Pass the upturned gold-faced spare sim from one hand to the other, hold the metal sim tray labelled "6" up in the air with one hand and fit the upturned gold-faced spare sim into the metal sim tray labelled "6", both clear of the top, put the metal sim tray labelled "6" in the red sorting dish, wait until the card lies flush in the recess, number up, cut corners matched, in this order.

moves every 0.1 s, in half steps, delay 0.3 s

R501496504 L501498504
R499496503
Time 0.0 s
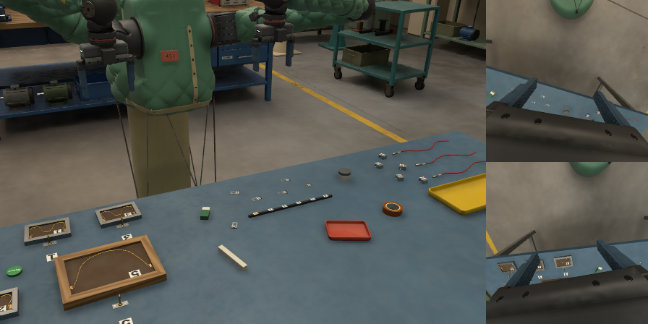C527 R413596544500600500586500551110e301516597 L524593601500600500586500551110e607558695

hold
R496496501499504498500 L501498502
R493496500501506497500
R490494499501508497500
R487492499502508496500e500500500
R484490498501510494500e496500505
R482492498501514494500e492504506
R481492496500516493500e489508505
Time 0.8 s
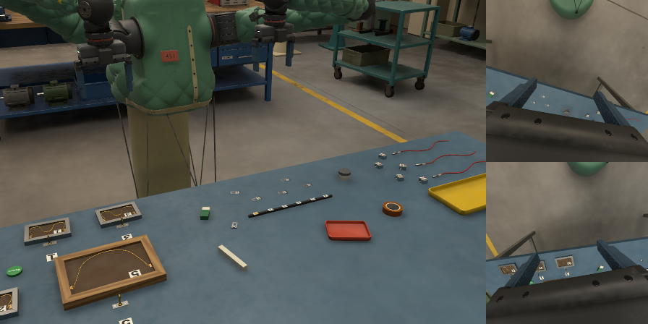C527 R412596543502600501588498548110e299517598 L525593601500600500586500551110e607558695

R479492495502518492500e484510506
R477492494503518491500e483512507
R474492493505520489500e482514509
R472492495505522489500e479516512
R472494495504522488500e478520510
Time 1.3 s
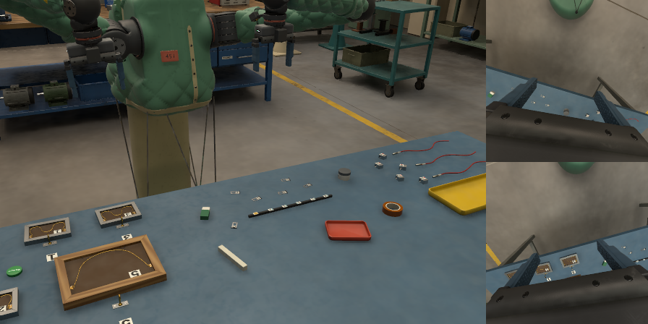C527 R407594542508600501593492537110e293519602 L525593601500600500586500551110e607558695

R472494495506524487500e473522511
R471494493507526486500e473526511
R471496493509526484500e475528510
R473496492509526484500e473532511
R474498493509528484500e475534510
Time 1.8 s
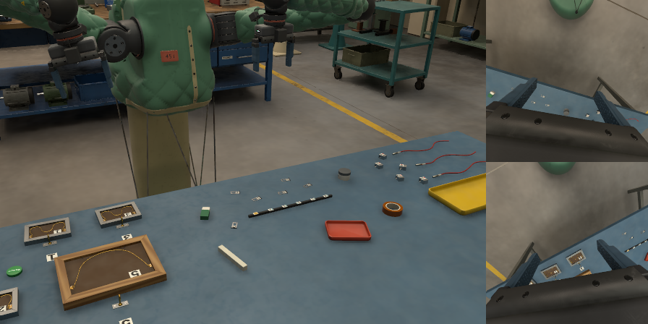C527 R400593539519598503596481518110e284526607 L525593601500600500586500551110e607558695

R477500494510528483500e474538508
R479500495512526482500e474538508
R481502493514528481500
R483504492514528481500
R486504493515526480500
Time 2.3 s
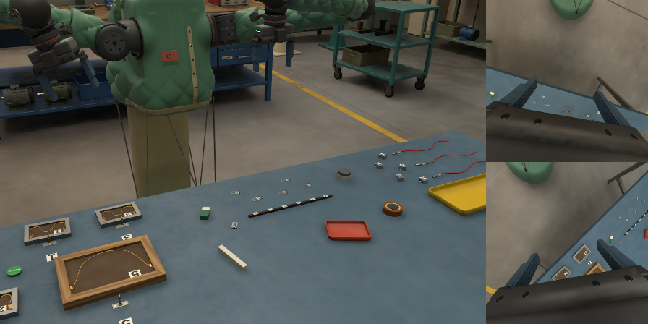C527 R393594536534594505594466492110e275535612 L525593601500600500586500551110e607558695

R490504492515526480500e481556496
R494506494518526481500e483564490
R498508494518524481500e485564488
R503508493518522481500e488564486
R507508493521522481500e491568482
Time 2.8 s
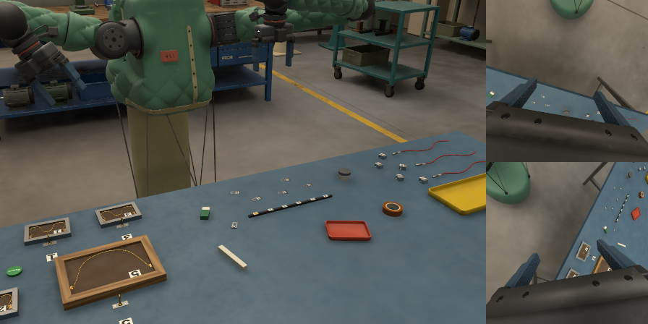C527 R389595534552585507581453465110e267547616 L525593601500600500586500551110e607558695

R513506494521520481500e494572477
R517506493521518481500e496574476
R520506494521518481500e501576473
R524506493524516482500e505576468
R527504494524514482500e510572464
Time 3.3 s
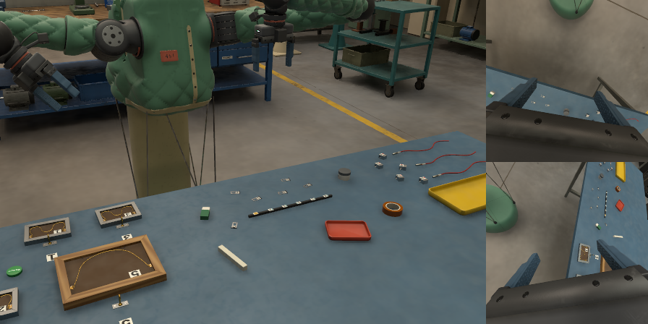C527 R390598531567573509563449441110e263561615 L525593601500600500586500551110e607558695

R532504493523514484500e511566466
R534502494523512484500e514566464 L501498504
R537498494522510486500e518562462
R538496496523510487500e519556461
R541496497523510487500e522552461
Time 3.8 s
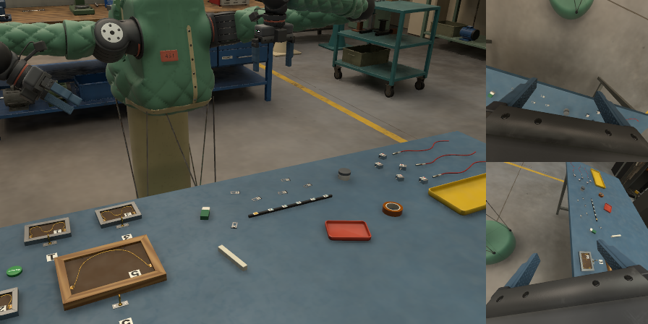C527 R397600528579559512546455423110e264575611 L525593601500600500586500551110e607558695

R542496498523508487500e524550460
R542496498521506488500e527548461
R542494498520506491500e527540461 Le496502491
R542492498519504492500e528536459
R546488500520504491500e531534457
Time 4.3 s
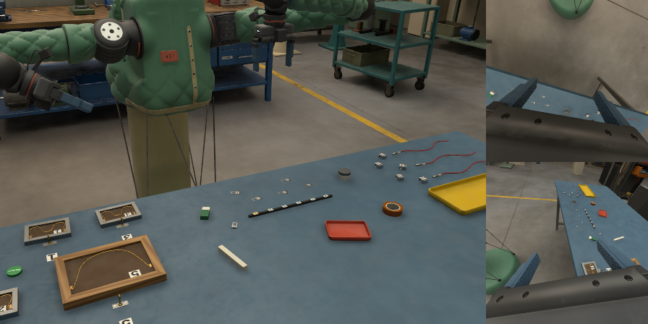C527 R407600526587547516534467412110e267586604 L525593601500600500586500551110e607558695

R548488499519504492500e531532460
R540492499518504495500e527526465
R537490502516502494500e529518464
R537488504514500496500
R534488504512502497500
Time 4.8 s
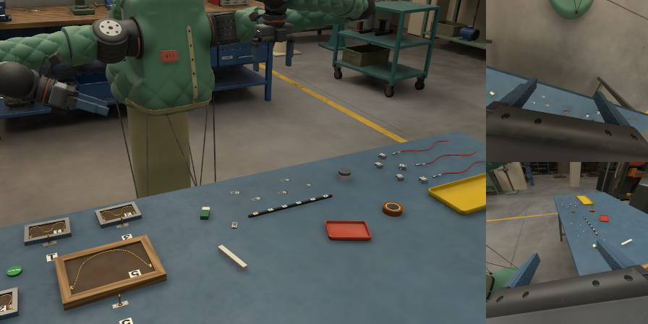C527 R418599525591537520529481406110e272593596 L525593601500600500586500551110e607558695

R531490503512502497500
R526490502511500498500e522510476
R524490503509500499500e522506476
R522490504507500500500e522502476
R519494504506500498500
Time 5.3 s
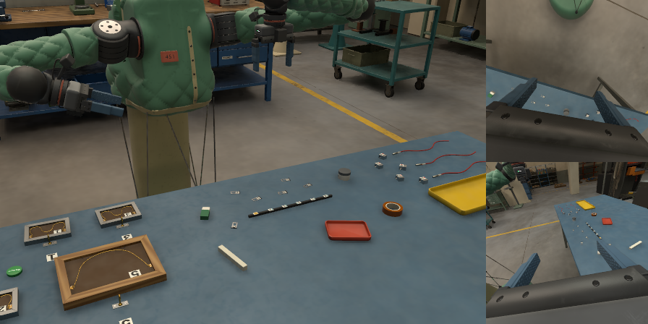C527 R427597525592531523527492404110e277596590 L525593601500600500586500551110e607558695

R517490503506500498500
R511494502
R508494504
R505494504502500499500
hold
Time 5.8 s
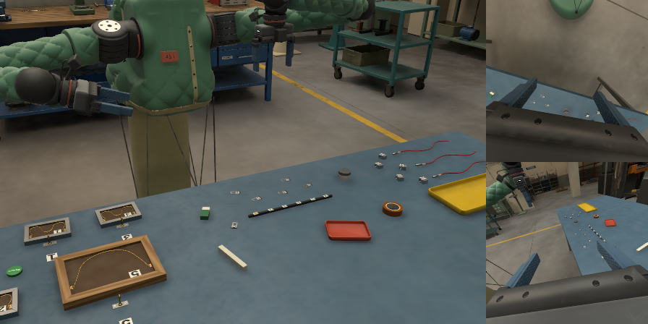C527 R432596525592528526527499404110e281596587 L525593601500600500586500551110e607558695

hold
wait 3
R500494507
hold
hold
hold
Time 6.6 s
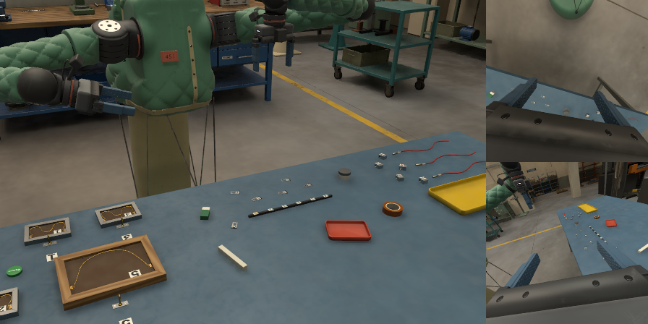C527 R433596525593527526527500404110e282597586 L525593601500600500586500551110e607558695

R503496501500500500460 L500502493500500500460
R506496498500500500460 L498506479500500500460
R507496493498500501460 L495516460500498500460
R509498489 L494524441500496500460
R514496486500502500460 L490532417498494501460
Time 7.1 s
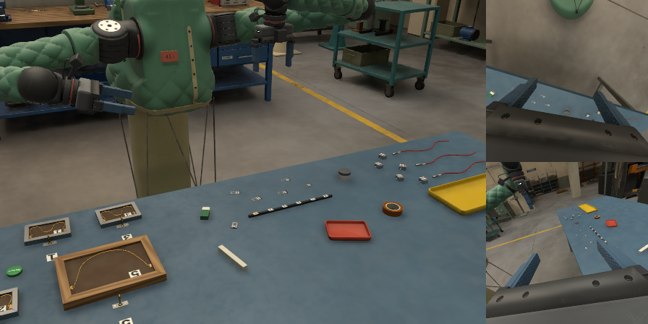C527 R433595525593527526527500404110e281597586 L524594600500600500586500551104e607558694

R518496483500502500460 L488538400498490501460e463514416
R518496481500500500465 L488544392497484499460
R519498478 L489544390497480499479
R520496479 L489546390498474501500
R520496479 L489546394498468501500
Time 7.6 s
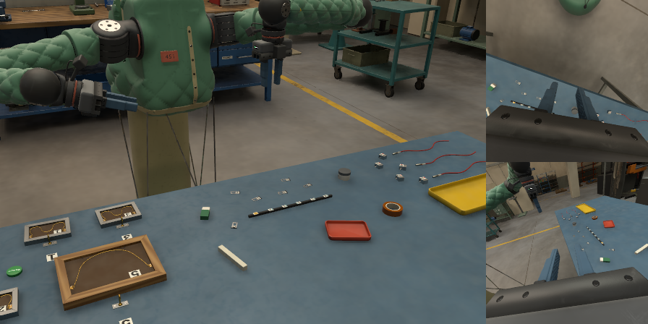C527 R436595521593528526527500404020e285598583 L522602580500600501583500556025e601561680

R520494479 L490546396497464499500e444522417
R520496479 L491546397497460499500e441522419
R519496478 L491544400497456502500e440526422
R519496478 L491544405497454502500
R520494479 L491544407498450501500
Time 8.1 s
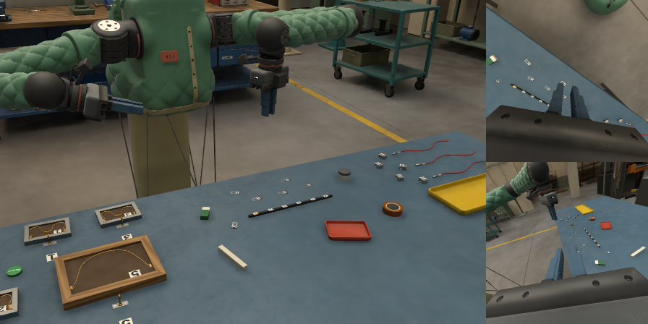C527 R441595514593528526527500404015e291600577 L519614551499600500565500576015e590565660

R518496481 L491546412498446501500
R519496478 L490544413497442502500
R520496479 L491544415497440502500e427534431
R520496479 L490548420499440503500e423532436
R520496479 L490548420499438503500
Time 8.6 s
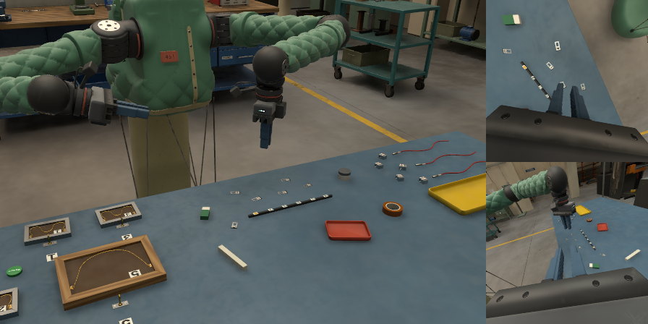C527 R446595508593528526527500404015e297602573 L516627526497600500526501596015e576571643

R518498481 L491550426499440503500
R518494481 L491552429499442503500
R516496484 L493552442498454501500
R513496487498502501500 L493550457498470501500
R509496492e523500484 L498536475497486499500
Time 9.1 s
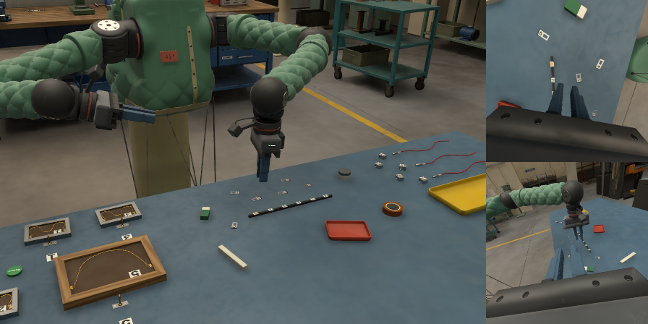C527 R451595502593527526527500404015e304604568 L514640505495600499474500597015e559579629

R506494498 L501524490e459526475
Re518506491 L500510500e464512483
R502496503 Le472512483
R501502502
L501496502
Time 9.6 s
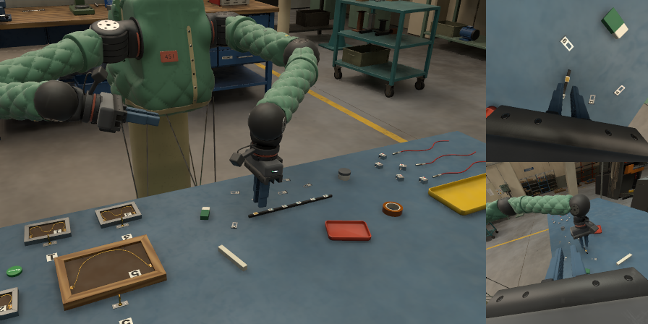C527 R453595498593528525526500404015e307603566 L512651497495600498456500590015e548587622

hold
hold
hold
L502494506
R503496505 L502494506
hold
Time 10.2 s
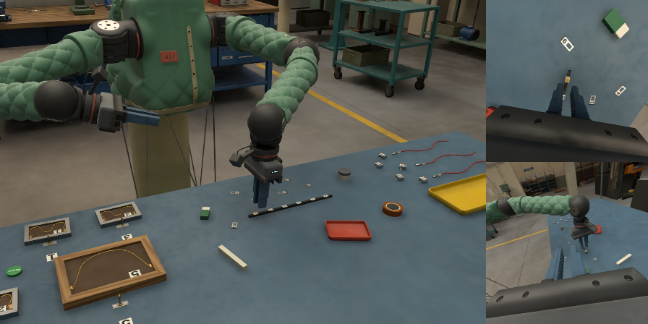C527 R453595498593528525526500403015e307603565 L512651497495600497456500590015e548586622

L501496504
R499496503
hold
L499498503
L499502503
L499508503
L499514503
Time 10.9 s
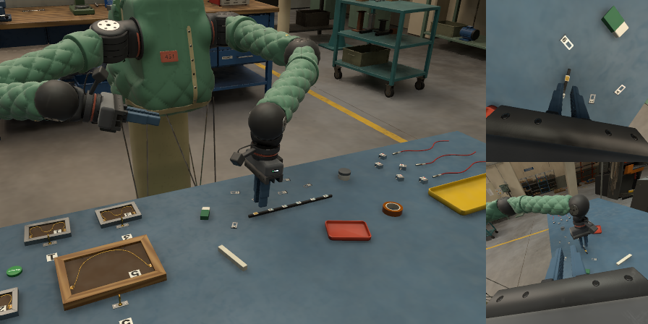C527 R453595498593528525526500404015e307604565 L513651497495600497456500590015e549586622

L498514501
L498514501500498500500
L499508503
L502504503
L502500503
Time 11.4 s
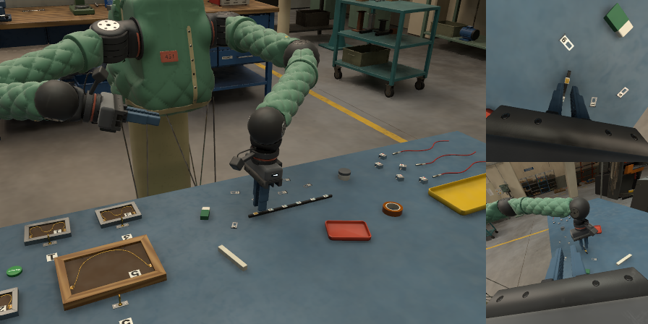C527 R453595498593528525526500404015e307604565 L512654497495600497456500590015e548588622

hold
hold
hold
hold
L499498503
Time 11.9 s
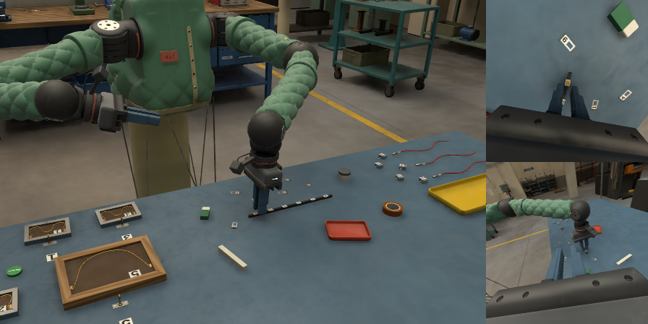C527 R453595498593528525526500404015e307604565 L512656497495600497456500590015e548589622

hold
L499500503
hold
L499500503
hold
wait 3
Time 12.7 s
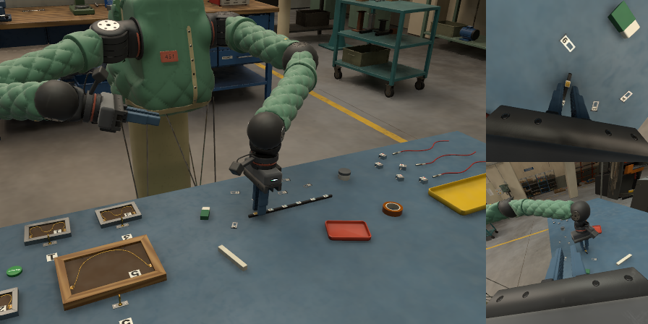C527 R453595498593528525526500404015e307604565 L512657496495600497456500590015e547590622

hold
L502498503
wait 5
L499496503
hold
L499496503
L499496503
hold
hold
L501498504500502500497
L501500504500502500496
L501500504500500500500
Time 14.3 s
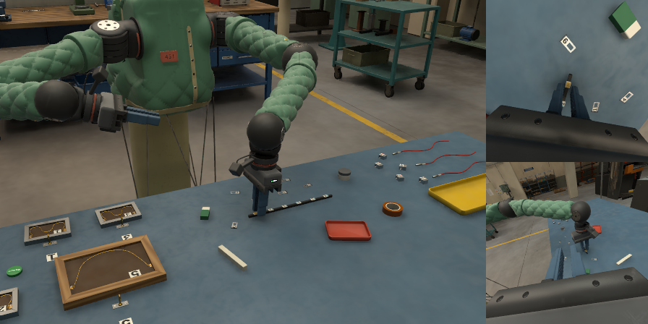C527 R453595498593528525526500404015e307604565 L512657496495600497456500590015e547590621

L499500503500498500497
L499500503500500500500
L501504504
hold
hold
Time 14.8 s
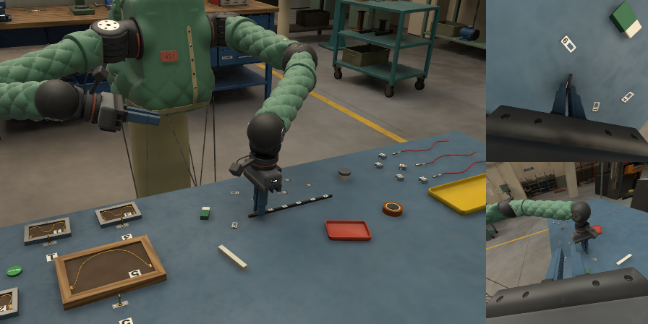C527 R453595498593528525526500404015e307603565 L512657496495600497456500590007e547590621

hold
hold
hold
hold
hold
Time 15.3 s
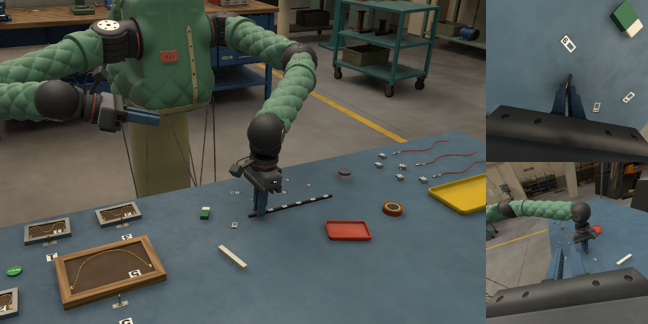C527 R453595498593528525526500404015e307604565 L512658496495600498456500590007e547590621

hold
hold
hold
hold
hold
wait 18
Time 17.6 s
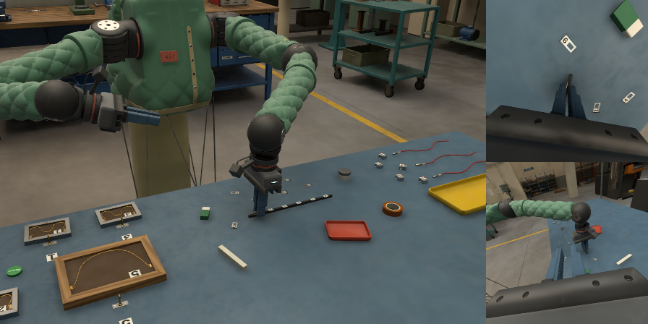C527 R453595498593528525526500404015e307604565 L512658496495600498456500590007e547590621

hold
hold
hold
hold
hold
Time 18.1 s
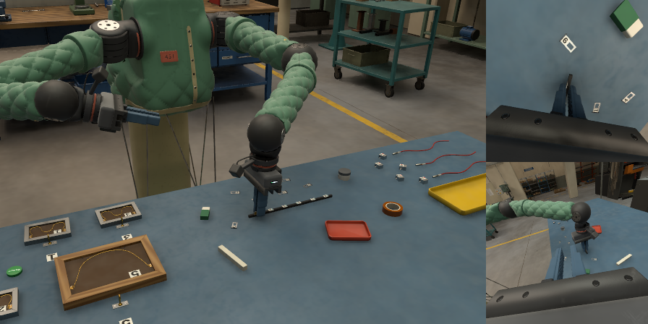C527 R453595498593528525526500404015e307604565 L512658496495600498456500590007e547590621

hold
hold
hold
hold
hold
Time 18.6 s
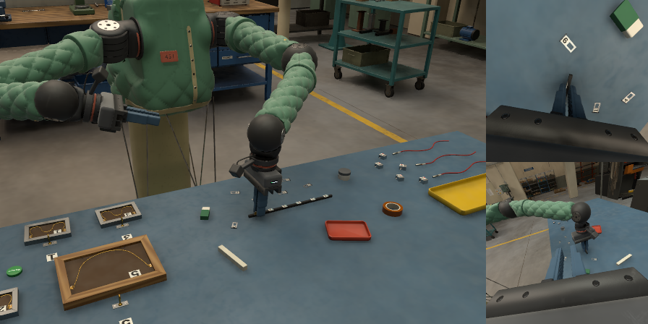C527 R453595498593528525526500404015e307604565 L512658496495600498456500590007e547590621

hold
hold
hold
hold
hold
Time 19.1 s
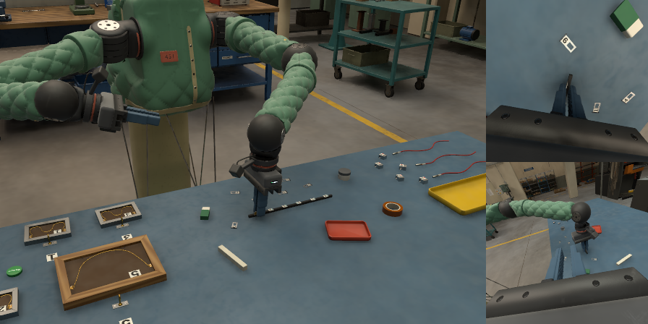C527 R453595498593528525526500404015e307604565 L512658496495600498456500590007e547590621

hold
hold
hold
hold
hold
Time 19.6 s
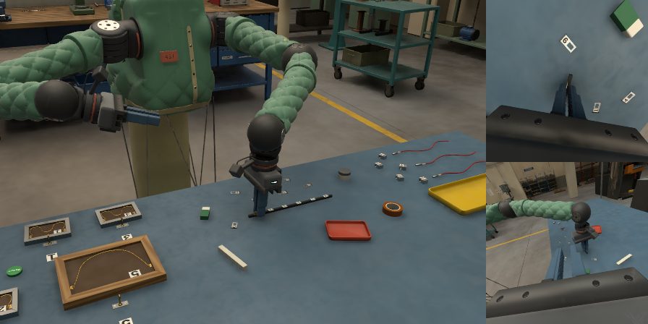C527 R453595498593528525526500404015e307604565 L512658496495600498456500590007e547590621

hold
hold
hold
hold
hold
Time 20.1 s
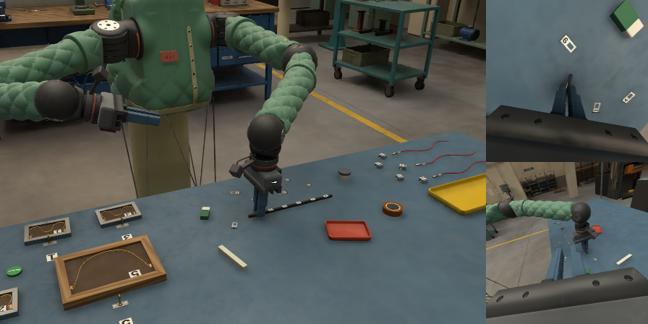C527 R453595498593528525526500404015e307604565 L512658496495600498456500590007e547590621

hold
hold
hold
hold
hold
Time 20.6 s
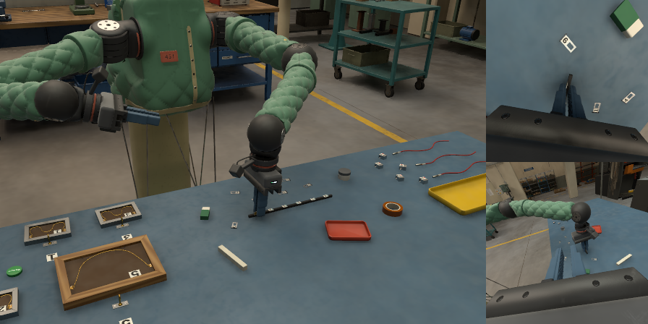C527 R453595498593528525526500404015e307604565 L512658496495600498456500590007e547590621

hold
hold
hold
hold
hold
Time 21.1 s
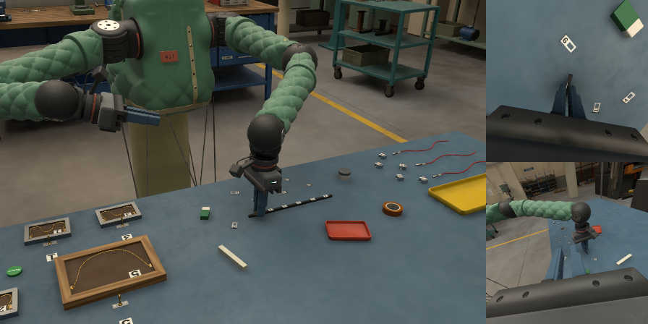C527 R453595498593528525526500404015e307604565 L512658496495600498456500590007e547590621

hold
hold
hold
hold
hold
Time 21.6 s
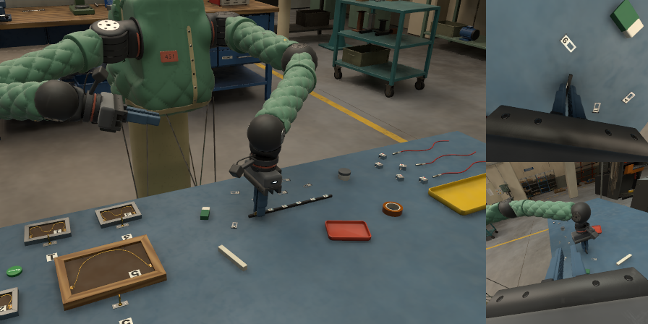C527 R453595498593528525526500404015e307604565 L512658496495600498456500590007e547590621

hold
hold
hold
hold
hold
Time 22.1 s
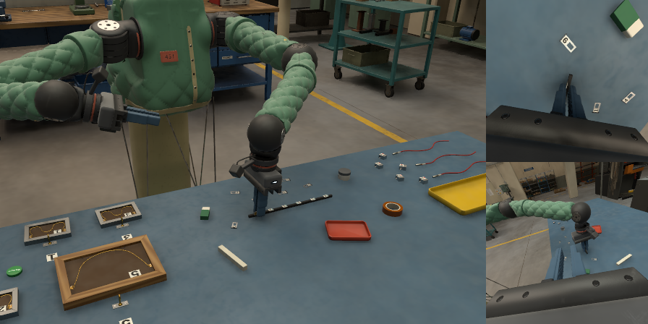C527 R453595498593528525526500404015e307604565 L512658496495600498456500590007e547590621

hold
hold
hold
hold
hold
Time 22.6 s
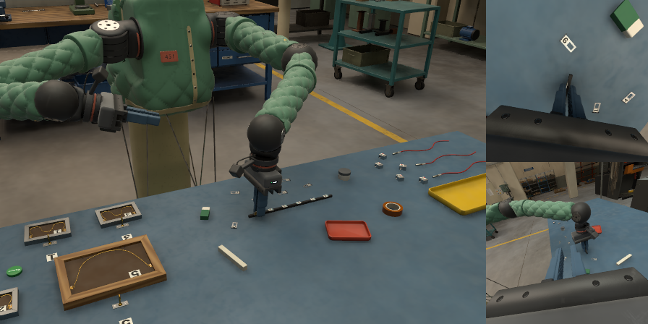C527 R453595498593528525526500404015e307604565 L512658496495600498456500590007e547590621

hold
hold
hold
hold
hold
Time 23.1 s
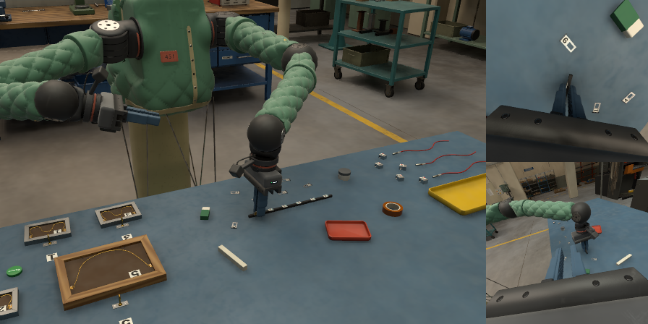C527 R453595498593528525526500404015e307604565 L512658496495600498456500590007e547590621

hold
hold
hold
hold
hold
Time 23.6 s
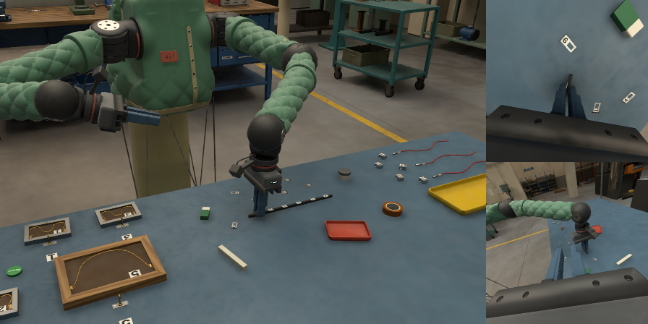C527 R453595498593528525526500404015e307604565 L512658496495600498456500590007e547590621

hold
L499496503503500501500
L498494504508502502500
L498494504514502503500
L499492503518502505500
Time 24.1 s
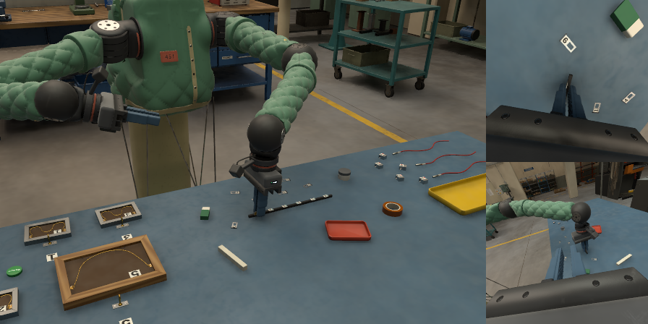C527 R453595498593528525526500404015e307604565 L512658496495600498456500590007e547590621

L501492504519502504500
L499492506518502505500
L499492506515502504500
L500494507511500502500
L500494507506500501500
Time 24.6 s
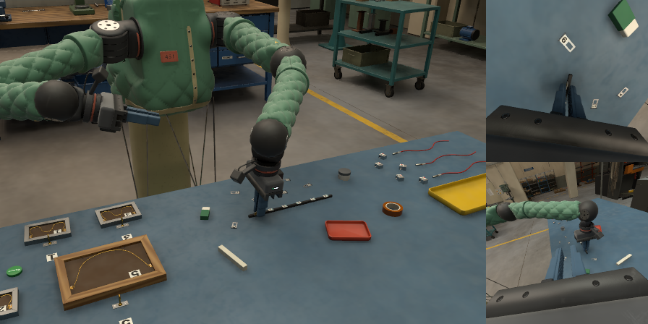C527 R453595498593528525526500404015e307604565 L512658496493599512458486590007e537592617

L500494507
L500492507
hold
L500492507
L500494507500500500497
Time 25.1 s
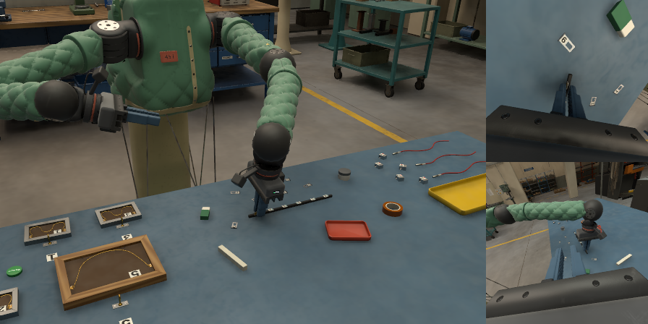C527 R453596498593528525526500404015e307603565 L512657496491598519459479589007e529593614

hold
hold
L500496507
hold
hold
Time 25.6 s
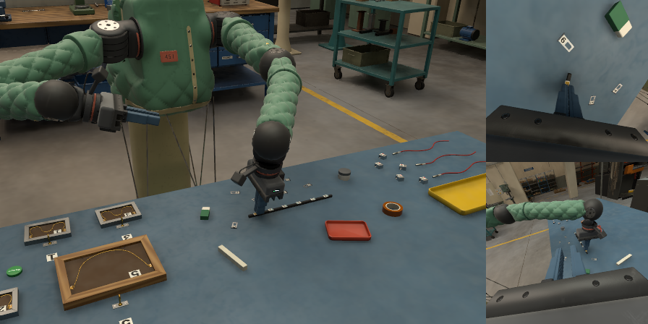C527 R453595498593528525526500403015e307604565 L512656496491598519459479589000e529593613

hold
L501496504497500499500
L501494504492500498500
L502494503486500497500e506500501
Re513508494 L502494503481500496516
L499494503478500496500
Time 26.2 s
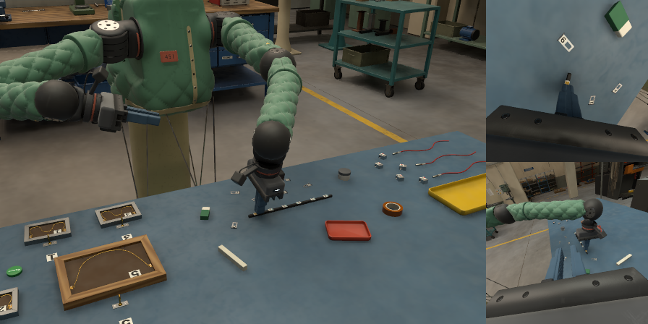C527 R453595498593528525526500404015e307604565 L512656496491598519459479589000e529593614

L499494503479500497500
L499502506484498498500
L499498503489498498500
L501498504494500499500
hold
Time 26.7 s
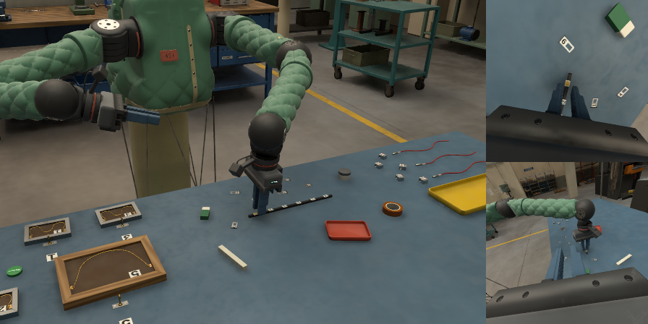C527 R453595499593528525526500403015e307603566 L512656496494600503459495591016e543588619

L501496504
hold
hold
hold
L501498502
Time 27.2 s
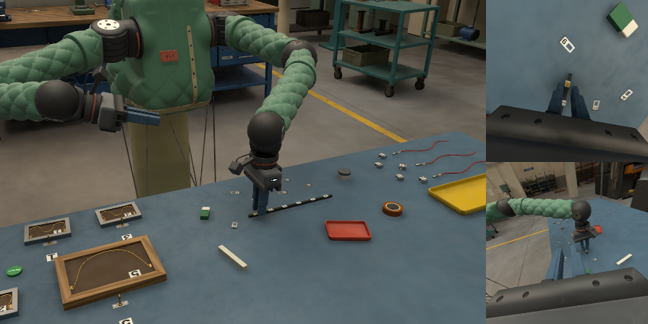C527 R454595498593528525526500404015e307604565 L512656496495600498458500591016e546588621

L501500502
L502500503
L502500503500498500500
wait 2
L501498504
hold
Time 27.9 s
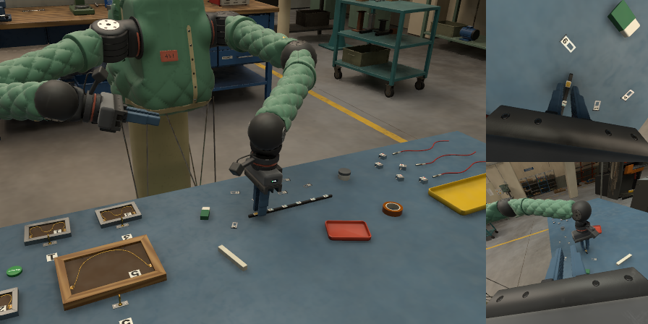C527 R453595498593528525526500403015e307603565 L513657496495600498458500591016e546588621

hold
L499496503500500500497
L499498503500500500496
hold
L501500504499500498497
L501500504
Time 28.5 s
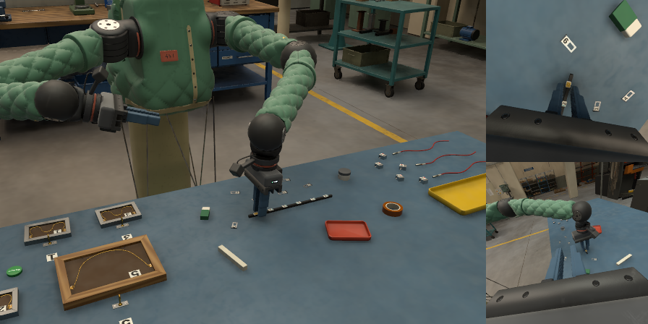C527 R453595498593528525526500404015e307604565 L512657496495600498457499590016e546588621

L502500503498500501500
hold
L502500503500500500500
hold
L499500503
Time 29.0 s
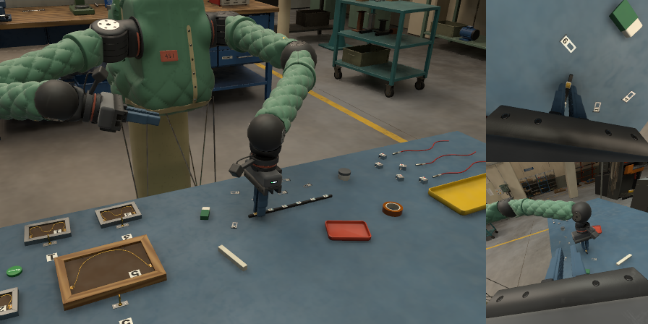C527 R453595498593528525526500404015e307603565 L512658496495600498457500591009e546589621

hold
hold
L501488504
L502474506
R504496507 L503452512
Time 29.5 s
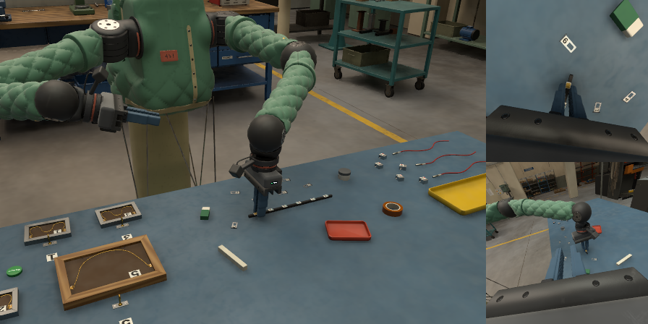C527 R454596498593528525526500404015e307604565 L512658496495600498457500591009e546589621

R511496509 L506432520498502501500
R520496515 L511410534498504504500
R531498520 L512398547498506508500
R544498526 L516396559498508511500e546464529
R553500529 L516396567498510511500e552462542
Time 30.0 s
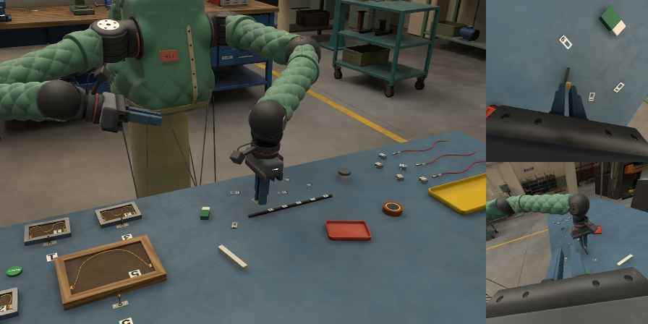C527 R455596499593528525526500403015e308604565 L513648498495600497458500591009e549585623

R563500537e540508478 L516396574496512512500e556468544
R568500541e542504477 L511402574497512514500e553480546
R574498542e548506475 L509400574496512515500e549480544
R577504542e553510474 L502408571497512514500e540484541
R578502544 L493418558498508511500
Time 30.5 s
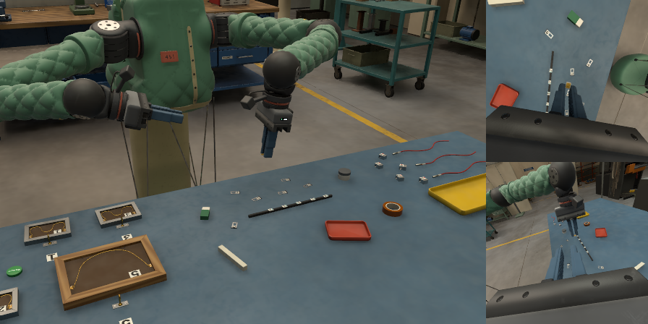C527 R468596506593528525526500404015e313605562 L517622514486599495466500594009e567574635

R578500544 L483430543499506506500
R574502542 L480454523
R572502543 L481470511
R567502539 L489486505501500502500
R558498533e550502481 L498492504
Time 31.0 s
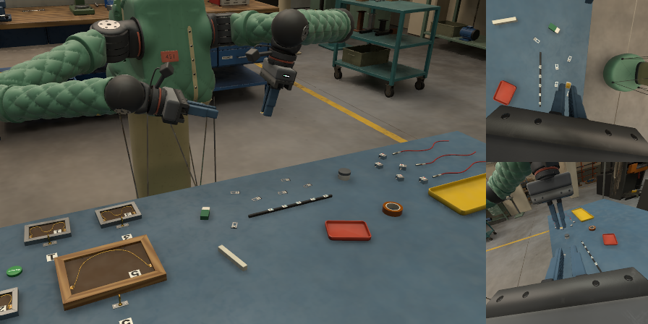C527 R487597516593528525526500404015e323605557 L516602528477597494473500596009e578566647

R548498528e547502483
R537498523500500500500e535506488
R524498518e528508491
R514496510
R506496506
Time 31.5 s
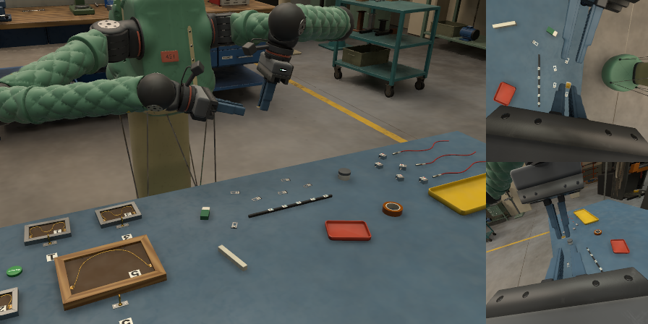C527 R503599524593528525526500404015e333604553 L514600528476597494473499596009e578565647

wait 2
R501498504
R503498505
R506498506
R509496506
R511498505
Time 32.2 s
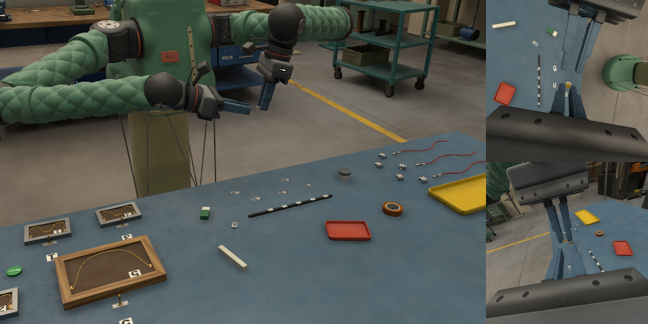C527 R505599526593528525526500404015e336604552 L514599528477597494473499596009e578565647

R513498506
R514500507
R516498509
R514498507
R511498505
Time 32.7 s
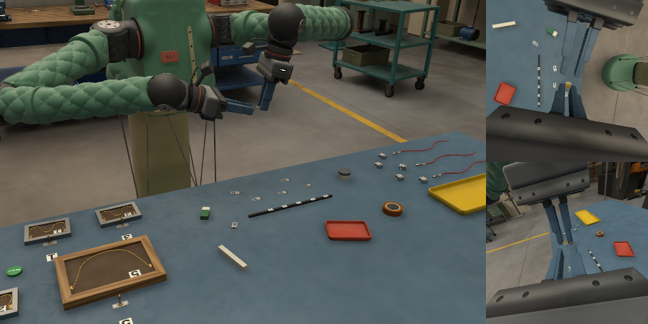C527 R508599526593528525527500404015e338604551 L514599528477597494473499596009e578565647

R508498504
hold
hold
hold
hold
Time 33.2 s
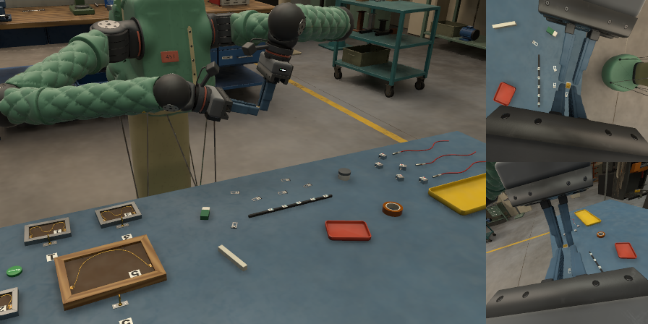C527 R511600527593528526527500404015e340604550 L514599528477597494473499596009e578565647

R501498504498498501500
hold
R502498503497500499500
hold
hold
hold
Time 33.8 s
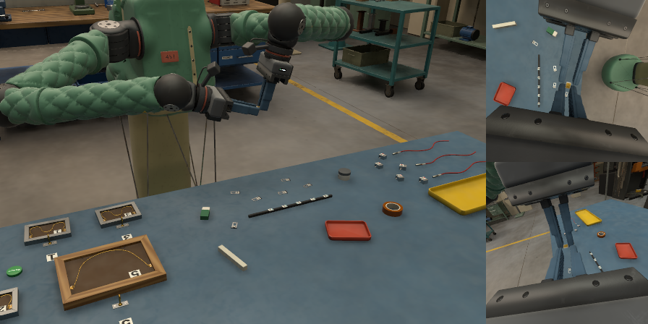C527 R511600527592528526527500404015e341604550 L514599528477597494473499596009e578565647

hold
R501496504500500500497
R501496504500500500496
hold
R499496503500500500497
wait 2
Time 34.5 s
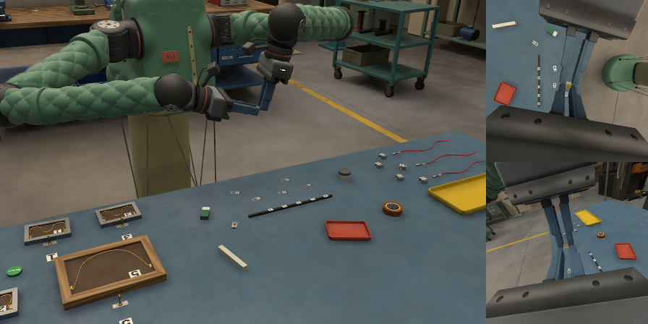C527 R511600528592528526527499404011e340604550 L514599528477597494473499596009e578565647

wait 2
R501496502498500501496
L501496504500500500513
hold
R499496503500500500508 L501498504
R501496504
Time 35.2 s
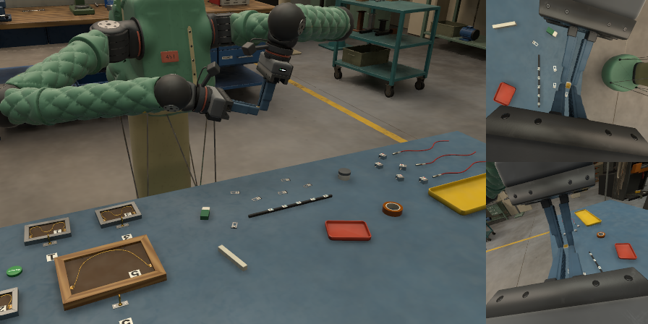C527 R511600527592528526527499404008e340604550 L514599528476597494473499596009e578565647

hold
hold
R501498504500500500508
hold
hold
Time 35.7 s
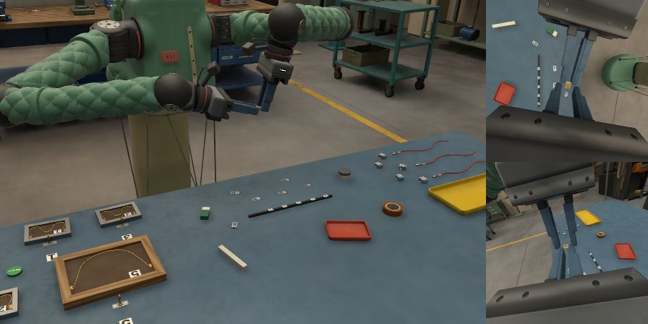C527 R511600527592529526527499404008e341604550 L514600528476597494473499596022e578565647

hold
R496494501 L509496506
R489494495 L520496508
R476494490 L540502509
R466492485499500498500 L550512507497506499500e510516508
R453490476492498498500 L543528493491532494500e498522494
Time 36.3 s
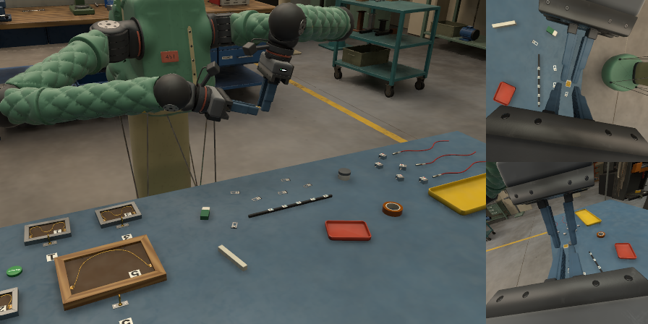C527 R510600527592529526527499404008e340604550 L515600529477597494473499596022e578565647

R444490470483494497500 L527540475485558488500e480534470
R437490463463488491500 L501546458483574485500e462538454
R436492461441482487500 L488546453481580486500e455532451
R436488461424476484500e488524508 L478542450483580485500
R438482462416472482500e488518508 L475542449484578484500
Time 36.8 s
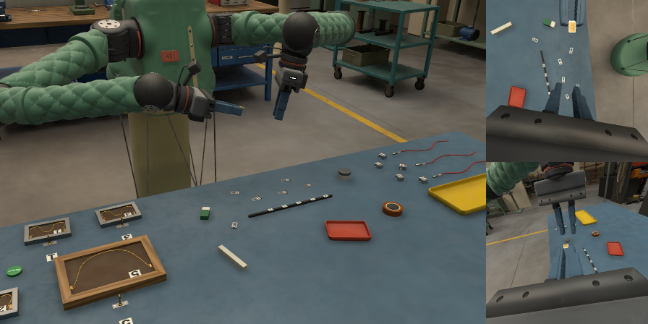C527 R499598521592529526529490405008e333605553 L524606526480598494501507600022e580568648

R439482464413470481500 L470542448484576484500
R439482464410468481500 L469544446486574486500
R439482464407466480500 L465544444487572485500
R439482464407466480500 L462546444489570483500
R439482466407466480500e499516503 L459548443492566484500e410528438
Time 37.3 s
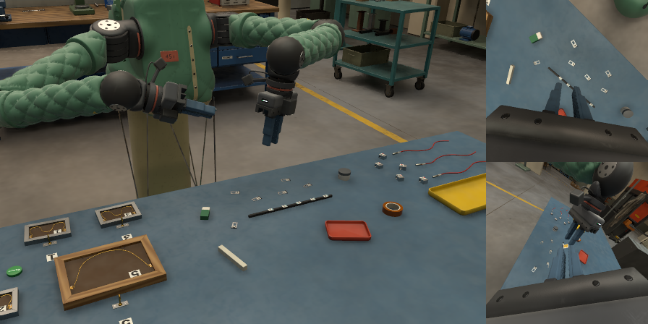C527 R482596510591532525541428444008e326609556 L518618512487599491566515574022e569574637

R438482469408464482500e499512503 L459548443493562486500e404526439
R438478472408462482500e499512503 L458550441494560487500
R437480470407460480500e504518502 L457556440494556487500
R438482472410460481500e504518502 L458560441495548489500
R439484474412460480500e504516502 L460562445496538491500
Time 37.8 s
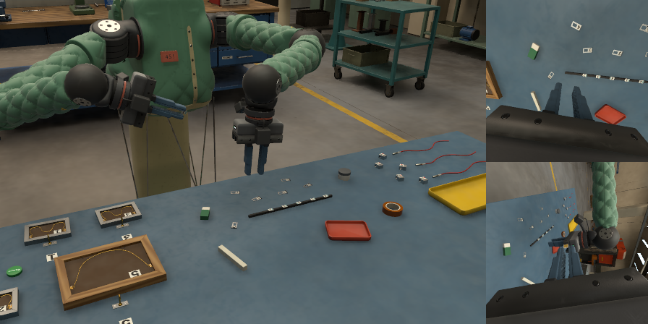C527 R466592500589537525531409527008e322613559 L507631496494599490597508523022e552579625

R437482475410460481500 L468562456496524493500
R441486477416462482500 L478552471498510497500
R447486482417462484500 L490540485
R459490489428466486500 L493524497
R472490495444472489500e509506496 L499508503497500499500
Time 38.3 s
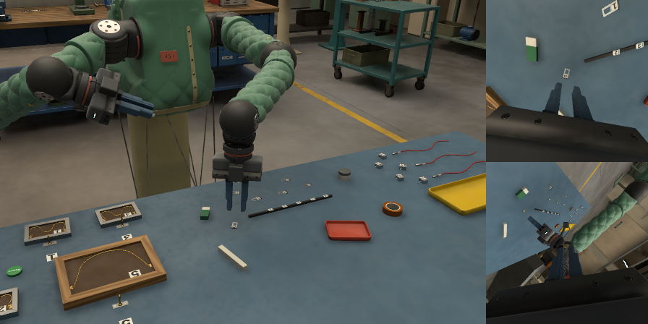C527 R449588492588541524496457590008e319616561 L498648481498599488599500489022e529587614

R484492498461480492500e511504495
R493494500478490496500e514510496 L503496505
R497496502489496498500
L501498504
hold
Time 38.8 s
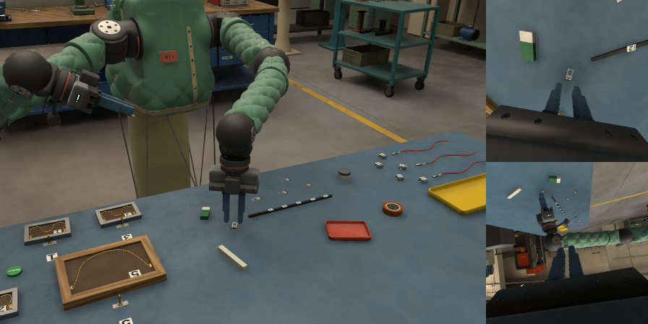C527 R441587489586545524470507595008e318617562 L496653480498599488599500488022e524592612

L499496506
hold
hold
hold
L501500504
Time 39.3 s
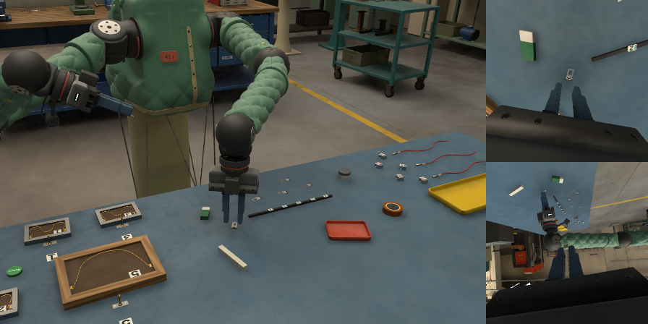C527 R441587489586545523469510595008e318618562 L496653480498599488599500488022e524592612

L501504504
L499508506
L500512507
L502516506500502500500
L502514506
L499510506
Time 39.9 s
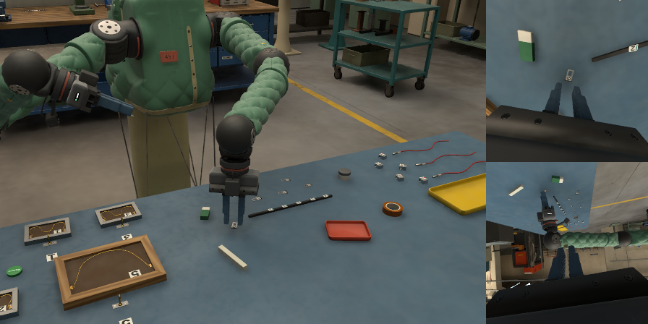C527 R441587489586545523469510595008e318618562 L496654480498599488599500488022e524592612

L499506506
hold
L501498504
hold
hold
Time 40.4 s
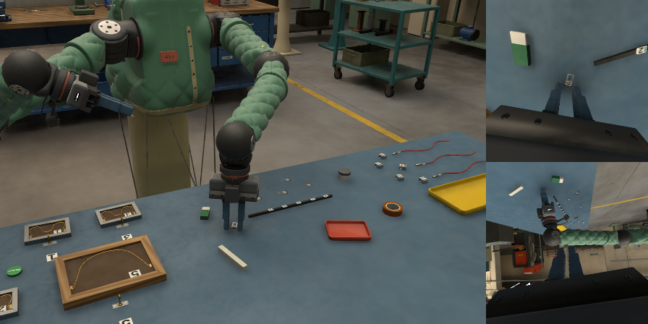C527 R441587489586545523469510595008e318618562 L496658480498599488599500487022e524595612

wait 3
L501498504
hold
hold
L501498504500500500497
hold
L501496504
hold
L499496506498500501497
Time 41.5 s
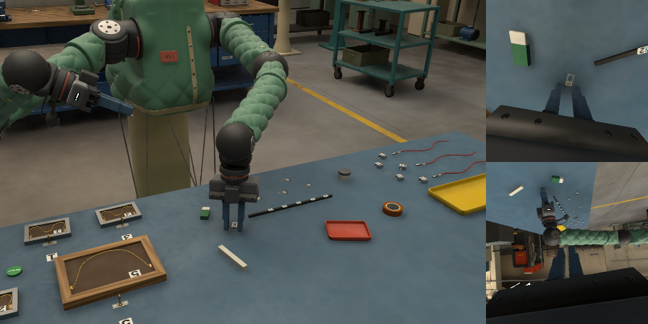C527 R441587489586545523469510595008e318618562 L496658480498599488599500487022e523595612

hold
L500496507500500500497
hold
L501496504
hold
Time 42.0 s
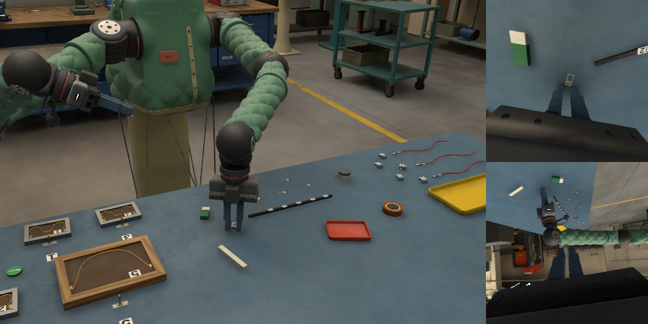C527 R441587489586545523469510595008e318618562 L496658480498599488599500487016e524595612

hold
hold
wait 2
R503496505 L502486506
R510496508 L503472508
R518498512 L506452516498496501500e489484498
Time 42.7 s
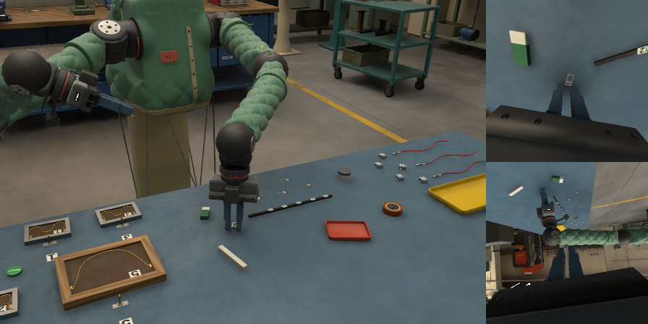C527 R441587489586545523469510595008e318618562 L496658480498599489599500487015e523595612

R524498518 L512436525499490503500e509474503
R533498524e524512489 L523424538502474506500e531470510
R542502527e530516487 L531424549502454511500e543476517
R551494529e533508488 L534420554504440514500
R558502536e539516486 L535430559506430516500
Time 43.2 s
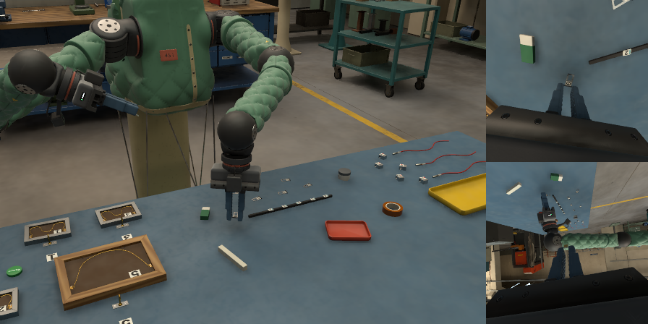C527 R444587491586545523469510595008e319618562 L498650482498599488600501490015e529589613

R562500538e539516486 L533438560507426517500
R561502536e539514486 L533442560509424518500
R563500537e540512485 L532444563511422517500
R562500538e545514484 L530448562511424517500
R562500538e543514485 L531448564514422517500
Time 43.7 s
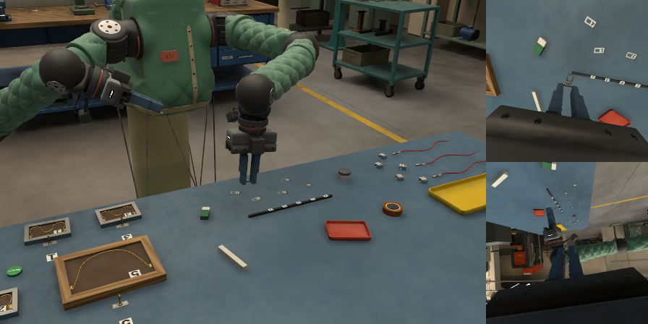C527 R457588498586545523469510595008e324620560 L505633495493599489591511541015e549581623

R562500538e542510487 L529448565514422517500
R562500538 L526446564516420516500
R562500538 L525446565516422516500
R561500536 L520448566516428513500
R562502535 L517444565516434513500e533480535
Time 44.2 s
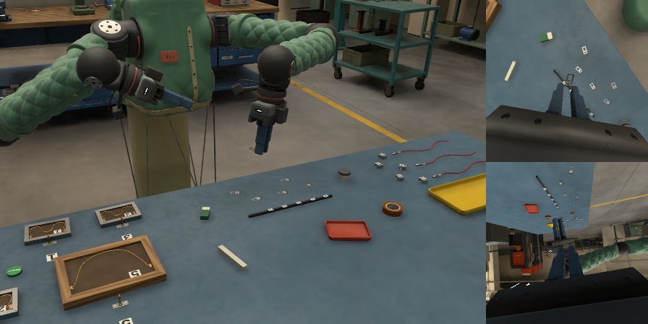C527 R473589507586545523469510595008e332622557 L513620510485599491541514590015e566575635

R564502539 L510440558514448510500e523476528
R562500538 L502444547509466506500
R559498538 L492458527505484504500
R557502534e548506489 L489470512
R553502532 L493486504
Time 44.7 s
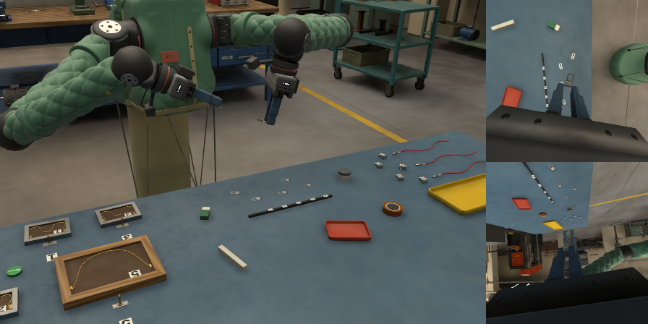C527 R489591516586545523469510595008e342624554 L519606526479597493480503598015e579569647

R545500528 L498494504500500500500
R539498527
R531496520 L501496504
R520496515
R512498511
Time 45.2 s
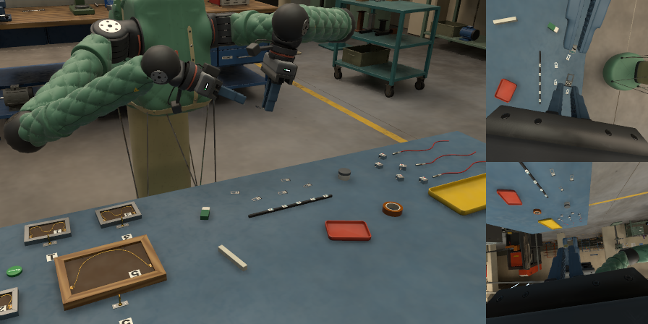C527 R503592524586545524469509595008e351624551 L517600529478597494473500596015e580566648

hold
R502498503
hold
hold
R503498505
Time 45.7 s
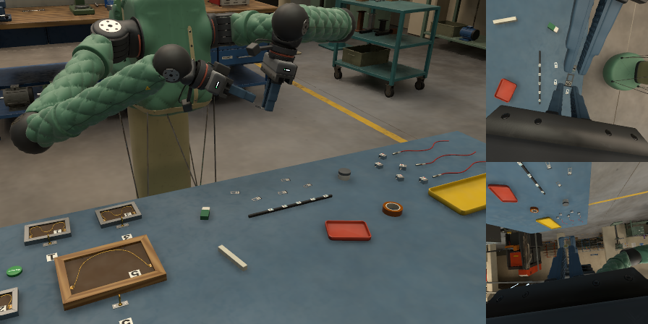C527 R508592527586545523469510595008e355625551 L517600529478597494473500596015e580566648

R506500506
R512502507
R514504507
R514506507
R512508507
R509506506
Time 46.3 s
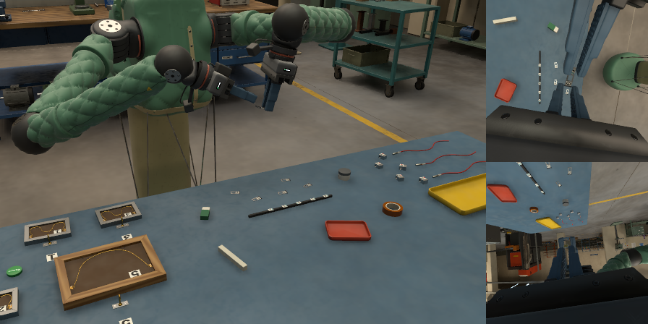C527 R509592527586545523469510595008e356625551 L517600529478597494473500596015e580566648

R506502506
R503500505
R502500503
hold
R501498504500498500500
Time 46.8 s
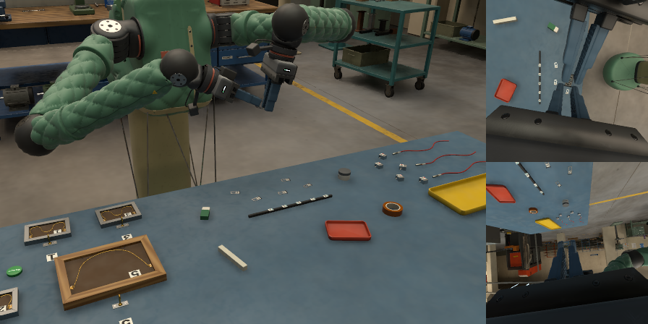C527 R512595528586545523469510595008e357626551 L517600529478597494473500596015e580566648

R501498504
hold
hold
R501496504500500500510
R501496504500500500508
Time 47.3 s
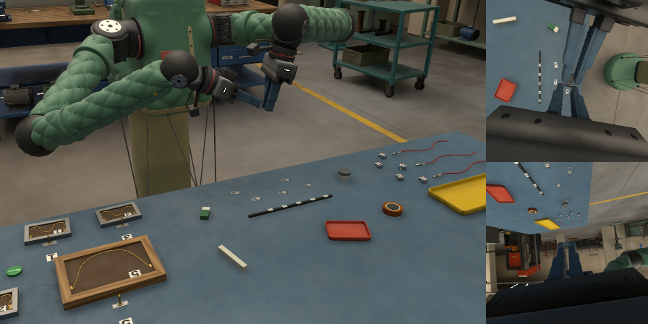C527 R512595528586545524469510594008e358627551 L517600529478597494473500596015e580566648

hold
hold
R501496502
R499492503
R494486502
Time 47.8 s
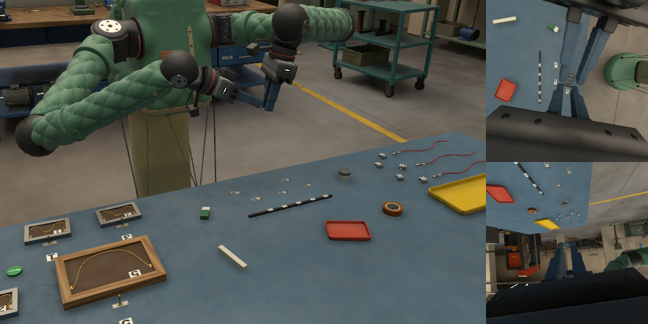C527 R512595528586545524469509594016e358627551 L517600529478597494473500596015e580566648

R488480501
R482474498e496490498
R473474496
R469474494
R472480495
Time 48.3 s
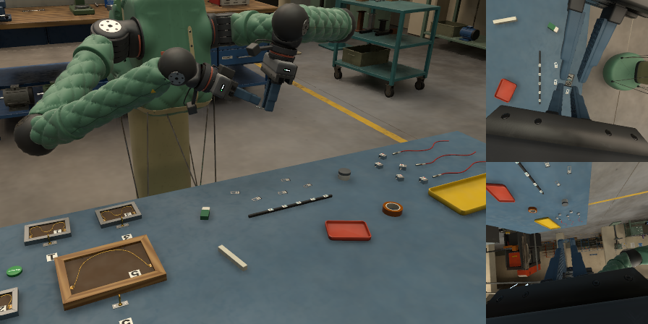C527 R510593528586545524469509594016e357626551 L517600529478597494473500596015e580566648

R481484496
R487490499
R494494502
R497496502
hold
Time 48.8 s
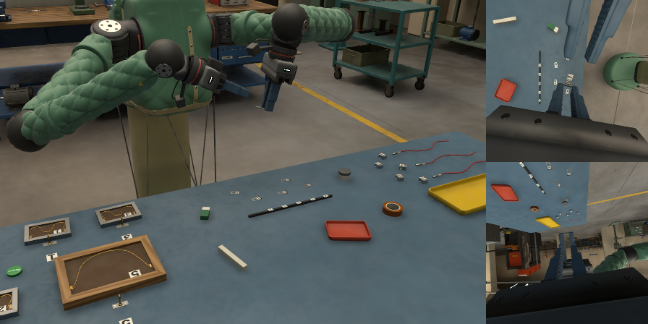C527 R504588526586545524469509594016e352623551 L517600529478597494473500596015e580566648

hold
hold
L499498503496500508500
L499500503491498518500
L501504502480498528500
L500504500471496532500
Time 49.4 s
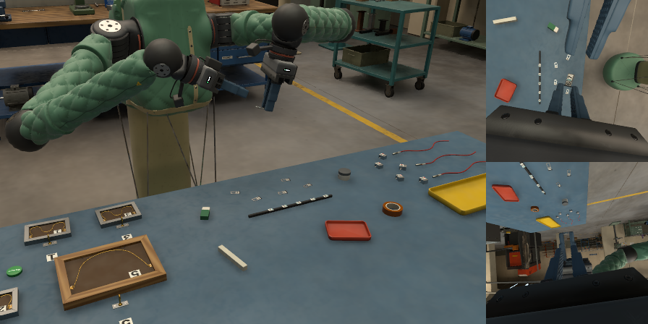C527 R503588526586545524469509594016e352623551 L517600529478597494473500596015e580566648

L500504500463492525500e545560545
L498500501459490511500
L497494502459488493500
L499492503464486478500
R499496503 L502490503471486467500
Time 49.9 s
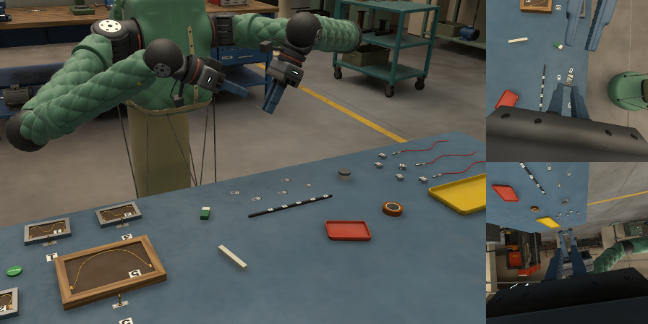C527 R503588526586545524469509594016e352623551 L517602529459588475469513594015e589578657

L504490502479484461500
L505490504485484460500
L503488505489486459500
L503490505494488466500
L501492504498490475500e478470478
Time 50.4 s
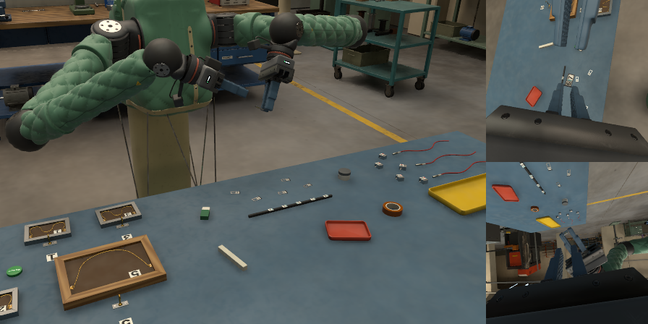C527 R503588526586545524469509594016e352623551 L517601529481582446465545582015e594573664

L502494503498494487500e484482484
hold
hold
R502496503 L501498504
hold
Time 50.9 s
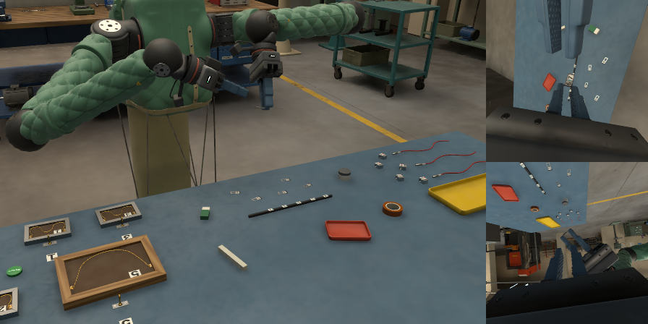C527 R503588526586545524468509594016e352623551 L517599529507580441471558576015e590562662

hold
L499498503
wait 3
R492496498 L502504503
R477496491 L508512502
R457498478 L517522493502502499500
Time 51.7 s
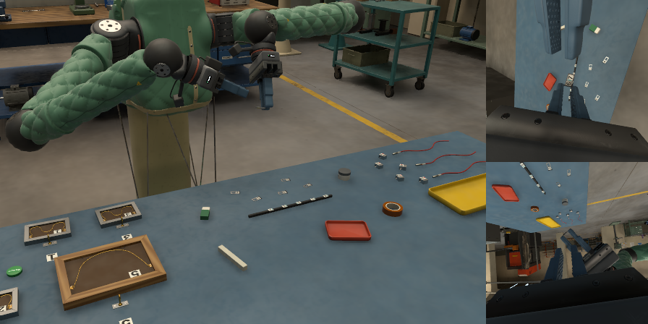C527 R503588526586545524469509594016e352623551 L517599529508580441471558576015e590562662

R442498467 L525528483502504496500
R433496461e463500510 L534534472503512491500
R433494461e463498510 L542538465504520485500
R451496473 L544538461508528480500
R468498485 L544538458510534476500
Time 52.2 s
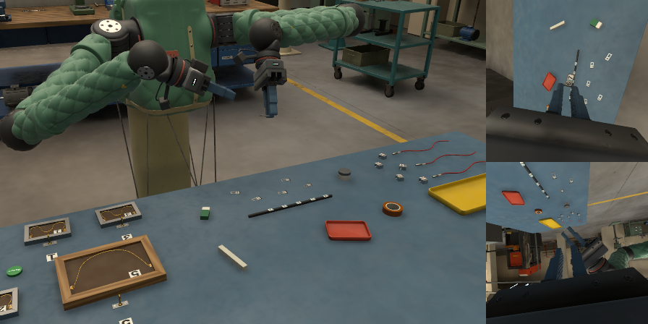C527 R493588520586545524469509594016e346624552 L521605526508581442474558577015e591564661

R487496494 L543532457512538475500e475514466
R496496501 L541530458512540475500e472516461
L539528457509540474500e470520460
L539530457509542474500e468524456
L539530457512540475500e464520457
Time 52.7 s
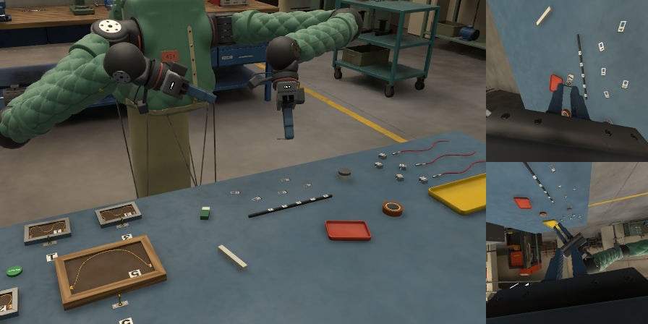C527 R484588514586545524469509594016e339623554 L532615515508584447508552585015e588568657

L537530458513542477500
R499496503 L534530458512542478500
R499496503 L536530457510544476500
L536530457510544476500
L535530459512542478500
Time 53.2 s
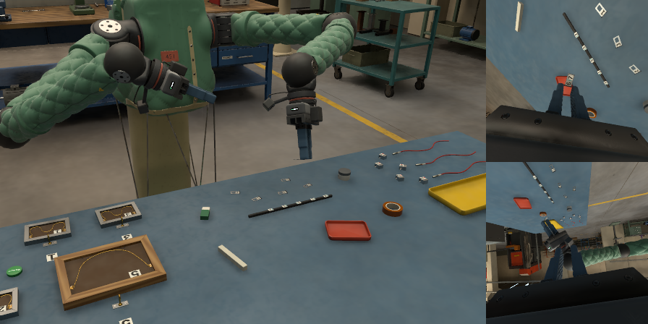C527 R484588514586545524469509594016e339622554 L542624503508588454549537579015e582570649

L537534458513542479500e439534442
L536534457511542481500e434534441
L534536458509542482500
L536540457509540482500
L534542458510536483500
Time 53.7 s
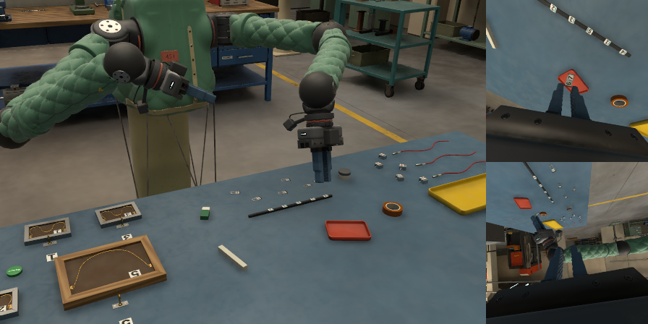C527 R484588514586545524469509594016e338622554 L551633491508591460581517556015e572576639

L532542462508530487500
L527542472504518492500
L523538480501508494500
L514530493
L504516499
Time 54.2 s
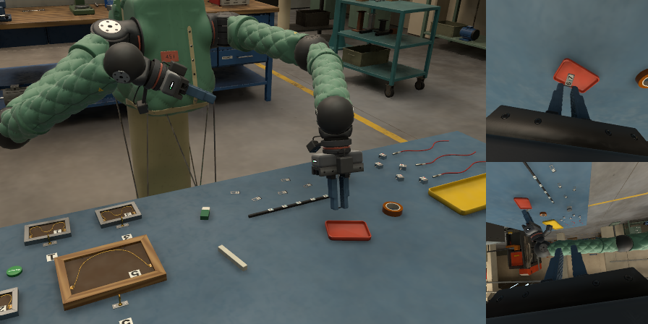C527 R484588514586545524469509594016e338622554 L559644479508594466596502528015e557585627

L503506505
R502496503
hold
hold
hold
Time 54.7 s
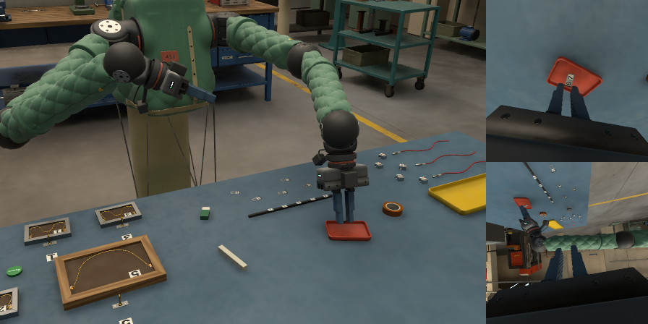C527 R484588514586545524469509594016e338622554 L562651476509594466596500527015e551590623

R501496504
L502494506
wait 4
L501498504
L502502506
L500506507
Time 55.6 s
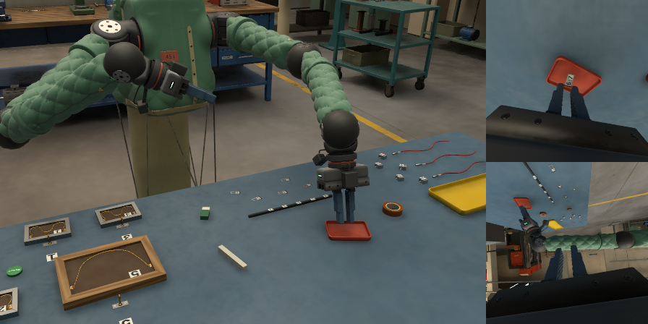C527 R484588514586545524469509594016e339622554 L562651476509594466596500527015e551590623

L499508506
L499510506
L499510506
L500510507
L499508506
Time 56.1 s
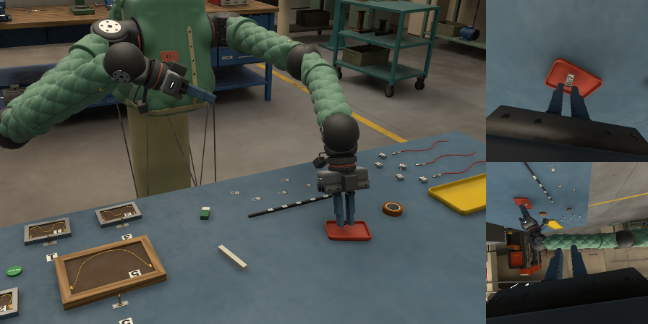C527 R484588514586545524469509594016e339622554 L562653476509594466596500527015e550591623

L499508506
L497504507
hold
L500498507
hold
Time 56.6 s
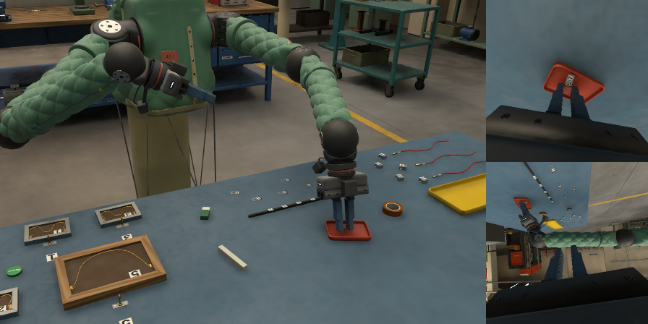C527 R484588514586545524469509594016e339622554 L562656476509594466596500527015e550593623

hold
hold
L499494506500500500507
hold
hold
hold
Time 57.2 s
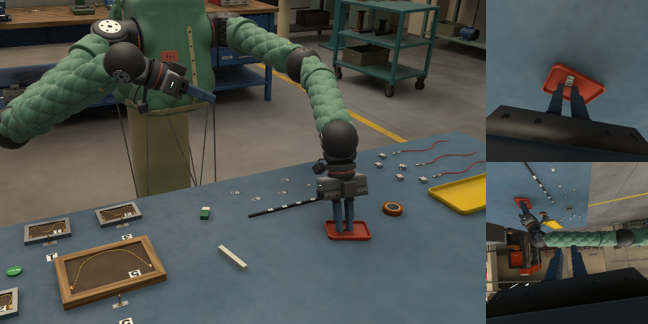C527 R484588514586545524469509594016e339622554 L562657476509594466596500527015e550594623

L499496506498500501500
hold
L500492507
L499486510
L499476513e474496486
L497464517
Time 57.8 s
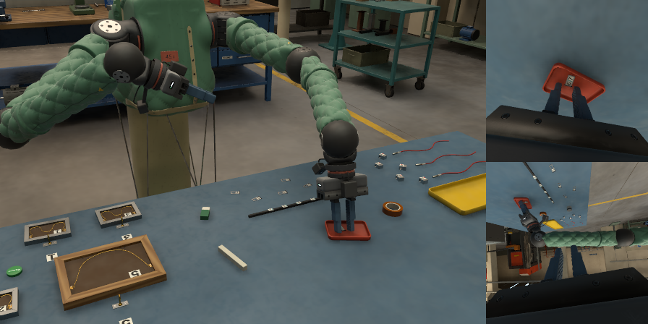C527 R484588514586545524469509594016e339622554 L562657476509594466596501527022e550594623

L496448519
L495438525
L495432528
L495428528
L493434526e497476499
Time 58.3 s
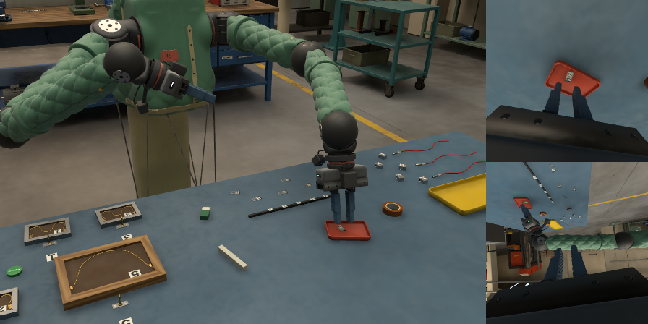C527 R484588514586545524469509594016e338622554 L562651479509593466596500527022e555589626

L494444523
L497456517
L499468513
L498484508
L499492506
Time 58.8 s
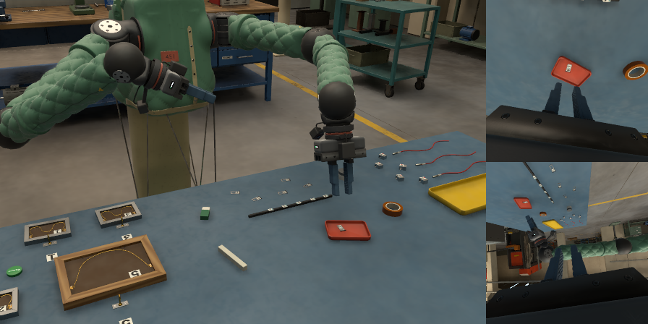C527 R484588514586545524469509594016e339623554 L560635484509593465596500527022e563579632

hold
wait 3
L499496506
hold
hold
hold
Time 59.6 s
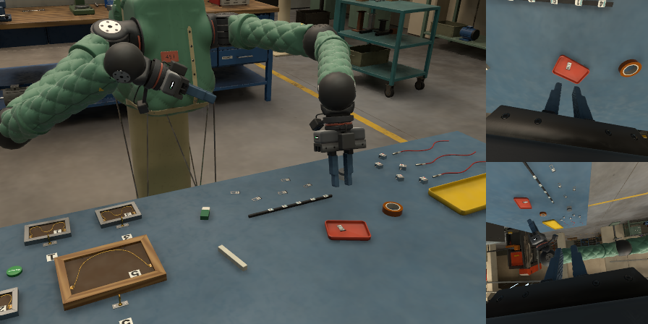C527 R484588514586545524469509594016e339623554 L560631486509593466596501527022e564577633

L499498503
hold
hold
hold
hold
hold
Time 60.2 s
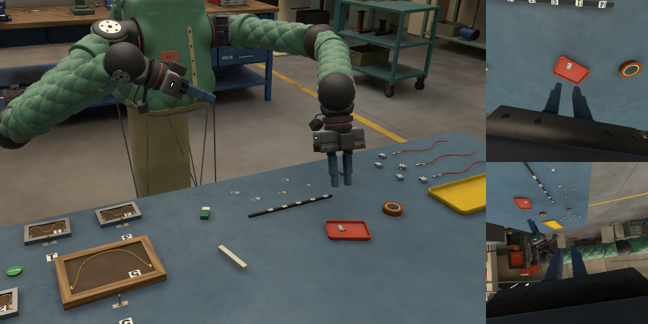C527 R484588514586545524469509594016e339623554 L560631486509593466596501527022e564577633

hold
hold
hold
hold
hold
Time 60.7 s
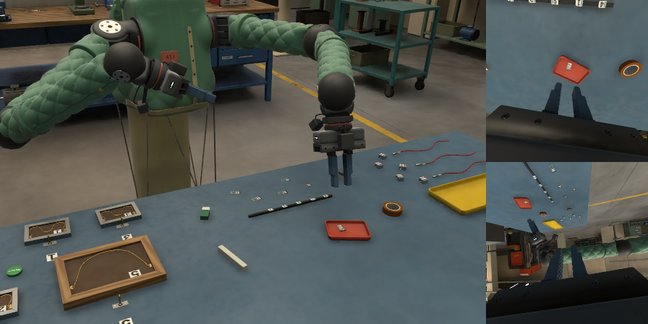C527 R484588514586545524469509594016e339623554 L560631486509593466596501527022e564577633

hold
hold
hold
hold
hold
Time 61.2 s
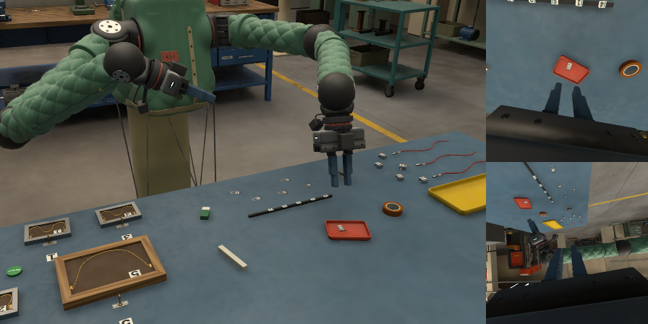C527 R484588514586545524469509594016e339623554 L560631486509593466596501527022e564577633

hold
hold
hold
hold
hold
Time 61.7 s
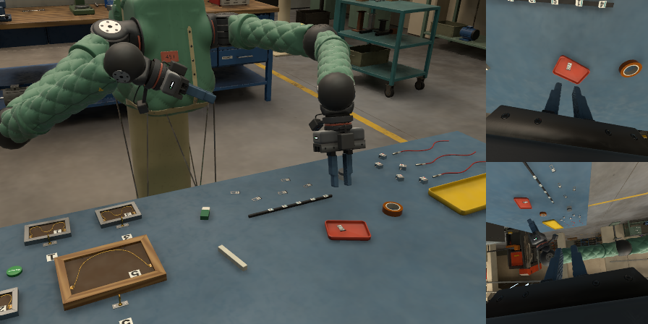C527 R484588514586545524469509594016e339623554 L559631486509593466596501527022e564577633

hold
hold
hold
hold
hold
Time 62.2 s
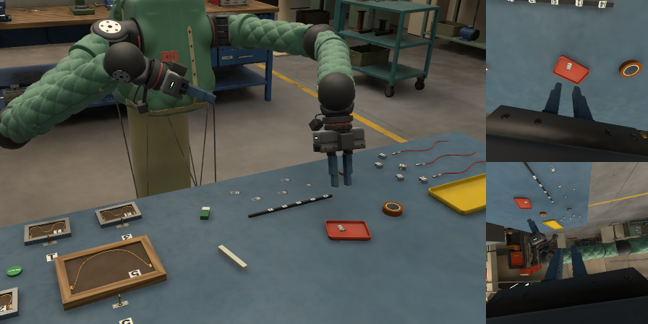C527 R484588514586545524469509594016e339623554 L559631486509593466596501527022e564577633

done
